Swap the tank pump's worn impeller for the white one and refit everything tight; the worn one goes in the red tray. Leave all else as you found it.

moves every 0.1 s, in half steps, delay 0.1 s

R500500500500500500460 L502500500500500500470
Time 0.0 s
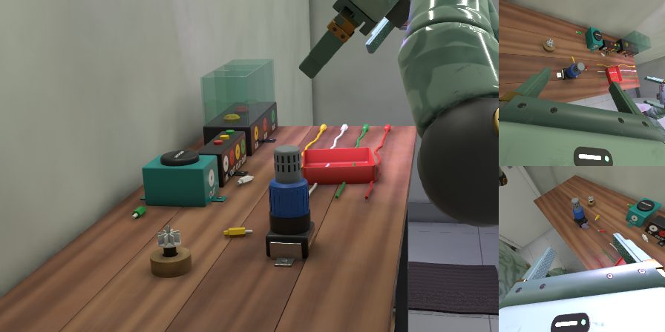C516 R561543557441551437428501569110e633574607 L525528470454563562553463576110e542540381

R491504493502496500460 L497508508493510509500
R476512484504492498460 L488520523480524520500
R459520476508488497470 L480536538465540530500
R448526469510482497500 L473546551452554537500
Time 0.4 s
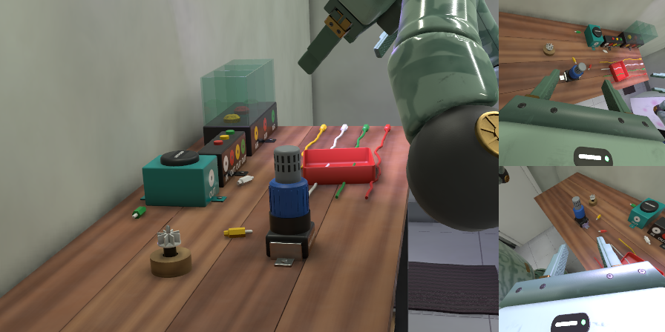C516 R557545555444553436425500566042e632572608 L523531474455565561565477572080e541541383

R442530464510480495500 L474552553444564536500
R438530464510480495500e429488496 L474552553441568530500
R440530464508480497500 L477552551440568523500
R440530462508480497500 L479550549439570515500e471490588
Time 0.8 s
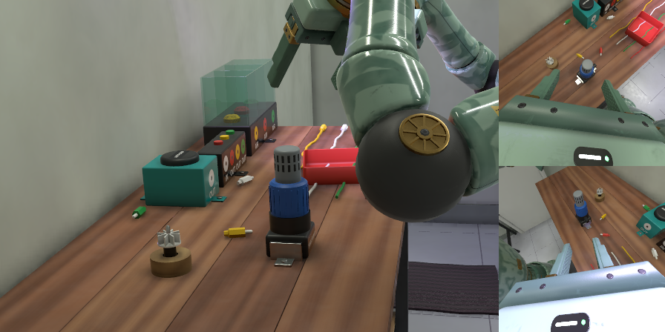C516 R545551548456559433416499554040e619568609 L518542485464579550592520534080e534545399

R440530464508482495500 L481548544440572506500
R438530464508482495500 L480546542443572498500
R440528464508482497500 L484542538447570490500
R444528466506482497500 L487536532452564485500
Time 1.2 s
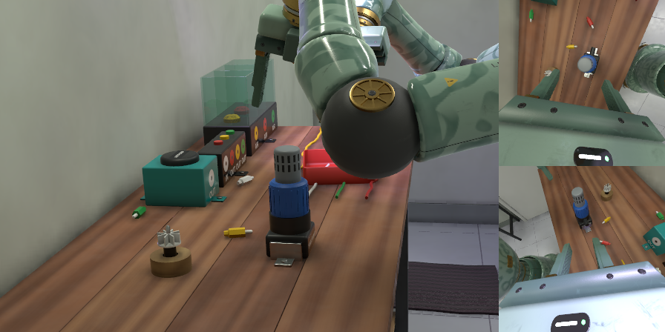C516 R532559540468565431409499541040e604566605 L513553495482595525593524473080e528541417

R451524471506484497500 L491528525462552484500
R461518476504488498500 L492520519472540483500
R476510484502494500500 L497512510485524488500
L500504504494510497500
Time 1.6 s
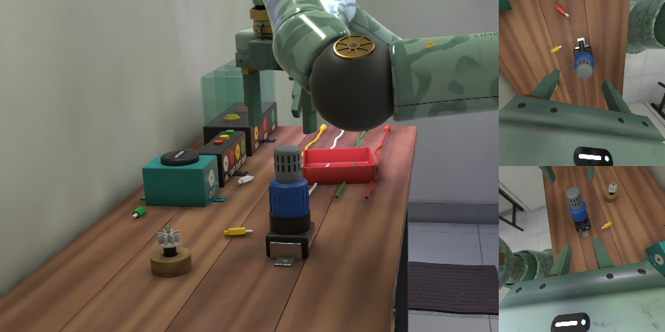C516 R523563535477568430405500532040e592563599 L511559499498600503580503440080e527533433

R500498498500500500500
hold
L500498500502498500500
hold
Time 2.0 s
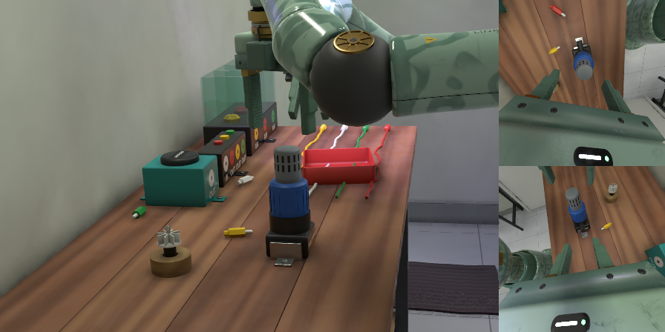C516 R521564534478568430405500531040e591563598 L511560500500600500577500436080e527532435

L502498500
hold
R502498498
hold
R502498500
hold
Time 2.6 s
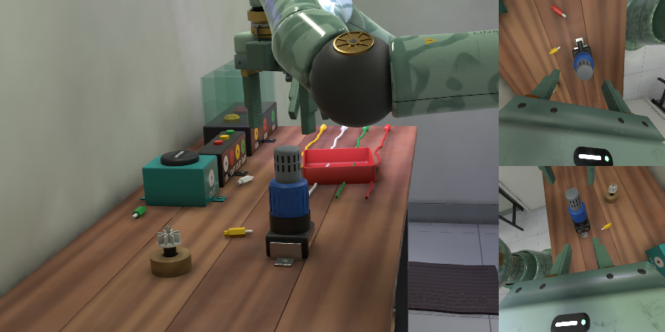C516 R522564534477568430405500531040e591563598 L511560500500600500577500436080e527533435

L502504498500500500492
L504524496
L507546493
L507560493498502500500
L504566496
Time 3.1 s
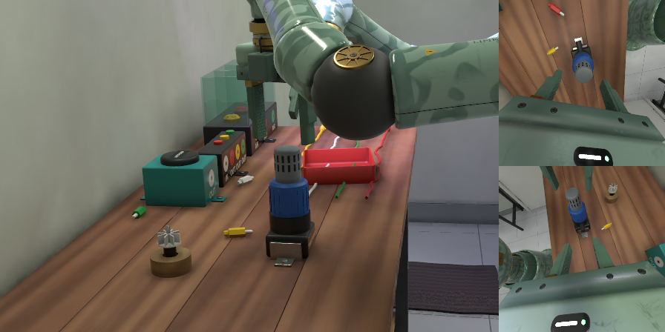C516 R522564534477568430405500531040e591563598 L511565499500600500577500436072e528537434

L502568498500502500500
L502566500e519570504
L502558500500502500500
L502548500
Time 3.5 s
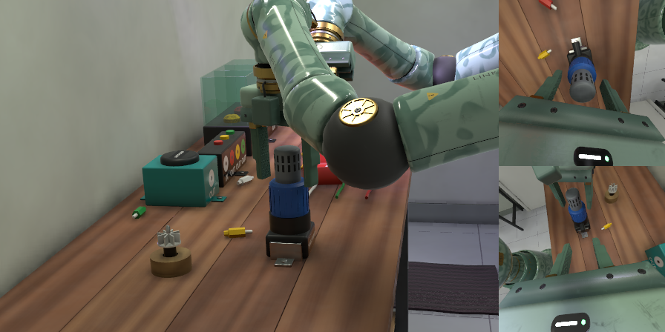C516 R522564534477568430405500531040e591563598 L512579499500600500576500435072e530551434

L502526498
hold
hold
hold
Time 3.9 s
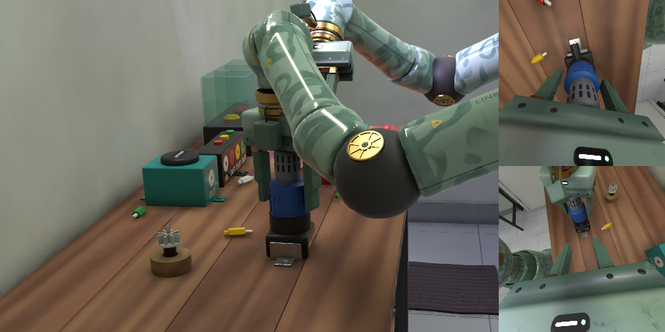C516 R522564534477568430405500531040e591563598 L512585499501600500576500435072e533557434

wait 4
L502498500500500502460
L502498500500500502460
L500498500500500500460
L502498498500500498490
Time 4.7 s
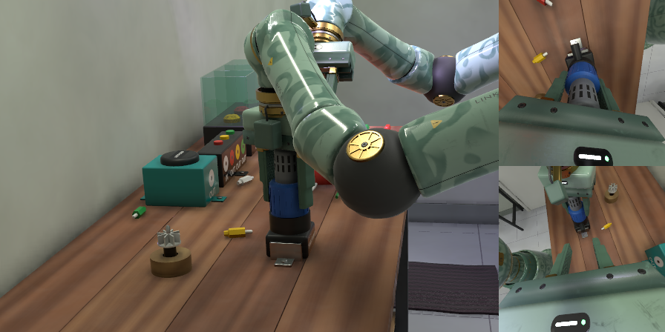C516 R521564534478568430405500531040e591563598 L512585499499600500576500435052e533557434

L502498498500492498490
L502498498500462498490
L502498498498426498500
L502498498498400498500
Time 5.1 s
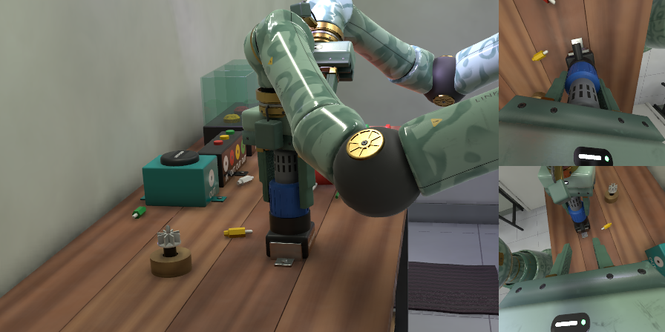C516 R522564534477568430405500531040e591563598 L512585499500600500582501443052e532556434

L502496500498388498500e489468487
L500496500498386498500
L500496500498386498500
L498496498498386498500
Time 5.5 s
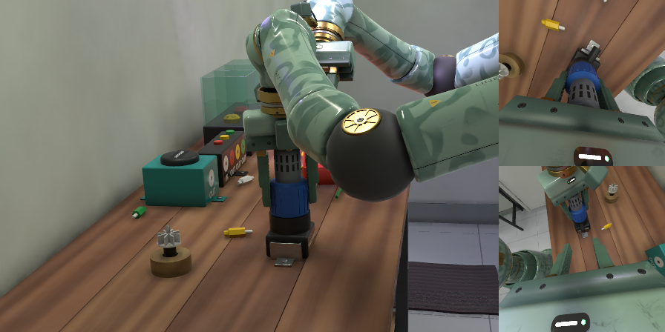C516 R522563534477568430405500531040e591563598 L512585499499600501599501517052e530550430

L498496498498386496500
L496496498498384496500e494464497
L496494498498384496500
L496494498498386496500
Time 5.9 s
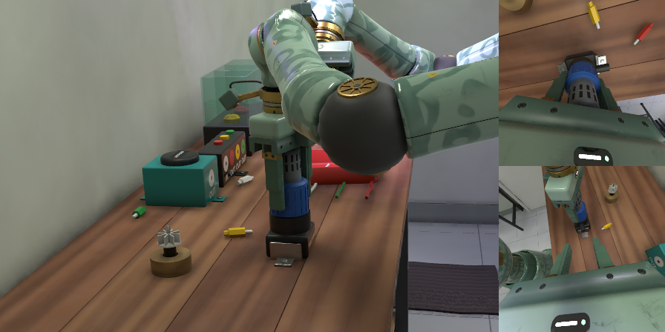C516 R522563534477568430405500531040e591563598 L513585499499600501554500584052e528543428

L494494499498384498500
L494494497498384498500
L494494497498384498500
L493494495498386498500e498468496
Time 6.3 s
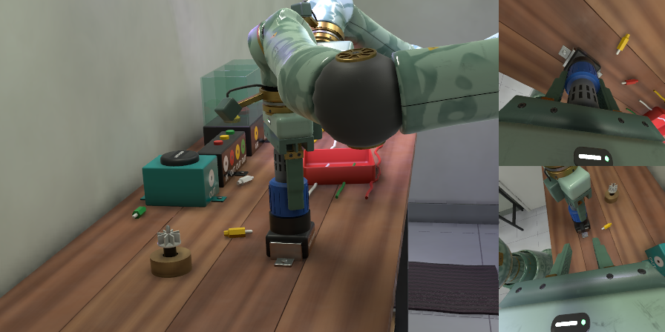C516 R522564534477568430405500531040e591563598 L513585499499600501484499599052e527535428

L495494494498386498500
L495492494498386498500
L495492494498386496500
L497492494498386496500
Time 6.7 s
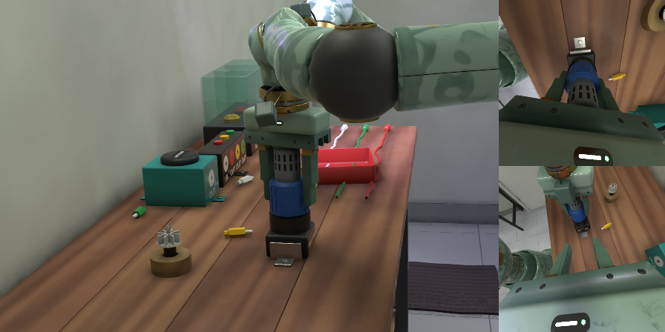C516 R522564534477568430405500531040e591563598 L512585500499600501411498545052e527529427

L499492494498384496500
L499492494498384496500
L501492494497386494500
L501492494499386494500
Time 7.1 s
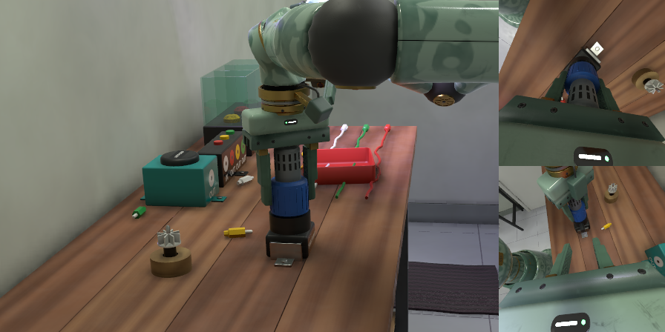C516 R521564534478568430405500531040e591563598 L512585500498600501407498464052e527521428

L504492496499386494500
L504492496499386494500
L506490497502386496500
L506490499502386496500
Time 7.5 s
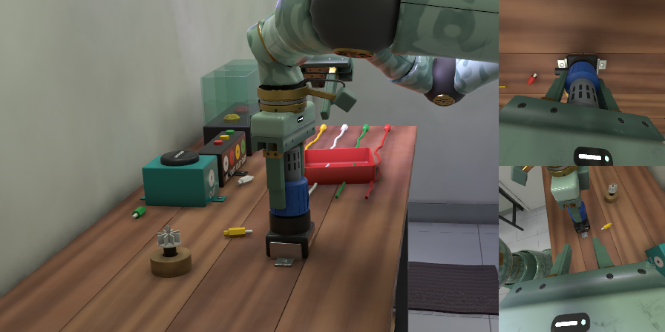C516 R521564534478568430405500531040e591563598 L511585499499600499464499407052e528514430

L506490501502386496500
L506490503502386498500
L506490503502390498500
L505490506502412498500
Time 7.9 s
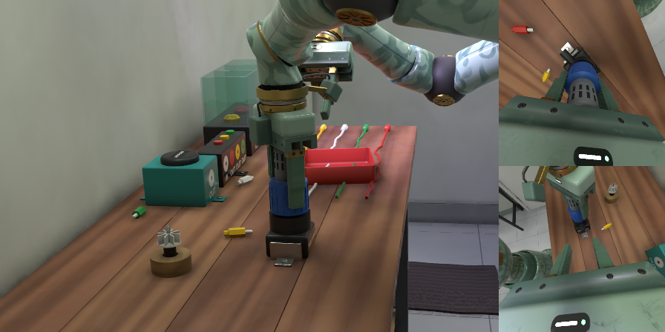C516 R521564534478568430405500531040e591563598 L511585498499600499545500411052e530506432

L505490506502438498500
L505490506502468498500
L505490508502488498500
hold
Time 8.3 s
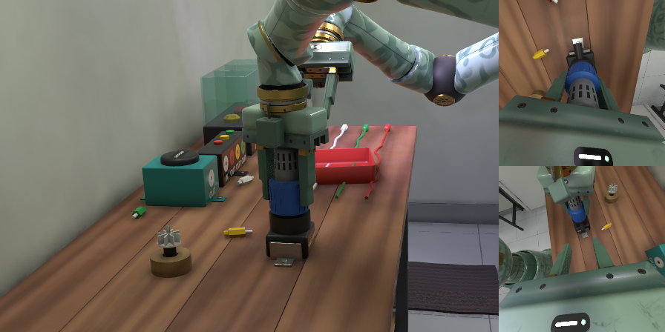C516 R521564534478568430405500531040e591563598 L511585498499600499581500441052e532502434

hold
L505490508502500498515
hold
L503492506
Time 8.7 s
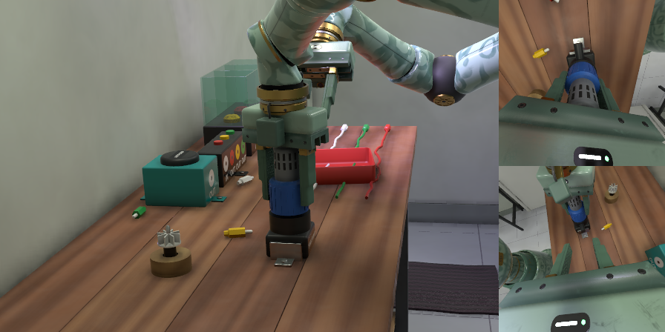C516 R521564534478568430405500531040e591563598 L512585498499600499581500442058e532502434

hold
L500500498502508500500
L502498500502536500500
L502498500500570500500
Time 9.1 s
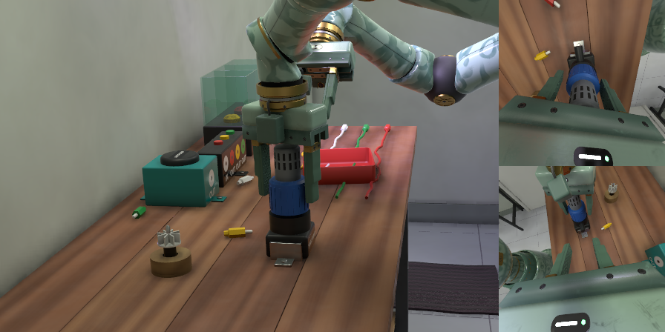C516 R522564534477568430405500531040e591563598 L512585499500600500581500441067e532502434

L502500498500594500500
L500500498502606502500
L502498498502612502500
L502498500500612502500
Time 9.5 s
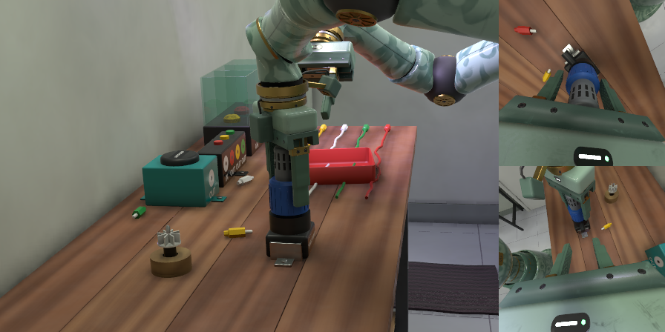C516 R522564534477568430405500531040e591563598 L512584499500600500529500404067e529508431

L500498500500612502500
L500500498500612500500
L502500498502612500500
L502500500502612500500
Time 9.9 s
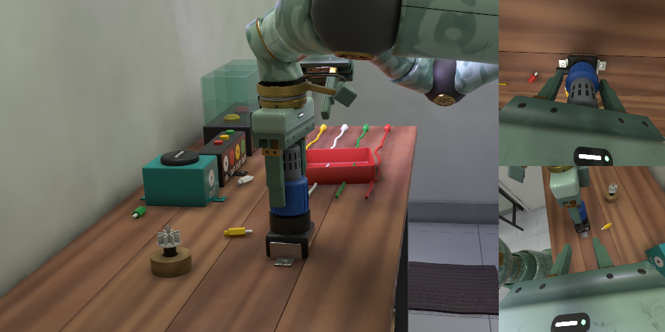C516 R522564534477568430405500531040e591563598 L512584499500600500448500415067e528516429

L502498500500612502500
L502498500500612502500
L502500500502612500500
L500500498502612500500
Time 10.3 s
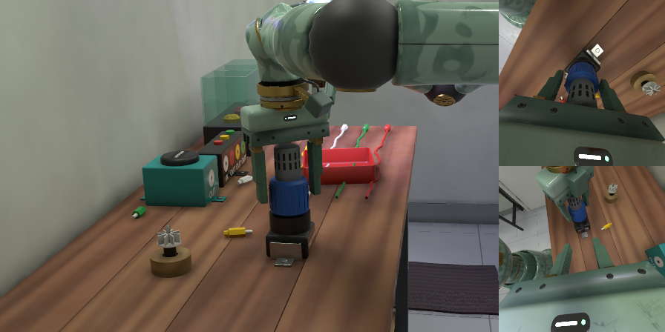C516 R522564534477568430405500531040e591563598 L512584499500600500402500481067e527524428

L500500498502612502500
L502500500502612502500
L502498500500612502500
L502498500500612500500
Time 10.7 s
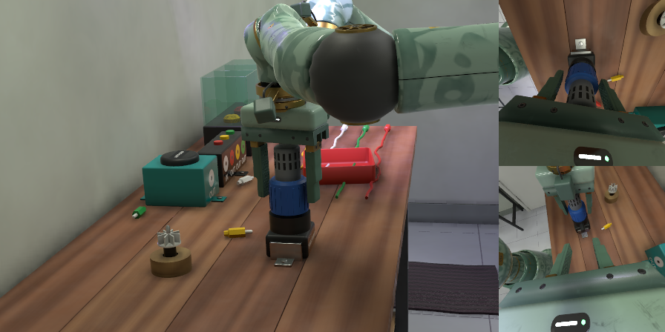C516 R522564534477568430405500531040e591563598 L512584499500600500420500560067e527531427

L502500500502612500500
L502500500502612500500
L502500500502614502500
L502498500502612502500
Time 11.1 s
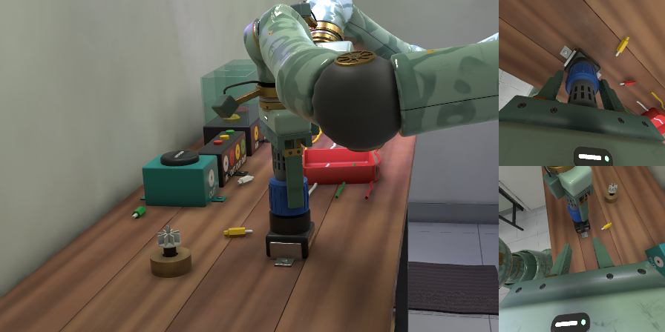C516 R522564534477568430405500531040e591563598 L512584499500600500491500600067e527538428

L502500498502612500500
L500500500502612500500
L500500500502612500500
L502498500502612502500
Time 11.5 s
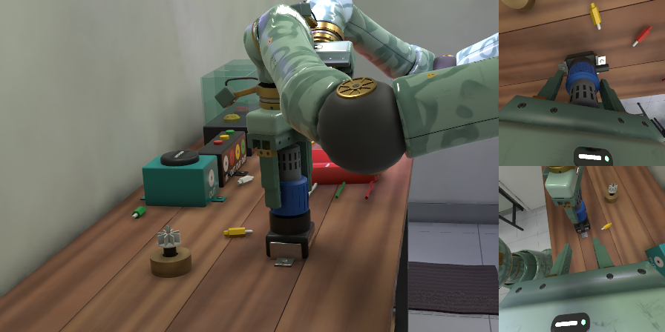C516 R522564534477568430405500531040e591563598 L512584499500600500568500573067e529544430

L502498500502612502500
L502500500502612500500
L502500500502612500500
L502500500502606502500
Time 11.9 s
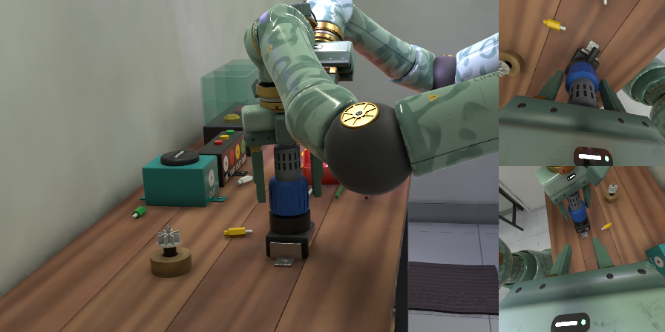C516 R522564534477568430405500531040e591563598 L512584499500600500600500499067e530550432

L502500500500582502500e509526513
L502500500500554500500
L500500500500526500500
hold
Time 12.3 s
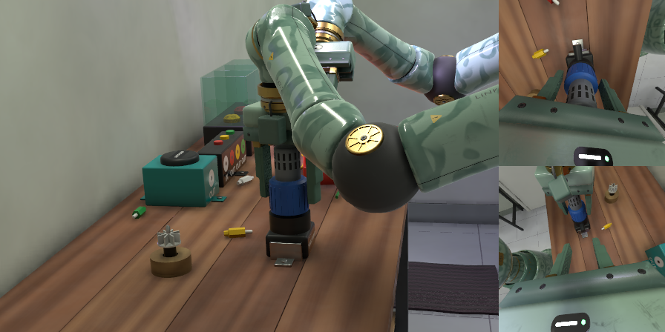C516 R522564534478568430405500531040e591563598 L512584499500600500581500441067e532556434

hold
L502498500500498500460
L502498500500500500460
L500498500500500500460
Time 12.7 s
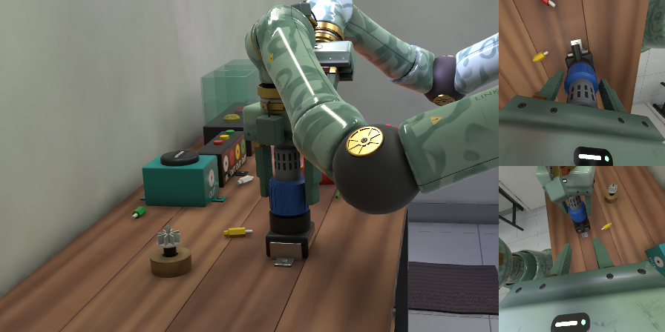C516 R522564534477568430405500531040e591563598 L512584499500600500579500439061e532556435

L504498500500500500490
L504498500500492500490
L504498500500462500490
L504498500500430500500
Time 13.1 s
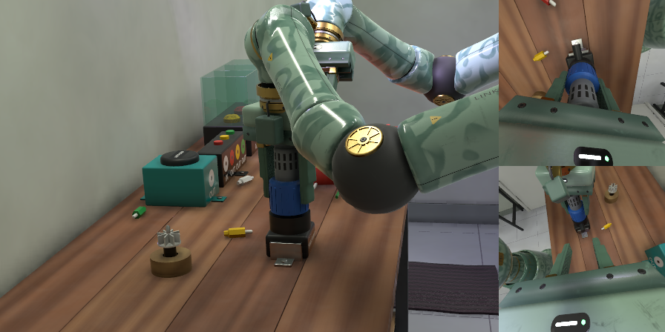C516 R521564534478568430405500531040e591563598 L512584499500600500580500440052e532556434

L504496500498406498500
L504496498498392498500e489470487
L502496498498386498500
L502496498496386498500
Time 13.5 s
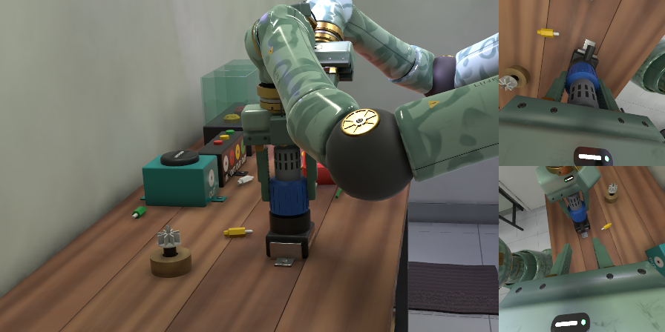C516 R521564534478568430405500531040e591563598 L512584499500600501600500499052e530551432

L502496498496386498500
L502496498498386498500
L502496498498388498500e493466493
L502496498498388498500
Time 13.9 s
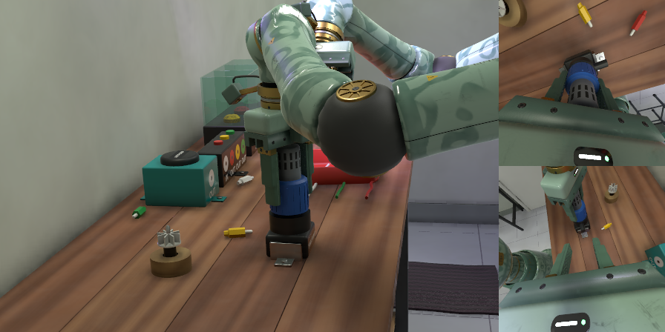C516 R522564534477568430405500531040e591563598 L512584499499600501567500574052e528543429

L502494498498388498500
L502494498498388498500
L500494498498388498500
L500494496498388496500
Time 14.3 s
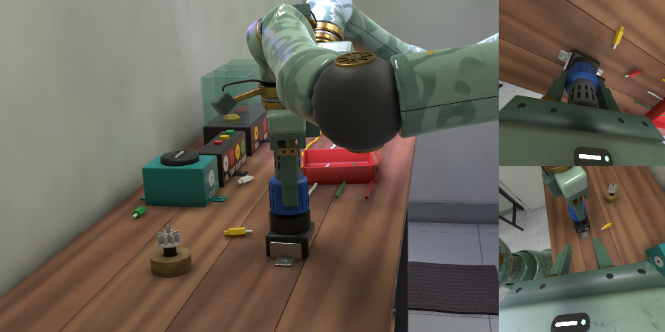C516 R522564534477568430405500531040e591563598 L512584499499600501501499600052e527536428

L502494496498388496500
L502494496498386498500e500468498
L502494496496386496500
L502494496496388496500
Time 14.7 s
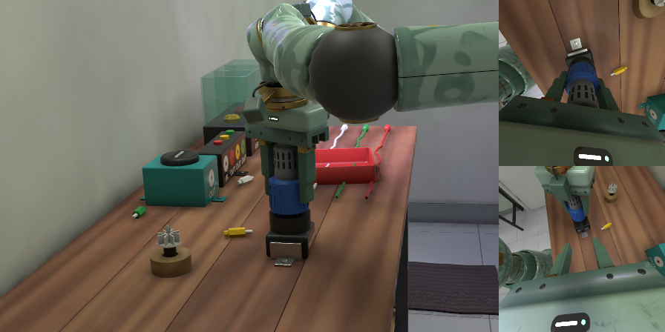C516 R521564534477568430405500531040e591563598 L512584499499600501420498560052e527529427

L502494496498388496500
L502494496498388496500
L502494496497388494500
L504494496497388494500
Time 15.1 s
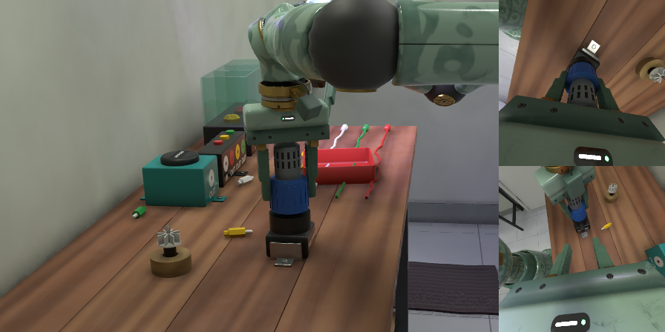C516 R522564534477568430405500531040e591563598 L512584499498600501402498480052e527522427

L504494496500388496500
L504494496500388496500
L504494496500388496500
L504494498500386496500
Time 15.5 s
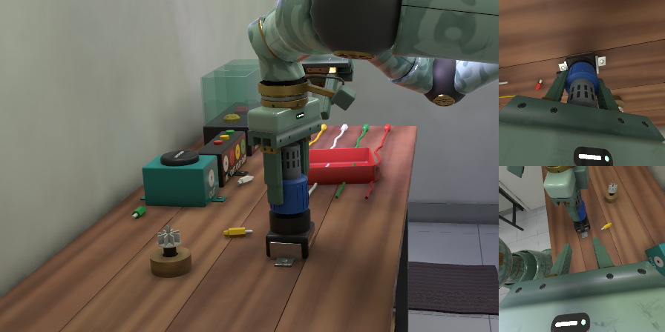C516 R521564534478568430405500531040e591563598 L512584499498600500449499414052e528514429

L504494498500386496500
L504494498502388496500
L504494498502388498500
L504494500500394498500
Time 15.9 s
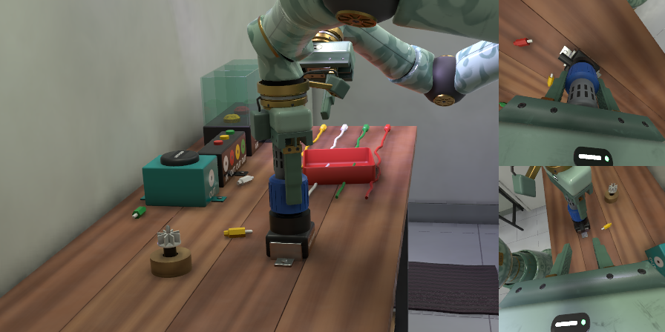C516 R521564534478568430405500531040e591563598 L512584498499600500529500404052e530506431

L504494500500420498500
L504494500502450498500
L502494500500476498500
hold
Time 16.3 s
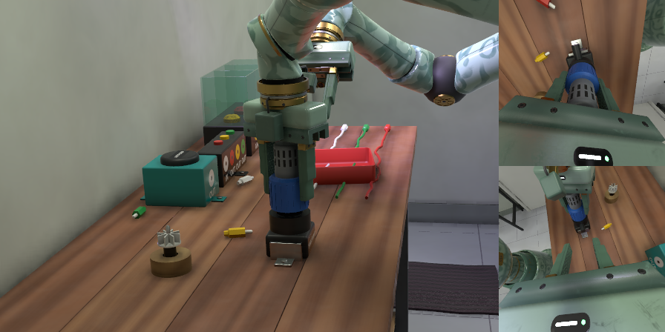C516 R522564534478568430405500531040e591563598 L512584498500600500577500436052e532501434

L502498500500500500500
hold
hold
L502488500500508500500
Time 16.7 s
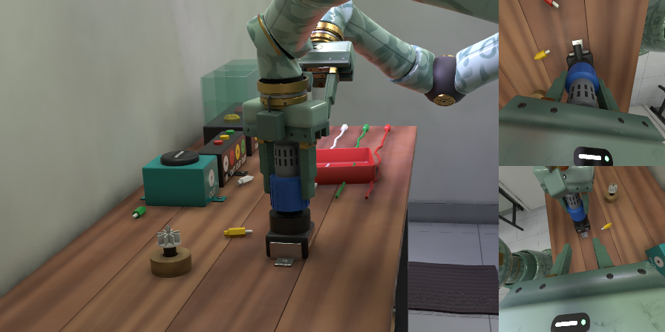C516 R522564534477568430405500531040e591563598 L512583498500600500581500441052e532501434

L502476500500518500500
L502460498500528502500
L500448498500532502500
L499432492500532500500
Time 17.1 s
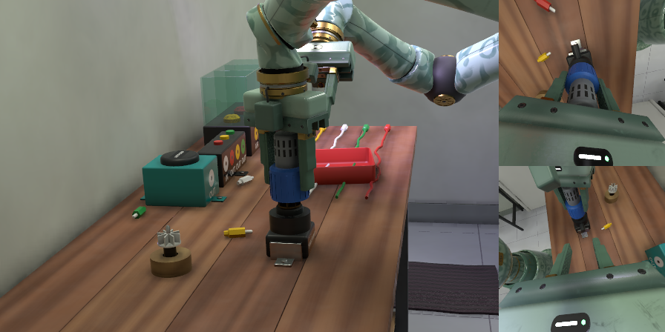C516 R522564534478568430405500531040e591563598 L512579498500600500573500431053e532499432

L498424482500532500500
L494446466500534500500
L491474453500536500500
L488494443500536500500
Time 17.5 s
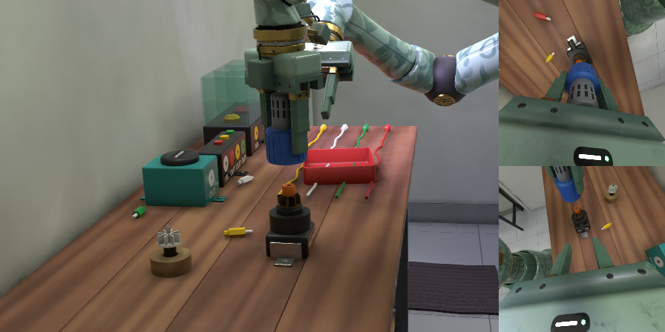C516 R522563534477568430405500531040e591563598 L511565494499600500554501416052e534495427

R500500496 L486498441500536500500
R496502480 L487500439500536500500
R490508461e479512474 L487500439500536500500
R481514438e468518461 L485500439500536500500
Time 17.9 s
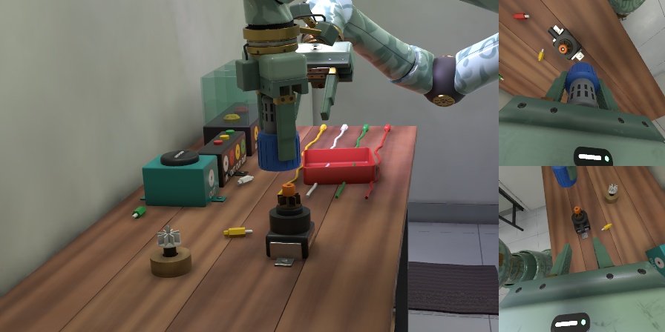C516 R521564532477568430405500531040e590563597 L508564482500600500529500404052e534498414

R476518422e463516452 L485500439498536500500
R473518418e462514448 L488500441498534500500
R476518422 L488498445500532500500
R481516434 L491498453500528500500
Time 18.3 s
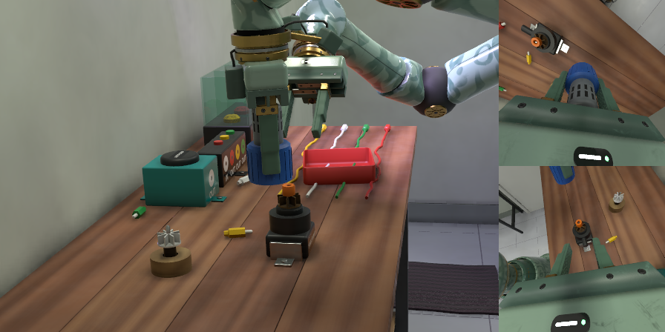C516 R516568517478568430405500531040e582566587 L505565469500600500503500400052e535502403

R487510453 L492498465500522500500
R493504477 L498498482
R499500492
hold
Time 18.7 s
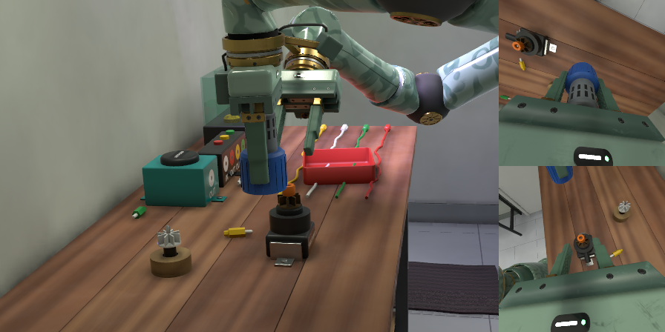C516 R513570506477568430405500531040e578568581 L503565462501600500487500401052e536505397

L500500500
R502502498
R498518482
R494536466
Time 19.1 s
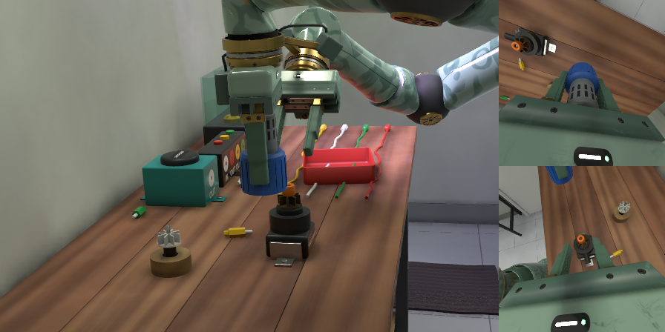C516 R513571506477568430405500531040e578568580 L503565462501600500487500401052e536505397

R492544459
R494540460
R497524474
hold
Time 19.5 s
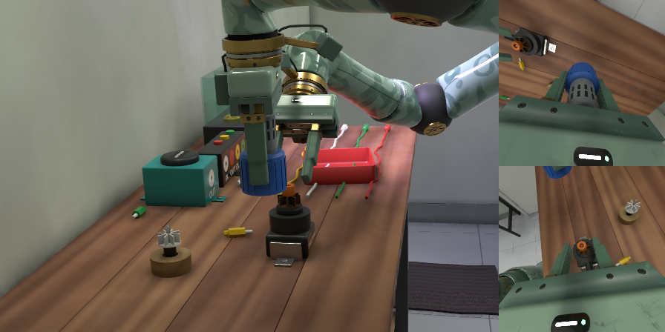C516 R511579498478568430405500531040e577572575 L503565462500600500487500401052e536505397

R502500500
hold
R502498500500500500473 L502498500
hold
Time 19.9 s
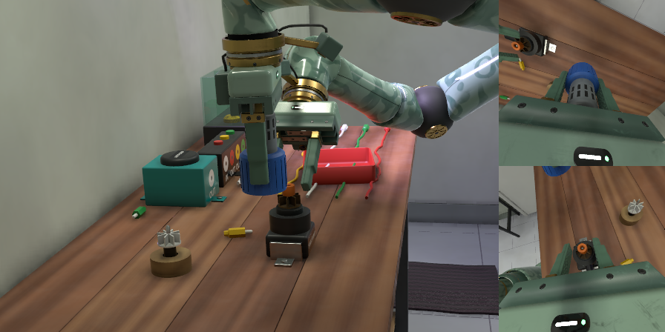C516 R511580497477568430405500531040e578572574 L503565462500600500487500401052e536505397

hold
hold
R500496500
R500484500500500500494
R498470500e489490495
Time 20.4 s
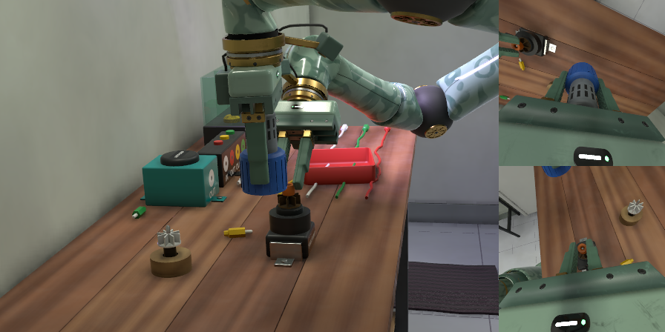C516 R511580497477568430405500531017e577572574 L503565462500600500487500401052e536505397

R486468498500504500500
R469474495500510500500
R447490494500522500500
R431504493500530500500
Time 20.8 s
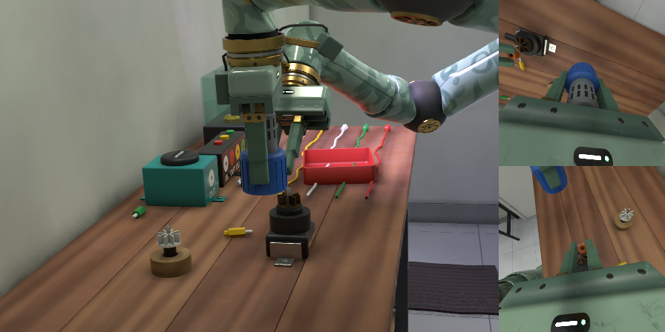C516 R506574497474568432407500536017e574569572 L503565462500600500487500401052e536505397

R421512492500534500500
R417516491500534500500
R417518491500534502500
R421518492500532502500e478476466
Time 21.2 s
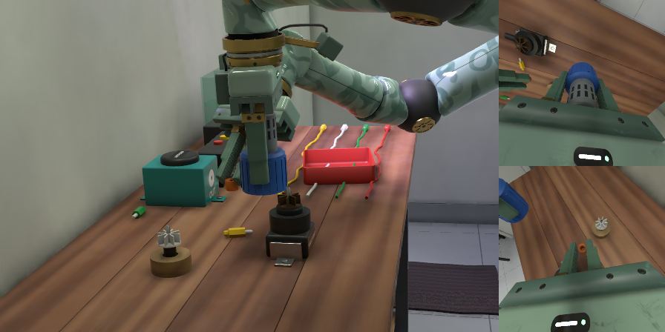C516 R489577495459568439417501556017e570567564 L503565462500600500487500401052e536505397

R435512493500528500500e480470478
R453508497500522500500
R476504499
R492500499500504502500
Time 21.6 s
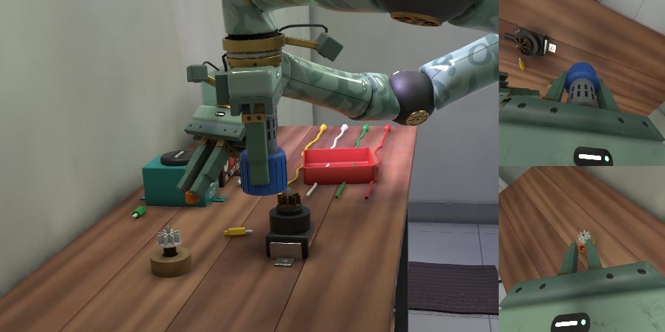C516 R477580494449568448429501570017e565562558 L503565462500600500487500401052e536505397

hold
hold
R484504482
R468508463
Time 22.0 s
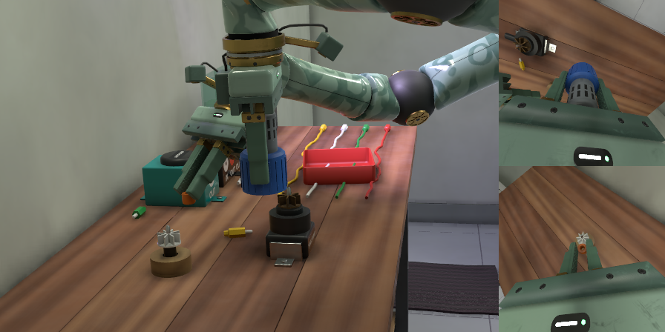C516 R476580493448568448429500571017e565562557 L503565462500600500487500401052e536505397

R468512461
R477514474e489478471
R489518489e495488488
R496520496
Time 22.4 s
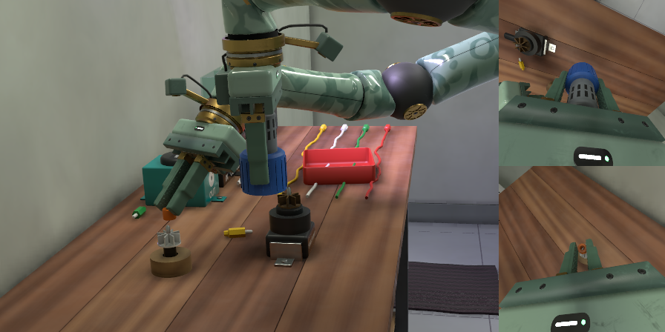C516 R469583487448568448429500571017e562557548 L503565462500600500487500401052e536505397

R502522498
R502520500
hold
R502502500
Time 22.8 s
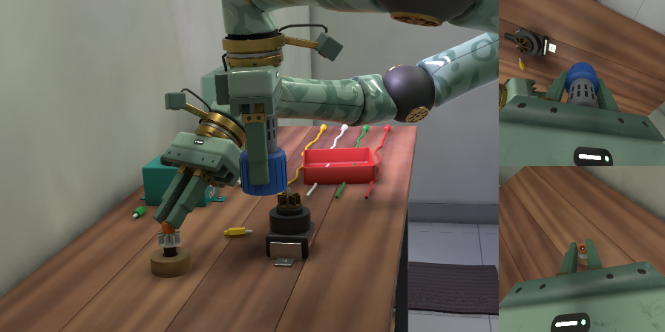C516 R469587486448568448429500571017e562558547 L503565462500600500487500401052e536505397

R502500500
hold
R502500500500500500535
hold
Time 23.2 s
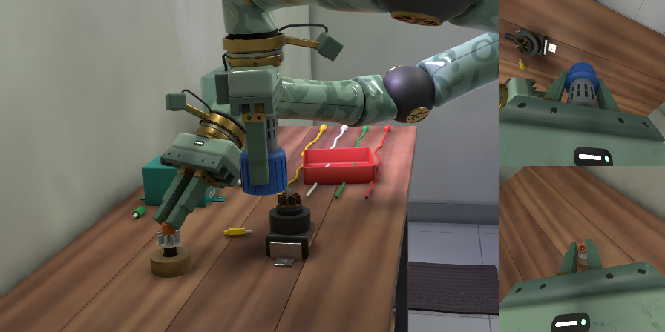C516 R469587486448568448429500571017e562558547 L503565462500600500487500401052e536505397

hold
R500498500
R502494502
R509476507
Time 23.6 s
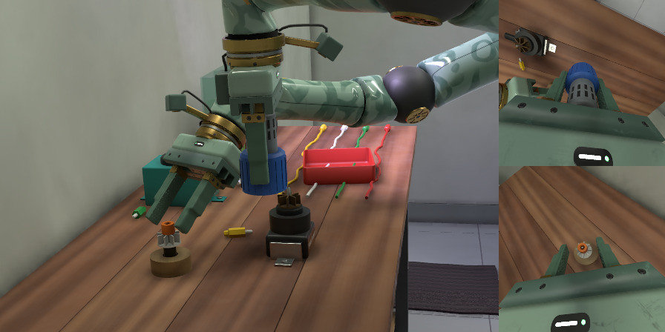C516 R469588486448568448429500571052e562559547 L503565462500600500487500401052e536505397

R518458514500498500500
R543452522500490500500
R567458529500480500500
R588470533500472500500
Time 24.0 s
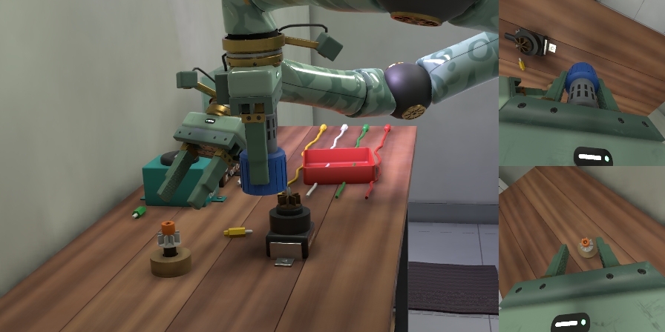C516 R476580490450568446426500567052e563558554 L503565462501600500487500401052e536505397

R596482534500468500500
R600488534500466500500
R600490532500466500500e537518566
R596492530500466500500e536514556
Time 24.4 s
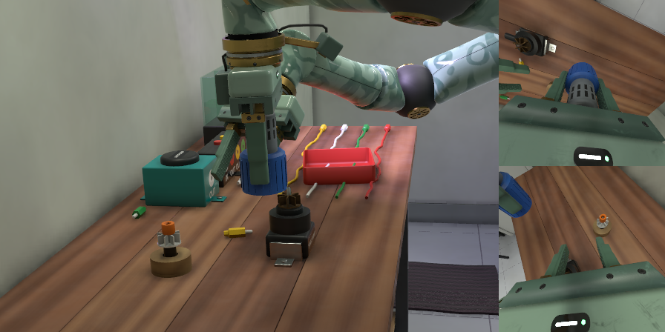C516 R496576497463568436413499549052e570562571 L503565462501600500487500401052e536505397

R587500523500468500500
R561516508500476498500
R533534490500486498500
R510540481
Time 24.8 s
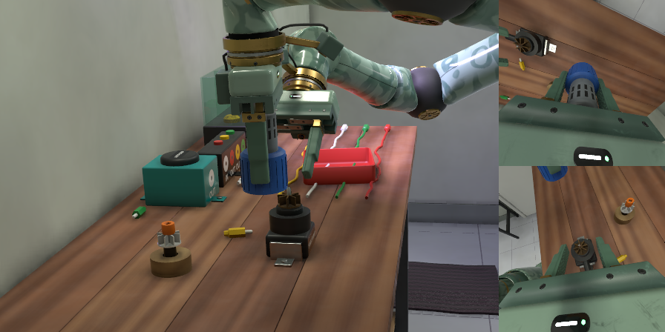C516 R511578501476568431405500532052e577565581 L503565462500600500487500401052e536505397

R500538478
R497522486
hold
hold
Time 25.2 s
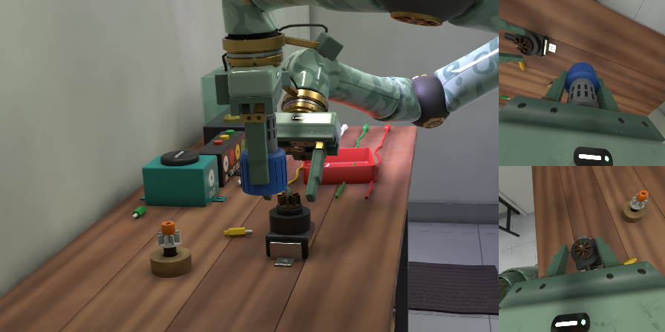C516 R511584497478568430405500530052e577568579 L503565462500600500487500401052e536505397

hold
R502498500500500500474
hold
hold
hold
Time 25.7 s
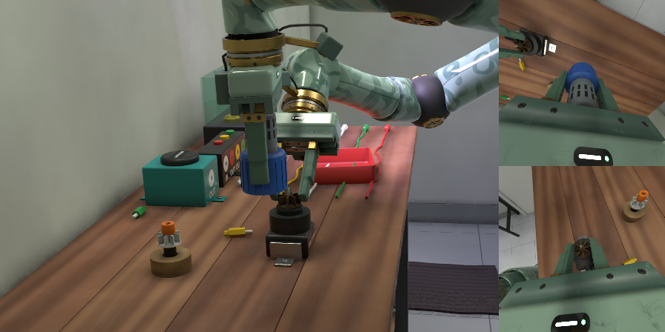C516 R511584497478568430405500530031e577568579 L503565462500600500487500401052e536505397

R500490500
R500476500500500500493
R502462500500500500504
R502456500
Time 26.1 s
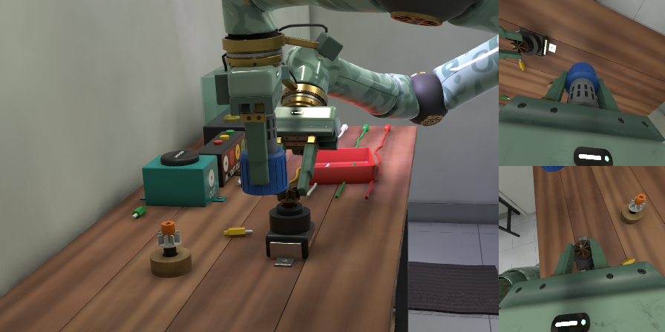C516 R511581497478568430405500531030e577567579 L503565462500600500487500401052e536505397

R505454510500502500500
R511452529500508500500
R520464556500514500500
R525486582500522500500e550510557
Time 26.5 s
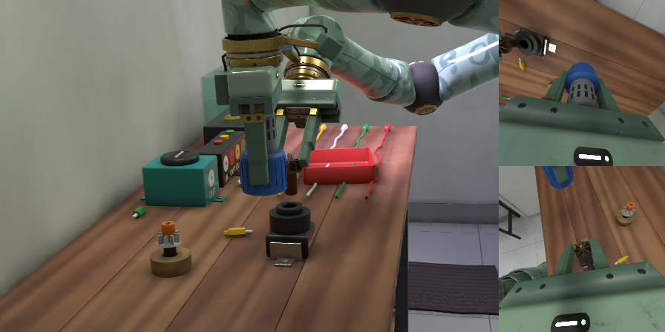C516 R512572501475568431406500535030e576563582 L503565462501600500487500401052e536505397

R529502598500526500500e567518563
R531508601500528500500
R531508599500528500500
R531508599500526500500
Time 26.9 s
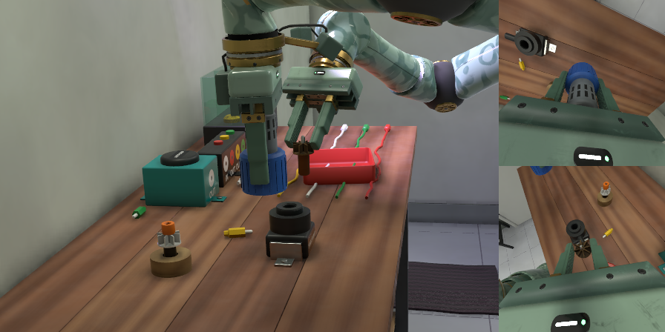C516 R518572522461568437415500552030e589565595 L503565462501600500487500401052e536505397

R531510601500526498500
R531510601500528498500
R531508601502528500500
R529506601502528500500
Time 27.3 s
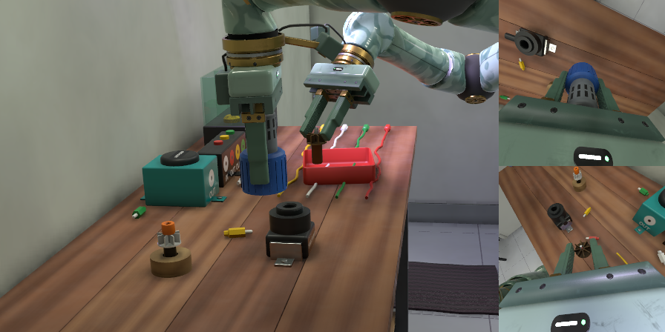C516 R525574544450568446427500569030e607564607 L503565462501600500487500401052e536505397

R529508601500528500500e588482531
R531508601500526500500
R531508599500526500500
R531506599502528500500
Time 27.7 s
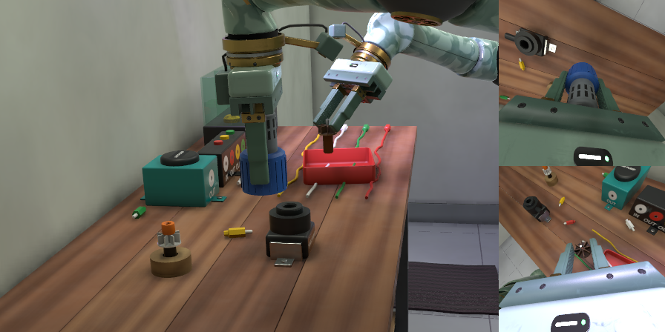C516 R531575566440568458442500582030e626560614 L503565462501600500487500401052e536505397

R528506590502526500500
R522504570500520500500
R513504545500512500500
R506502519
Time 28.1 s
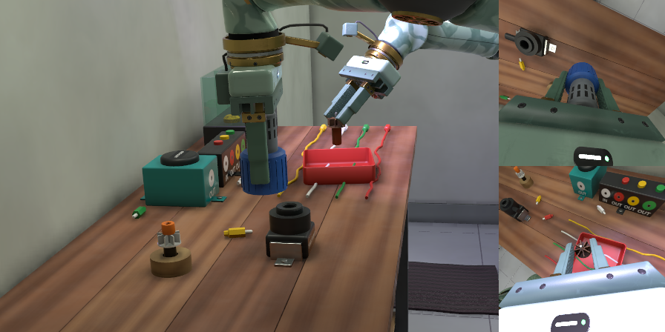C516 R537577583434568468457500590030e642550618 L503565462500600500487500401052e536505397

hold
hold
R502522498
R502546498
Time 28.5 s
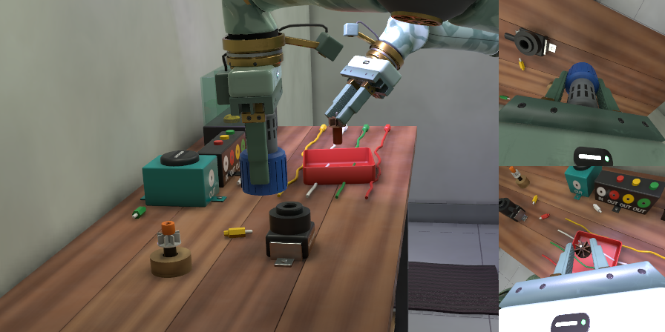C516 R537577584434568469458500591030e643548618 L503565462500600500487500401052e536505397

R500556500
R500552500
R500542500
R502532500
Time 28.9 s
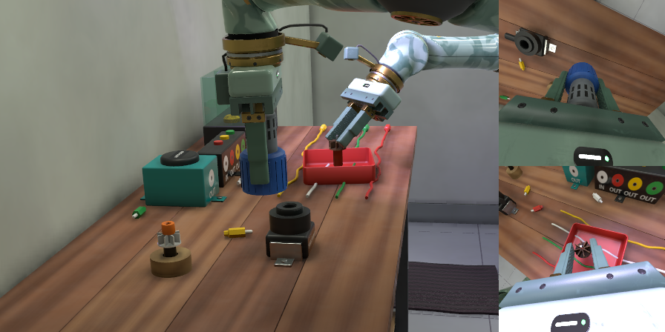C516 R537589584434568469457500590030e644553617 L503565462500600500487500401052e536505397

R502518500
hold
hold
hold
R500502500500500498522
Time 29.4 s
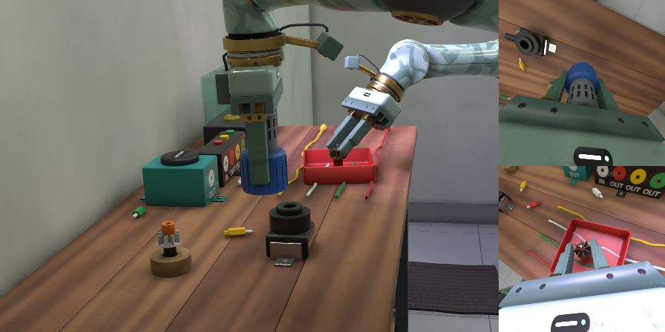C516 R537592584433568469457500590030e645556616 L503565462500600500487500401052e536505397

hold
R500498500
hold
R504482502
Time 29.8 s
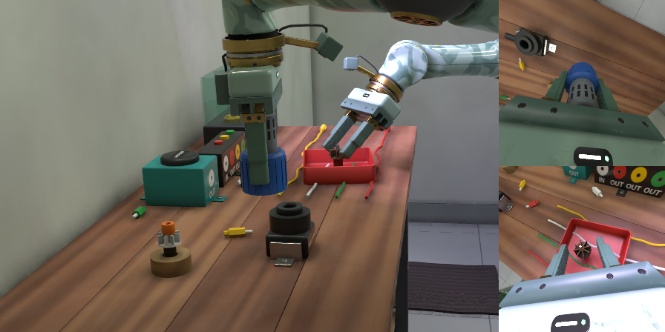C516 R537592584434568469457500590052e644556616 L503565462500600500487500401052e536505397

R508458503
R501442488
R484440460500496500500
R463456436500492500500
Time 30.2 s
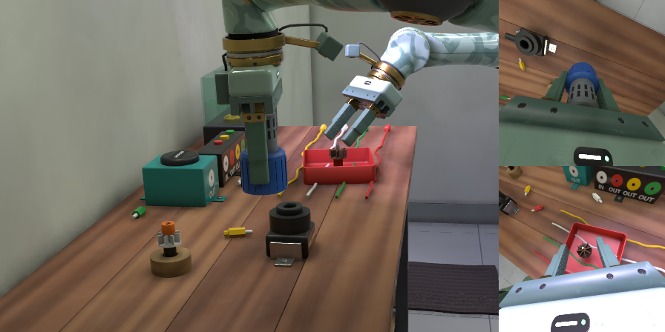C516 R537585584434568469458500591052e644552617 L503564462500600500487500401052e536505397

R447480417500490500500
R438496408500490502500
R435498404500490502500
R435498404500490500500
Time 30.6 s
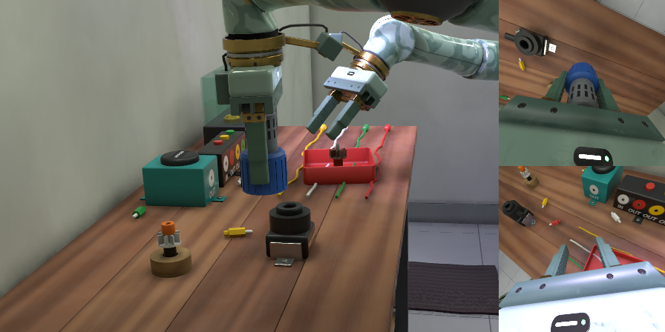C516 R527580567436568465452500588052e626561614 L503565462500600500487500401052e536505397

R436500406498490500500
R438500406498490500500e405528444
R438500406500490500500e409522439
R436500406500490502500
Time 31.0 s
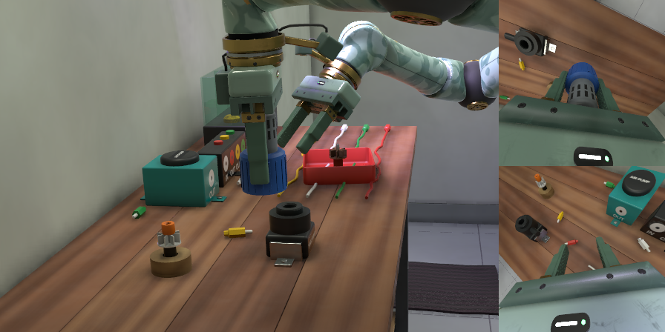C516 R513580547439568460445500584052e604568604 L503565462500600500487500401052e536504397

R436500406498490502500
R438500406498490500500
R438500408500490500500
R436500408500492500500
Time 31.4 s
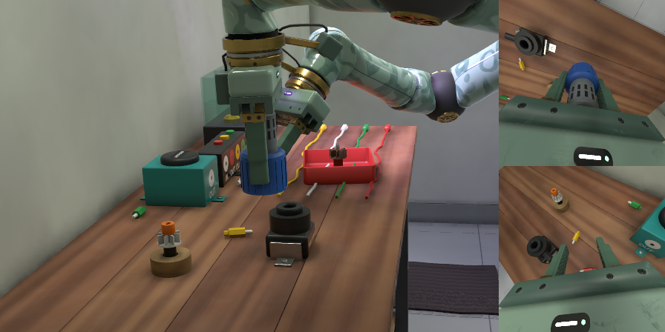C516 R499580526442568455439500579052e586569589 L503565462500600500487500401052e536505397

R436502406498492502500
R436502406498490502500
R436502408498490500500
R443500418498492500500e456478410
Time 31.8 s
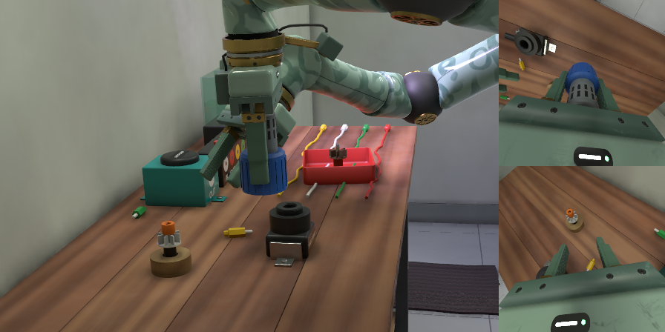C516 R485580506446568451433500574052e572565572 L503565462500600500487500401052e536505397

R455502432498494500500
R471502457
hold
R498500500
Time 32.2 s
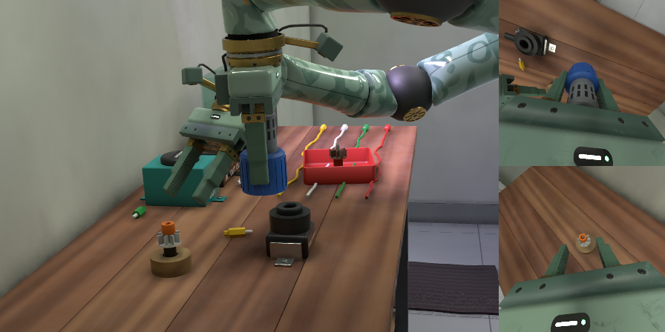C516 R475580491449569448429500571052e564560556 L503565462500600500487500401052e536505397

hold
hold
hold
hold
R500500502
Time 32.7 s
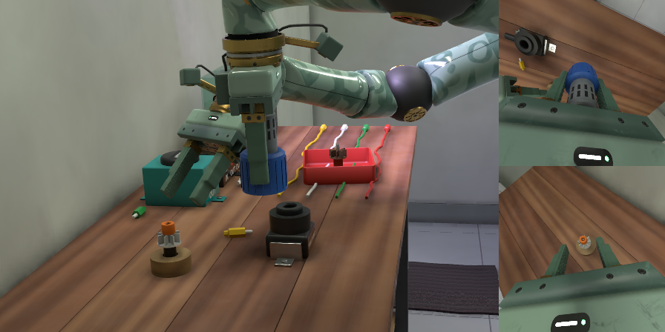C516 R475580491448568448429500571052e564560556 L503565462500600500487500401052e536505397

hold
hold
hold
R489522489
R478544478
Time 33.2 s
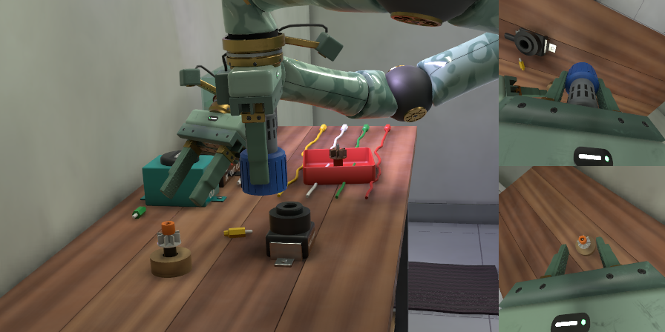C516 R474581491448568448430500571052e564560556 L503565462500600500487500401052e536505397

R475552475
R480546478
R489528487
hold
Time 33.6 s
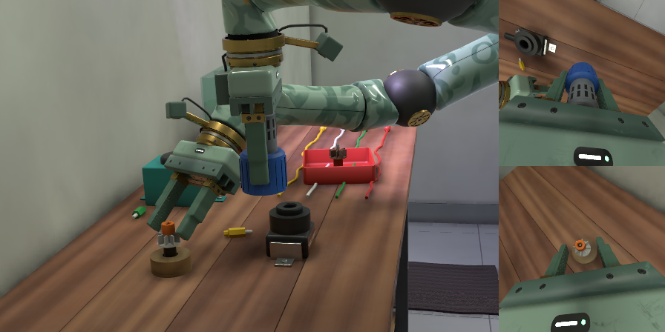C516 R469591486449568448429500571052e563560547 L503565462500600500487500401052e536505397

hold
hold
R502500500500500500474
hold
hold
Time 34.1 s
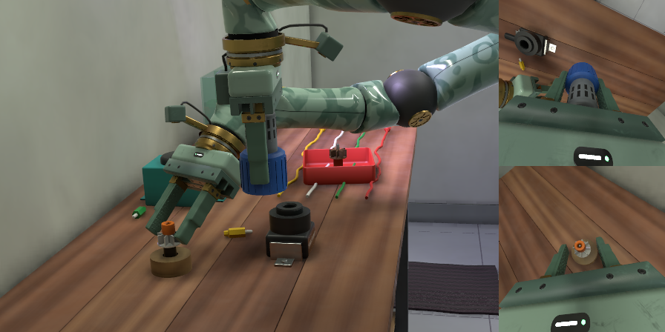C516 R469592486448568448429500571043e563560546 L503565462500600500487500401052e536505397

R502498500500500500493
R502494500
R500476500
R500454500500500502504
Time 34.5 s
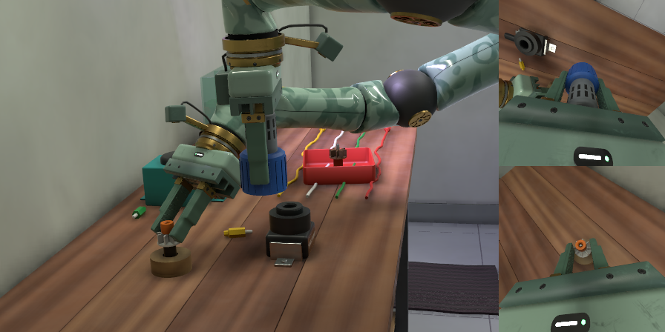C516 R469591486448568448429500571030e563560546 L503565462500600500487500401052e536505397

R504436500
R510430501500498500500
R527428507500492500500
R548438513500484500500e505496544
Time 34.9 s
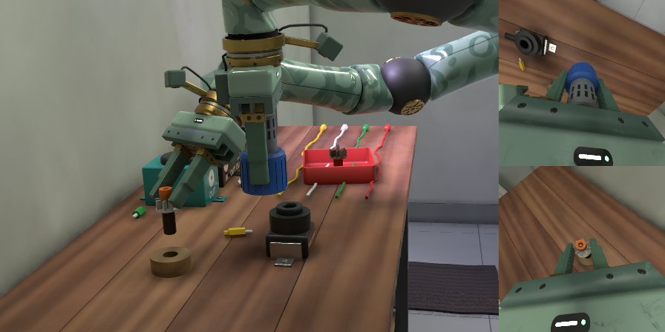C516 R470578487448568448429500570030e561555549 L503565462500600500487500401052e536505397

R572462518500476500500
R589486521500470500500
R595500524500466500500
R597504526500466498500
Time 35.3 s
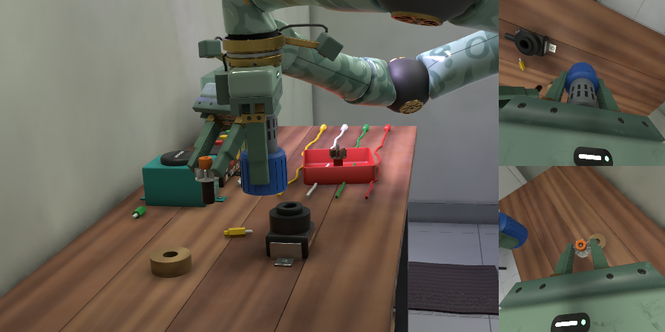C516 R486571491458568440418499557030e564557561 L503565462501600500487500401052e536505397

R599504526500468498500
R595504524500468500500
R579504520500474500500
R558504514500480498500
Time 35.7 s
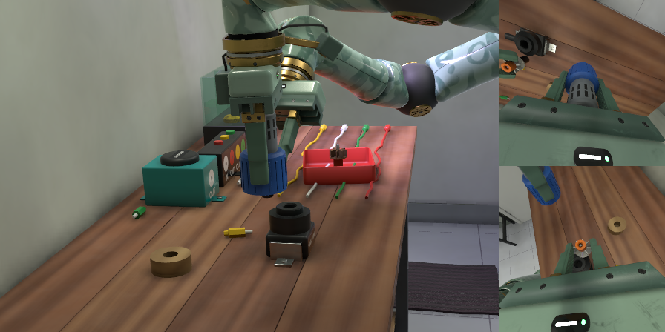C516 R506572496472568432407499537030e571562575 L503565462500600500487500401052e536505397

R531502507
R512500503
hold
hold
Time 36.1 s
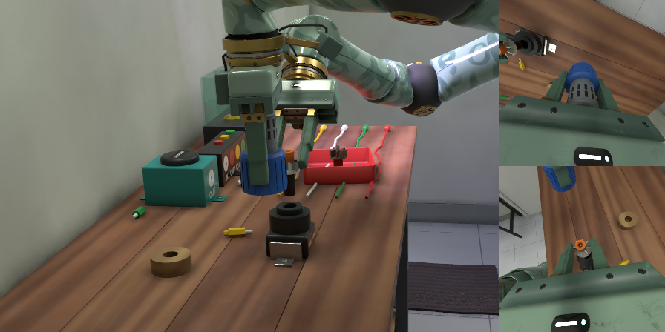C516 R511572497478568430405500531030e574563579 L503565462500600500487500401052e536505397

R500508500
R500518500e506516495
R500524500
R500528500
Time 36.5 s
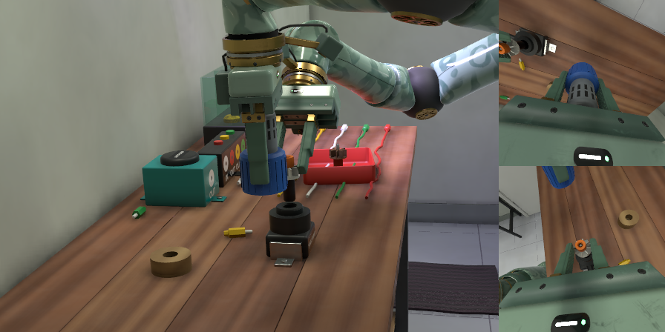C516 R511575497478568430405500531030e575564579 L503565462500600500487500401052e536505397

R502528500
R502530500
R500530500
R500526500
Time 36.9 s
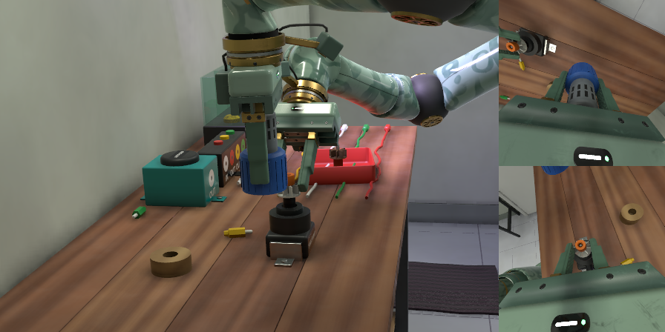C516 R511582497478568430405500531030e577568579 L503565462500600500487500401052e536505397

R502516500
hold
hold
R502500500500500500525
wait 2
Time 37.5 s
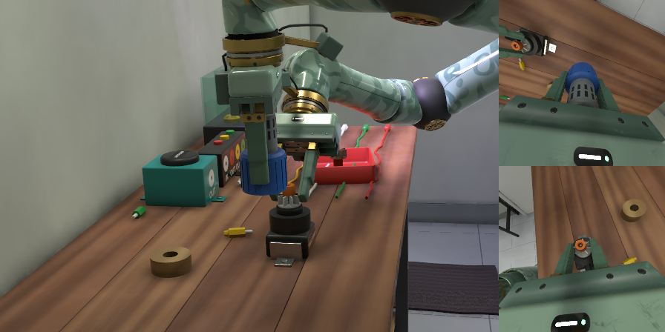C516 R511585497477568430405500531030e578569578 L503565462500600500487500401052e536505397

hold
hold
R500498500
R502494504
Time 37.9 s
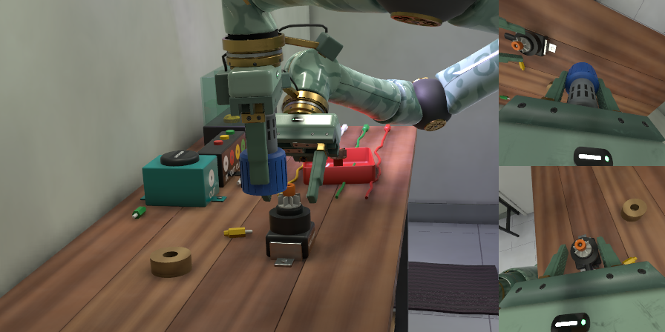C516 R511585497478568430405500531055e578570578 L503565462500600500487500401052e536505397

R506480517
R512466535 L502498502
R520452556 L505498513500492502500
R526446574 L507500529500484500500
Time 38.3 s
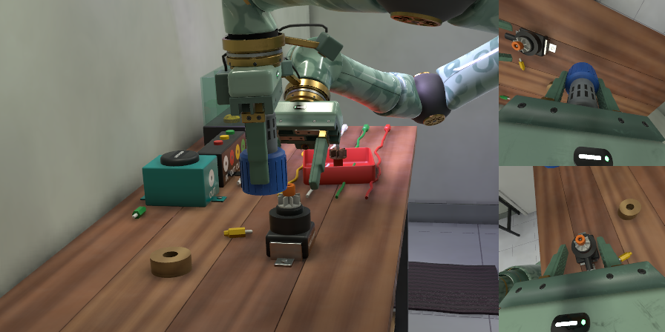C516 R513580503477568430405500531055e579568582 L503565462500600500488500401052e536505397

R529450585 L511502545500474500500
R530458589e538480556 L514502555500468500500
R530462589500498500500e542482552 L516500559500466500500
R529466587 L516500559500464500500
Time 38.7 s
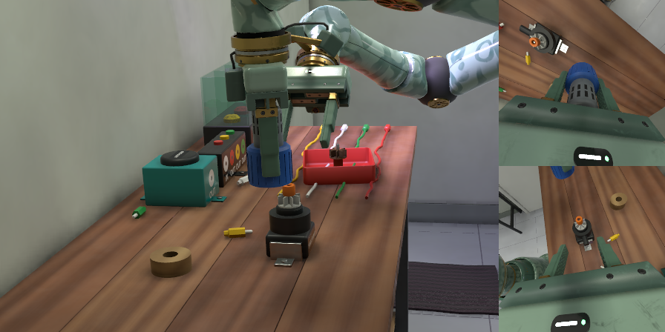C516 R519570521477568430405500531055e586563594 L506565472500600500508500400052e534502404

R524470574 L515502561500464500500
R518478554 L514502559500464500500
R511488527 L514502559500464500500
R505496508 L516502559500464500500
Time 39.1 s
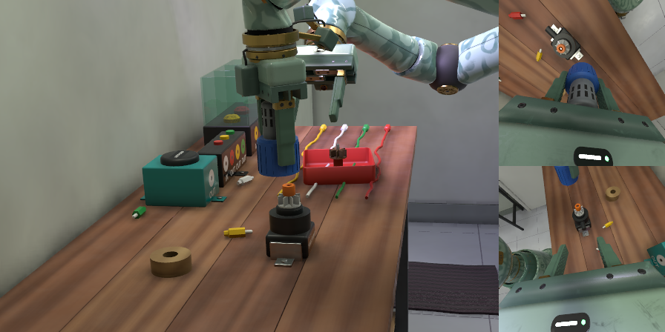C516 R523565535478568430405500531055e593558603 L508566485500600500535500406052e533498416

L516506555500464500500
L513512549502466500500
R500498500500500502500 L508526537502466500500
L507542523500468500500
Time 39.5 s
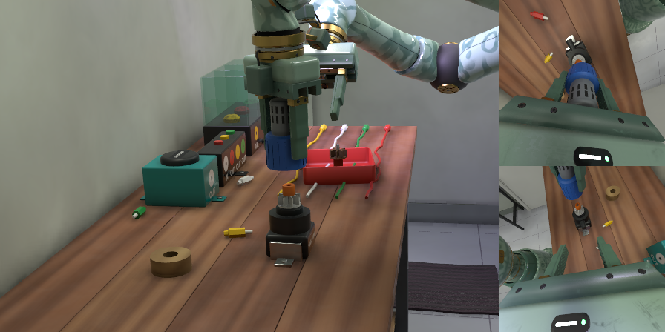C516 R523564535478568430405500531055e594558603 L511568496500600500558500419052e533496428

L503548512500468500500
L502548504500468500500
L502538500500474500500
L502530498500484500500
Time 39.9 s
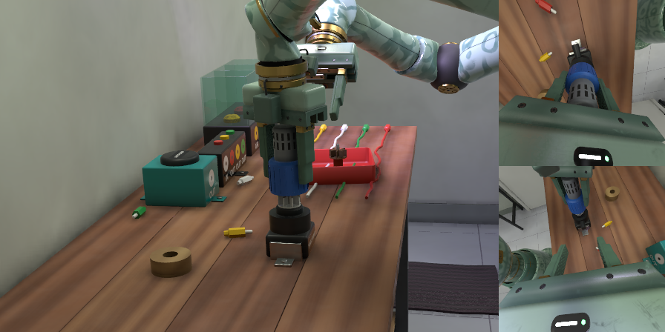C516 R523564535477568430405500531055e594558603 L512579498500600500576500435052e532499433

L500526498500490500500e499504510
L500524500500492502500e499504510
L502512500
L502504500
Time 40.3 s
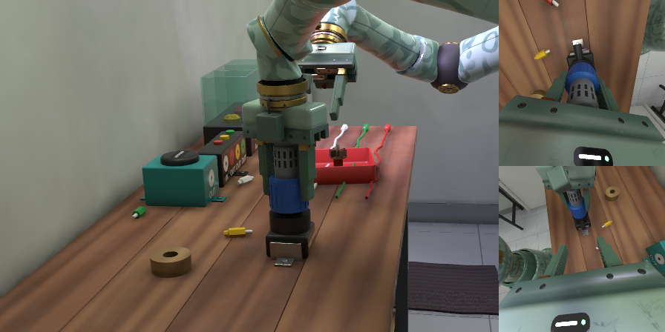C516 R523564535477568430405500531055e594558603 L512584498500600500580500440052e532501434

hold
hold
L502504500500536500500
L502504500500574500500
L502504500502598500500
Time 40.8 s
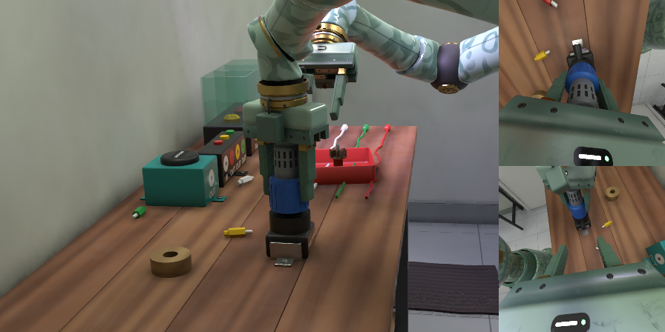C516 R523564535477568430405500531055e594558604 L512584498499600500579500439052e532502434

L502504500502608500500
L502504500502614500500
L502504500502616500500
L502504498502614500500
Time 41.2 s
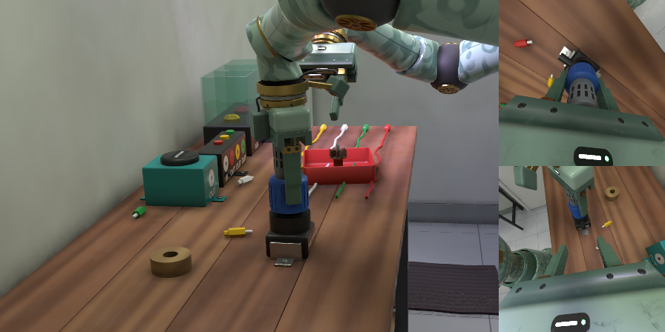C516 R523564536477568430405500531055e594558604 L512584498500600499508499400052e529509431

L502504498504614500500
L502504498504614500500
L502504498504614500500
L502504498504614500500
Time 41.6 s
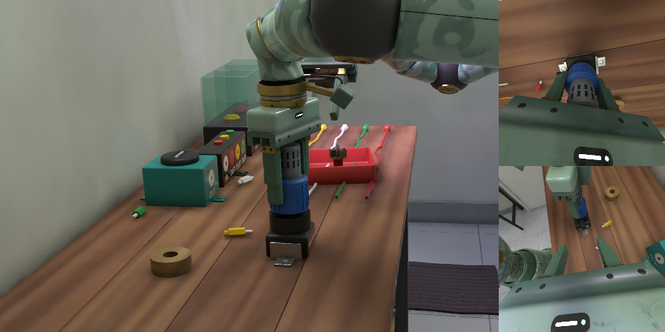C516 R523564536477568430405500531055e594558604 L512584499499600499431499427052e527517429

L502504498504614498500
L502504496504616498500e497532494
L502504496504616498500
L502502496504614498500
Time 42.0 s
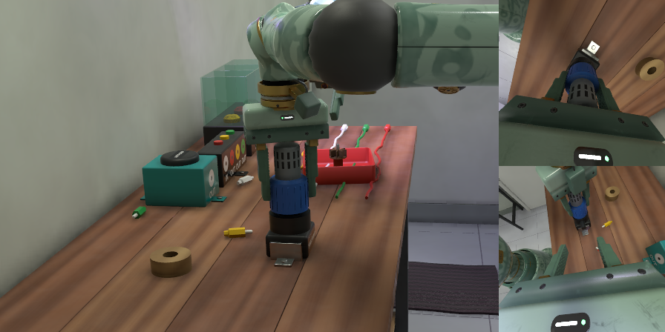C516 R523564536477568430405500531055e594558604 L512584499499600499400499502052e527524428

L502502496504614498500
L502502496502614498500
R502498498 L500502496502614498500
L500502496502614498500
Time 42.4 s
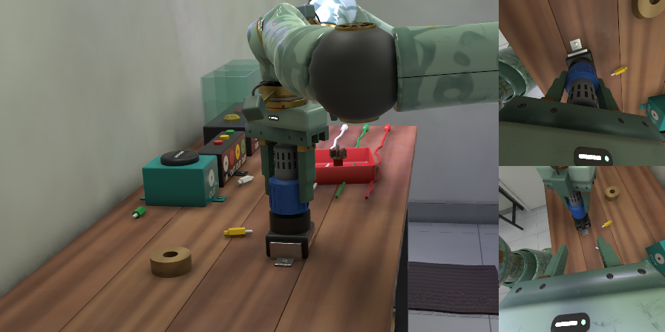C516 R523564536477568430405500531055e594558604 L512584499499600500435499576052e527531428

L500502496502614498500
L500502498502616498500
L500502498502616498500
L500502498502614498500
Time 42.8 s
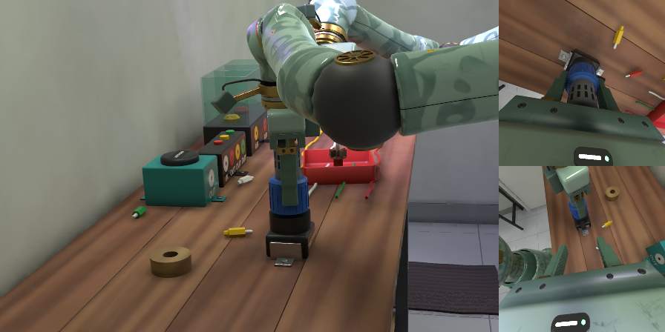C516 R523564535477568430405500531055e594558603 L512584499499600500513500599052e527537428

L500502498502614498500
L500504498502614498500
L500504498502614498500
L500504500502614498500e511542513
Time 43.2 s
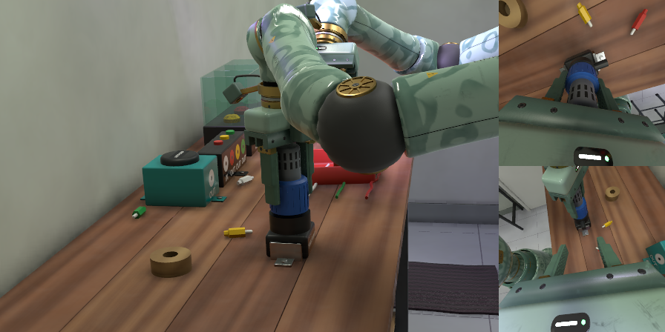C516 R523564535477568430405500531055e594558603 L512584499499600500582501557052e528544430

L502504500502614496500
L502504500502616496500
L502504500502612496500
L502504500502590496500
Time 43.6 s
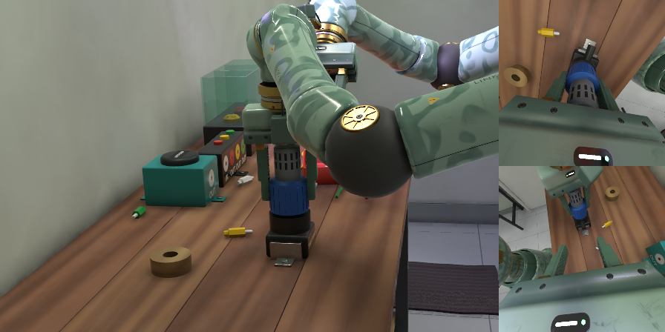C516 R523564535477568430405500531055e594558603 L512584499498600500597502478052e531551432

L502504500502566496500
L502504500502536496500
hold
hold
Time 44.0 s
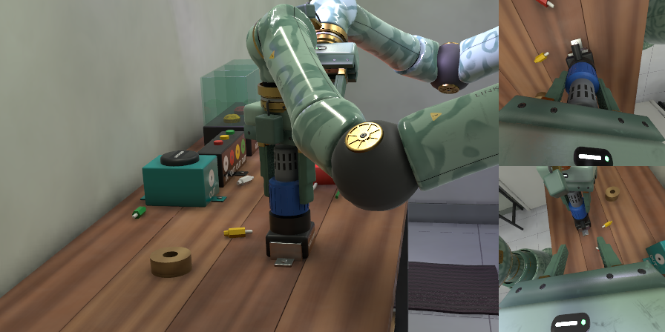C516 R523564535477568430405500531055e594558603 L512584499498600500575501434052e532555434

L502504500500502496515
hold
hold
hold
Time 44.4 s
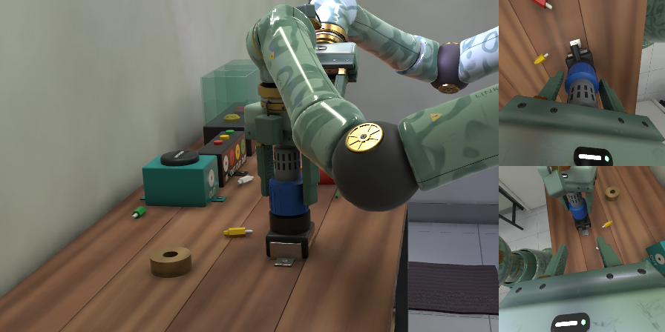C516 R523564535477568430405500531055e594558603 L512584499499600500575501433067e532555434

L502496500500494500500
L502496500500464500500e498496496
L502498498500430500500
L500500498498406500500
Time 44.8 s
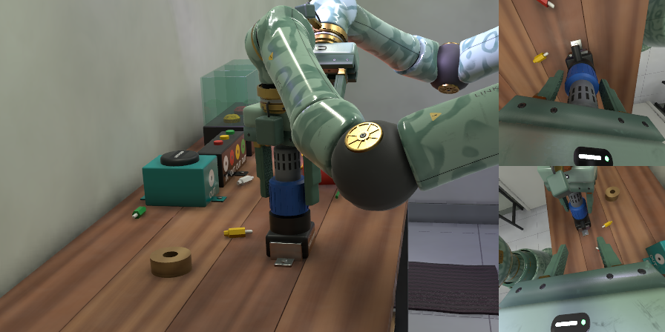C516 R523564535477568430405500531055e594558603 L512584500500600500581500442067e532555434

L500498498498394500500
L500498500498388500500e493472487
L502498500500388500500
L502498500500388500500
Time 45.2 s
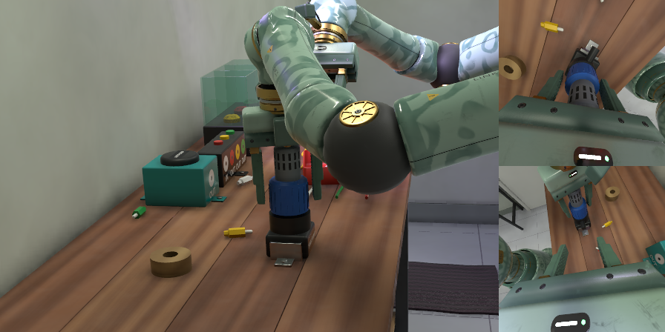C516 R523564535477568430405500531055e594558604 L512584499500600500599500514067e530549431

L500498498498388500500
L500498498498388500500
L502498500498388500500
L502498500500388500500e495474494
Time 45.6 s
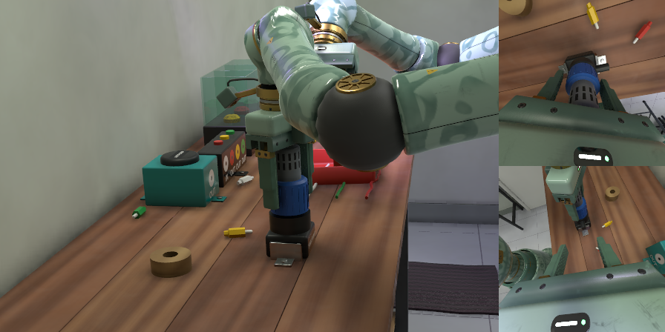C516 R523564535477568430405500531055e594558603 L512585499500600500557500582067e528541429

L500498498500388500500
L500498498498388498500
L502498500498388498500
L502498500498388500500
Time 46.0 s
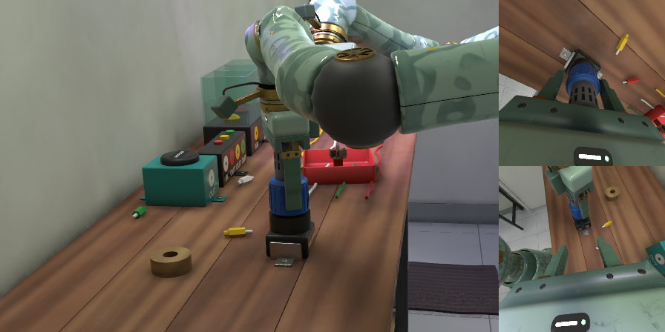C516 R523564535477568430405500531055e594558603 L512585499500600500477500597067e527535428

L502498500498386500500
L502498500500388500500
L502498500500388500500
L500498500498388498500
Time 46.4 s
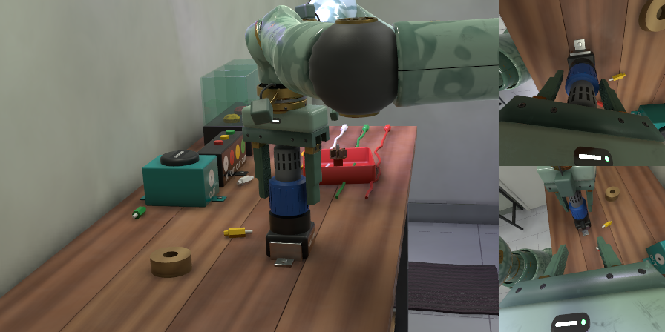C516 R523564535477568430405500531055e594558603 L512585499500600500412500548067e527527427

L500498500498388498500
L502498500498388500500
L502498500500388500500
L502498500500388500500
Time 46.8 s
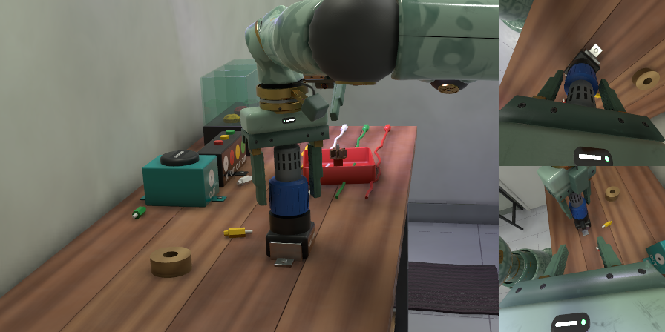C516 R523564535477568430405500531055e594558603 L512585499500600500403500477067e527520428

L502500500500388498500
L500498500498388498500
L500498500498388498500
L502498500500388500500
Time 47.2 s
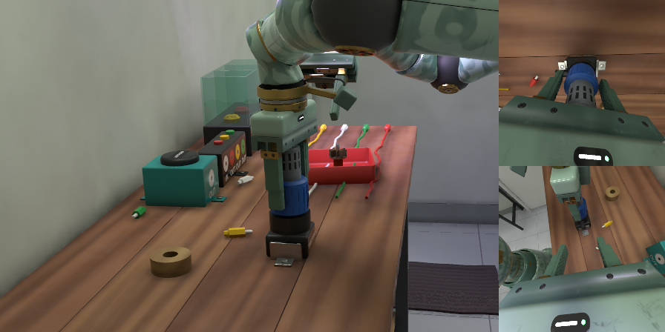C516 R523564535477568430405500531055e594558603 L512585498500600500461500408067e528513429

L502498500500388500500
L500498498498388500500
L500498500498392498500
L502498500500414500500
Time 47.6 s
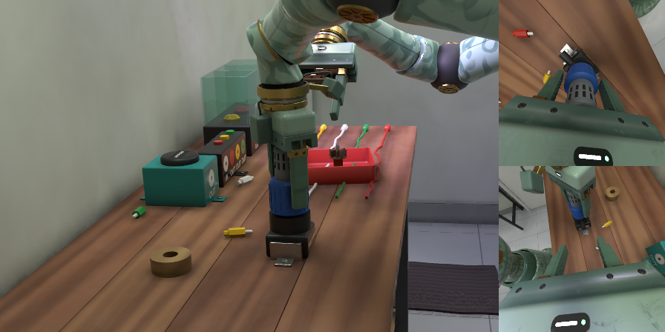C516 R523564535477568430405500531055e594558603 L512585498500600500543500409067e530506432

L502498500500440500500
L502500500500468500500
L500500500500488500500
hold
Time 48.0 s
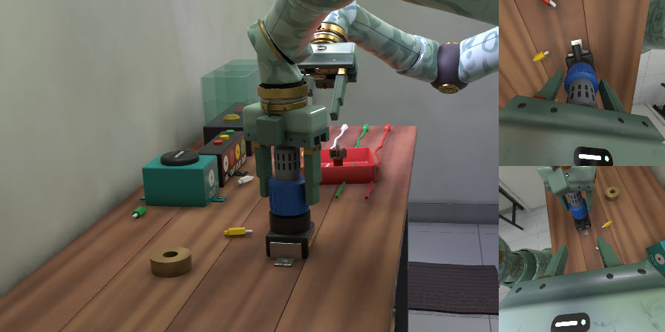C516 R523564535477568430405500531055e594558603 L512585498500600500580500439067e532501434

hold
L502498500500502500460
L502498500500502500460
L502498498500500500460
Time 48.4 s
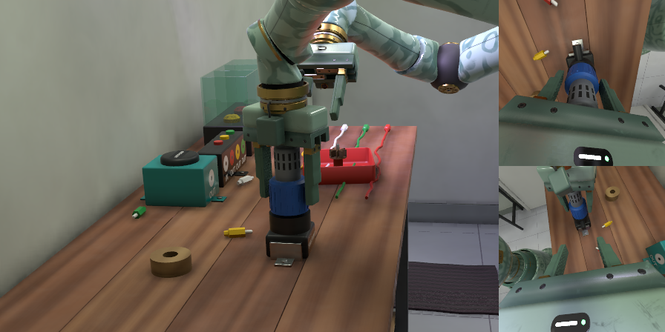C516 R523564535477568430405500531055e594558603 L512585498500600500580500440053e532501434

L502498498500500500490
L502498498500506500490
L502498498500536500490
L502498498500568500500
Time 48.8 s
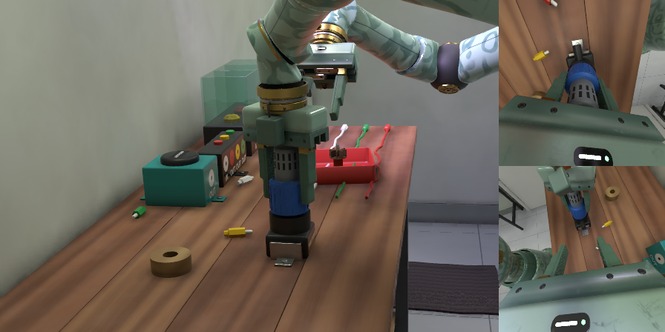C516 R523564535477568430405500531055e594558604 L512585498500600500580500440052e532501434

L502498498502594502500
L502498498502608502500
L502498498502612502500
L502498498502612502500
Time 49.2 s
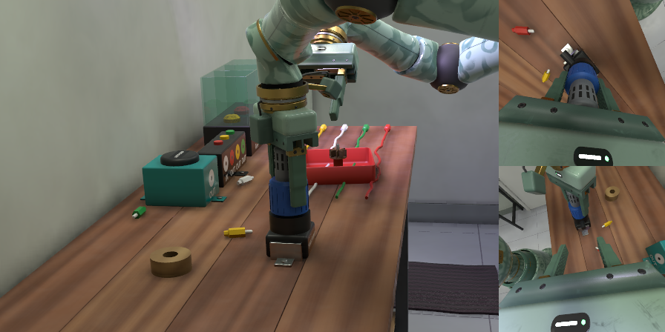C516 R523565536477568430405500531055e594558604 L512585498500600499537499407052e529508432

L502498498504612500500
L502498498504612500500
L502498498504612500500
L502498496504612500500
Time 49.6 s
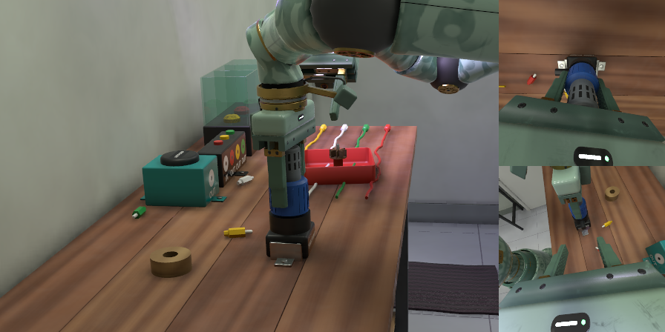C516 R523564536477568430405500531055e594558604 L512585499500600499447499415052e528516430

L502498496504614498500
L502498496504614498500
L502498496504612498500
L502498496504612498500
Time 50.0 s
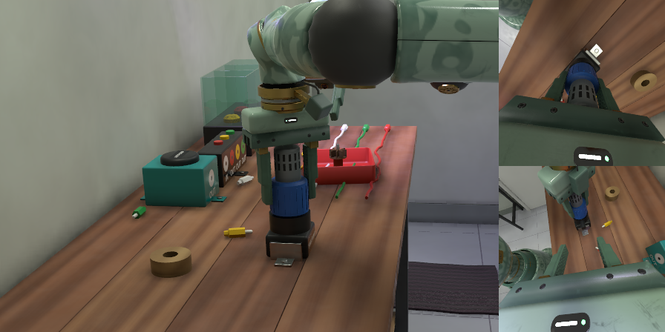C516 R523564536477568430405500531055e594558603 L512585499499600499402498483052e527523428

L502498496504612496500
L502498496504614496500
L502498496502612496500
L502498496502612498500
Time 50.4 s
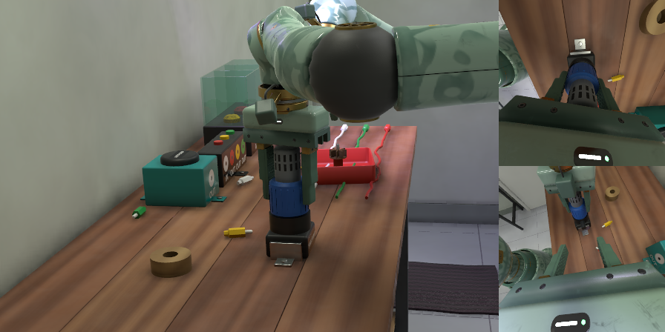C516 R523564536477568430405500531055e594558603 L512585499499600500421499562052e527531427

L502498496502612498500
L502498496502612498500
L502498496502614498500
L502498496502614498500
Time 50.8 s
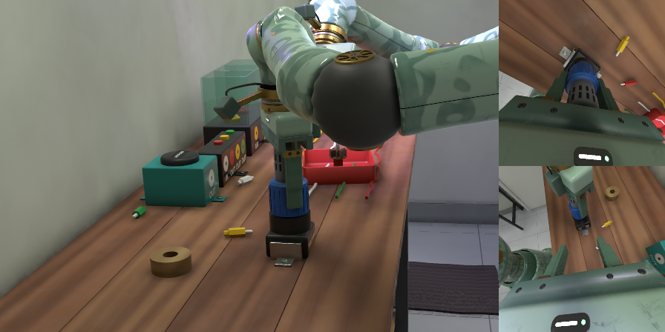C516 R523564536477568430405500531055e594558603 L512585499499600500492500600052e527537428

L502498496502612498500
L502498496502612498500
L502498498502612498500
L502498498502614498500
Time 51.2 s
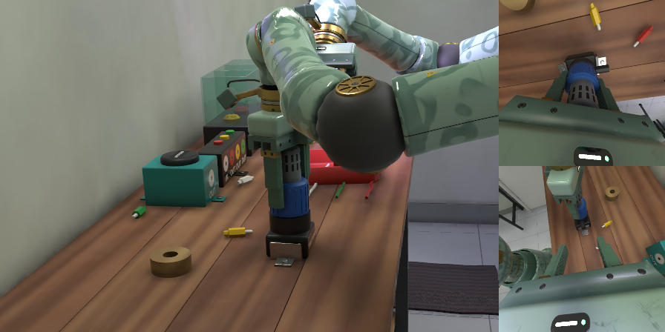C516 R523564536477568430405500531055e594558603 L512585499499600499569501573052e528544429

L502498498502614498500
L502498498504612498500
L502498498504612496500
L502498498502610496500
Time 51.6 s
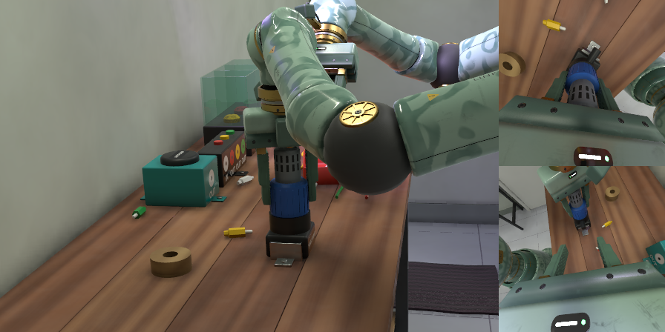C516 R523564536477568430405500531055e594558603 L512585499498600500600502498052e530550432

L502498498502588496500
L502498498502560496500e509520511
L504498498502532496500
L504498502
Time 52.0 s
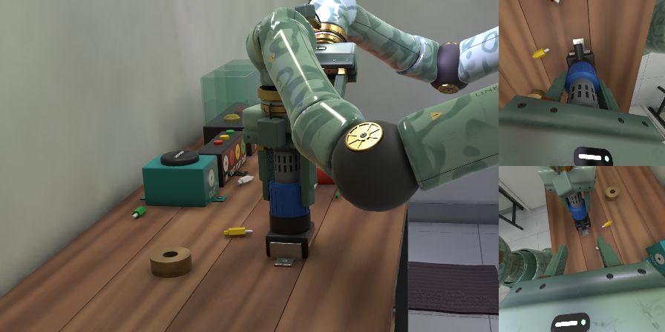C516 R523564535477568430405500530055e594558603 L512585499499600500580501441053e532555434

L506498501500508498500
hold
hold
L506498501500506498533
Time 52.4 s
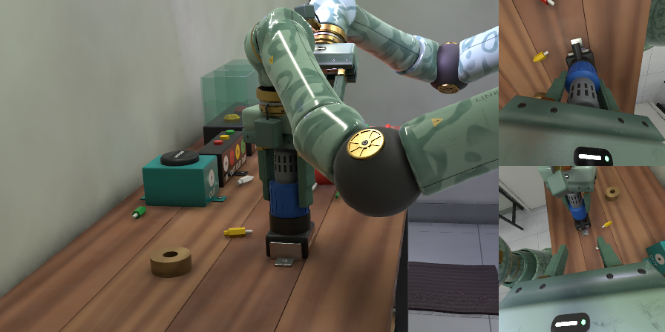C516 R523565535477568430405500531055e594558603 L512585499499600501577501437052e533556434

hold
hold
hold
L502496500500500498500
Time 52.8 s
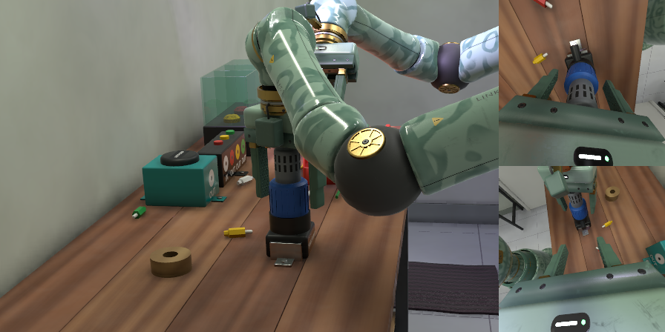C516 R523564535477568430405500531055e594558603 L512585499500600501576501435085e533556434

L502478500500492500500
L500456500498484500500
L500432500500476500500
L500416500500470500500
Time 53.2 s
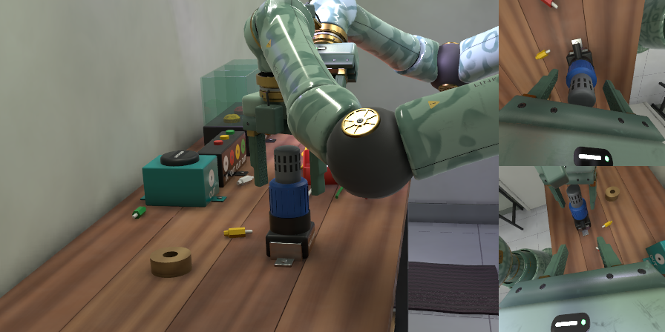C516 R523564535477568430405500531055e594558603 L512579499500600500581500441085e531551434

L502410498500466500500
L501414490500464500500
L494430464500466500500
L485448437500470500500
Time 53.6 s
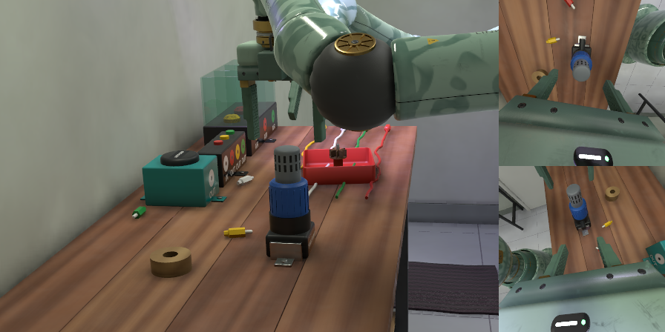C516 R523564535477568430405500531055e594558603 L512563498500600500592500460085e527533432

L481462420500472500500
L481472416500472498500
L484478427500478498500
L488484447500484500500
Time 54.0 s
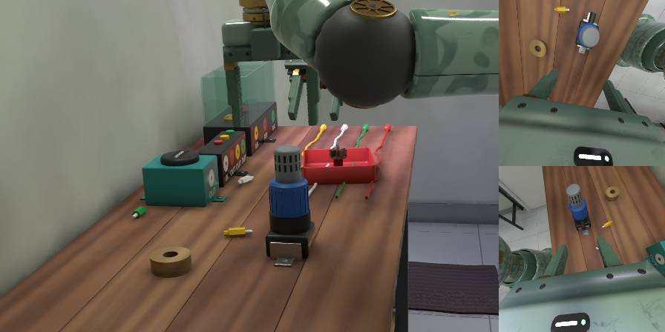C516 R523564535477568430405500531055e594558603 L508554481500600500599500484085e527524417

L495492472
L501498490
hold
hold
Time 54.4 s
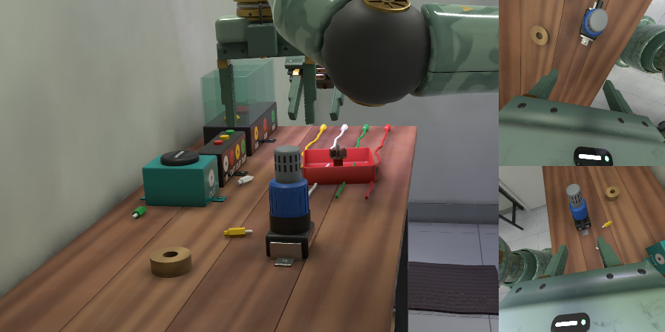C516 R523564535477568430405500531055e594558603 L506552475500600500599500489085e529522410

hold
hold
hold
hold
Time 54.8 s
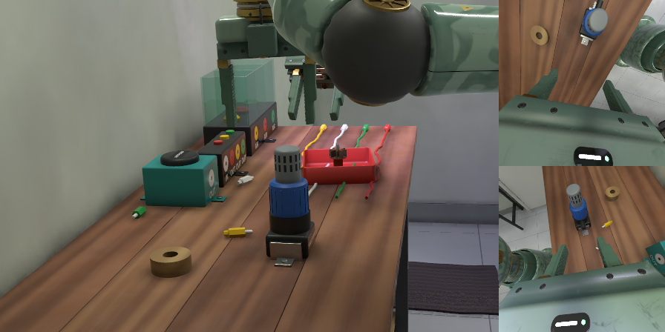C516 R523564535477568430405500531055e594558603 L506552475500600500599500489085e529522411

hold
hold
hold
hold
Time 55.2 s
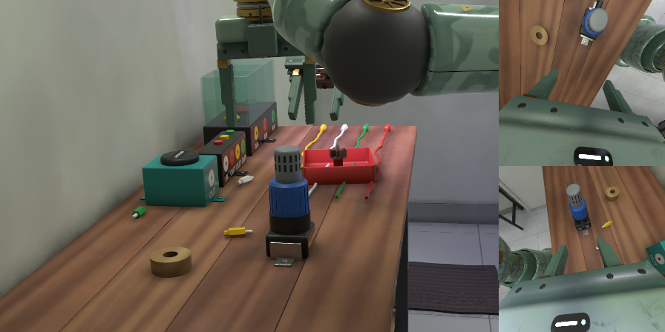C516 R523564535477568430405500531055e594558603 L506552475500600500599500489085e529522411

done
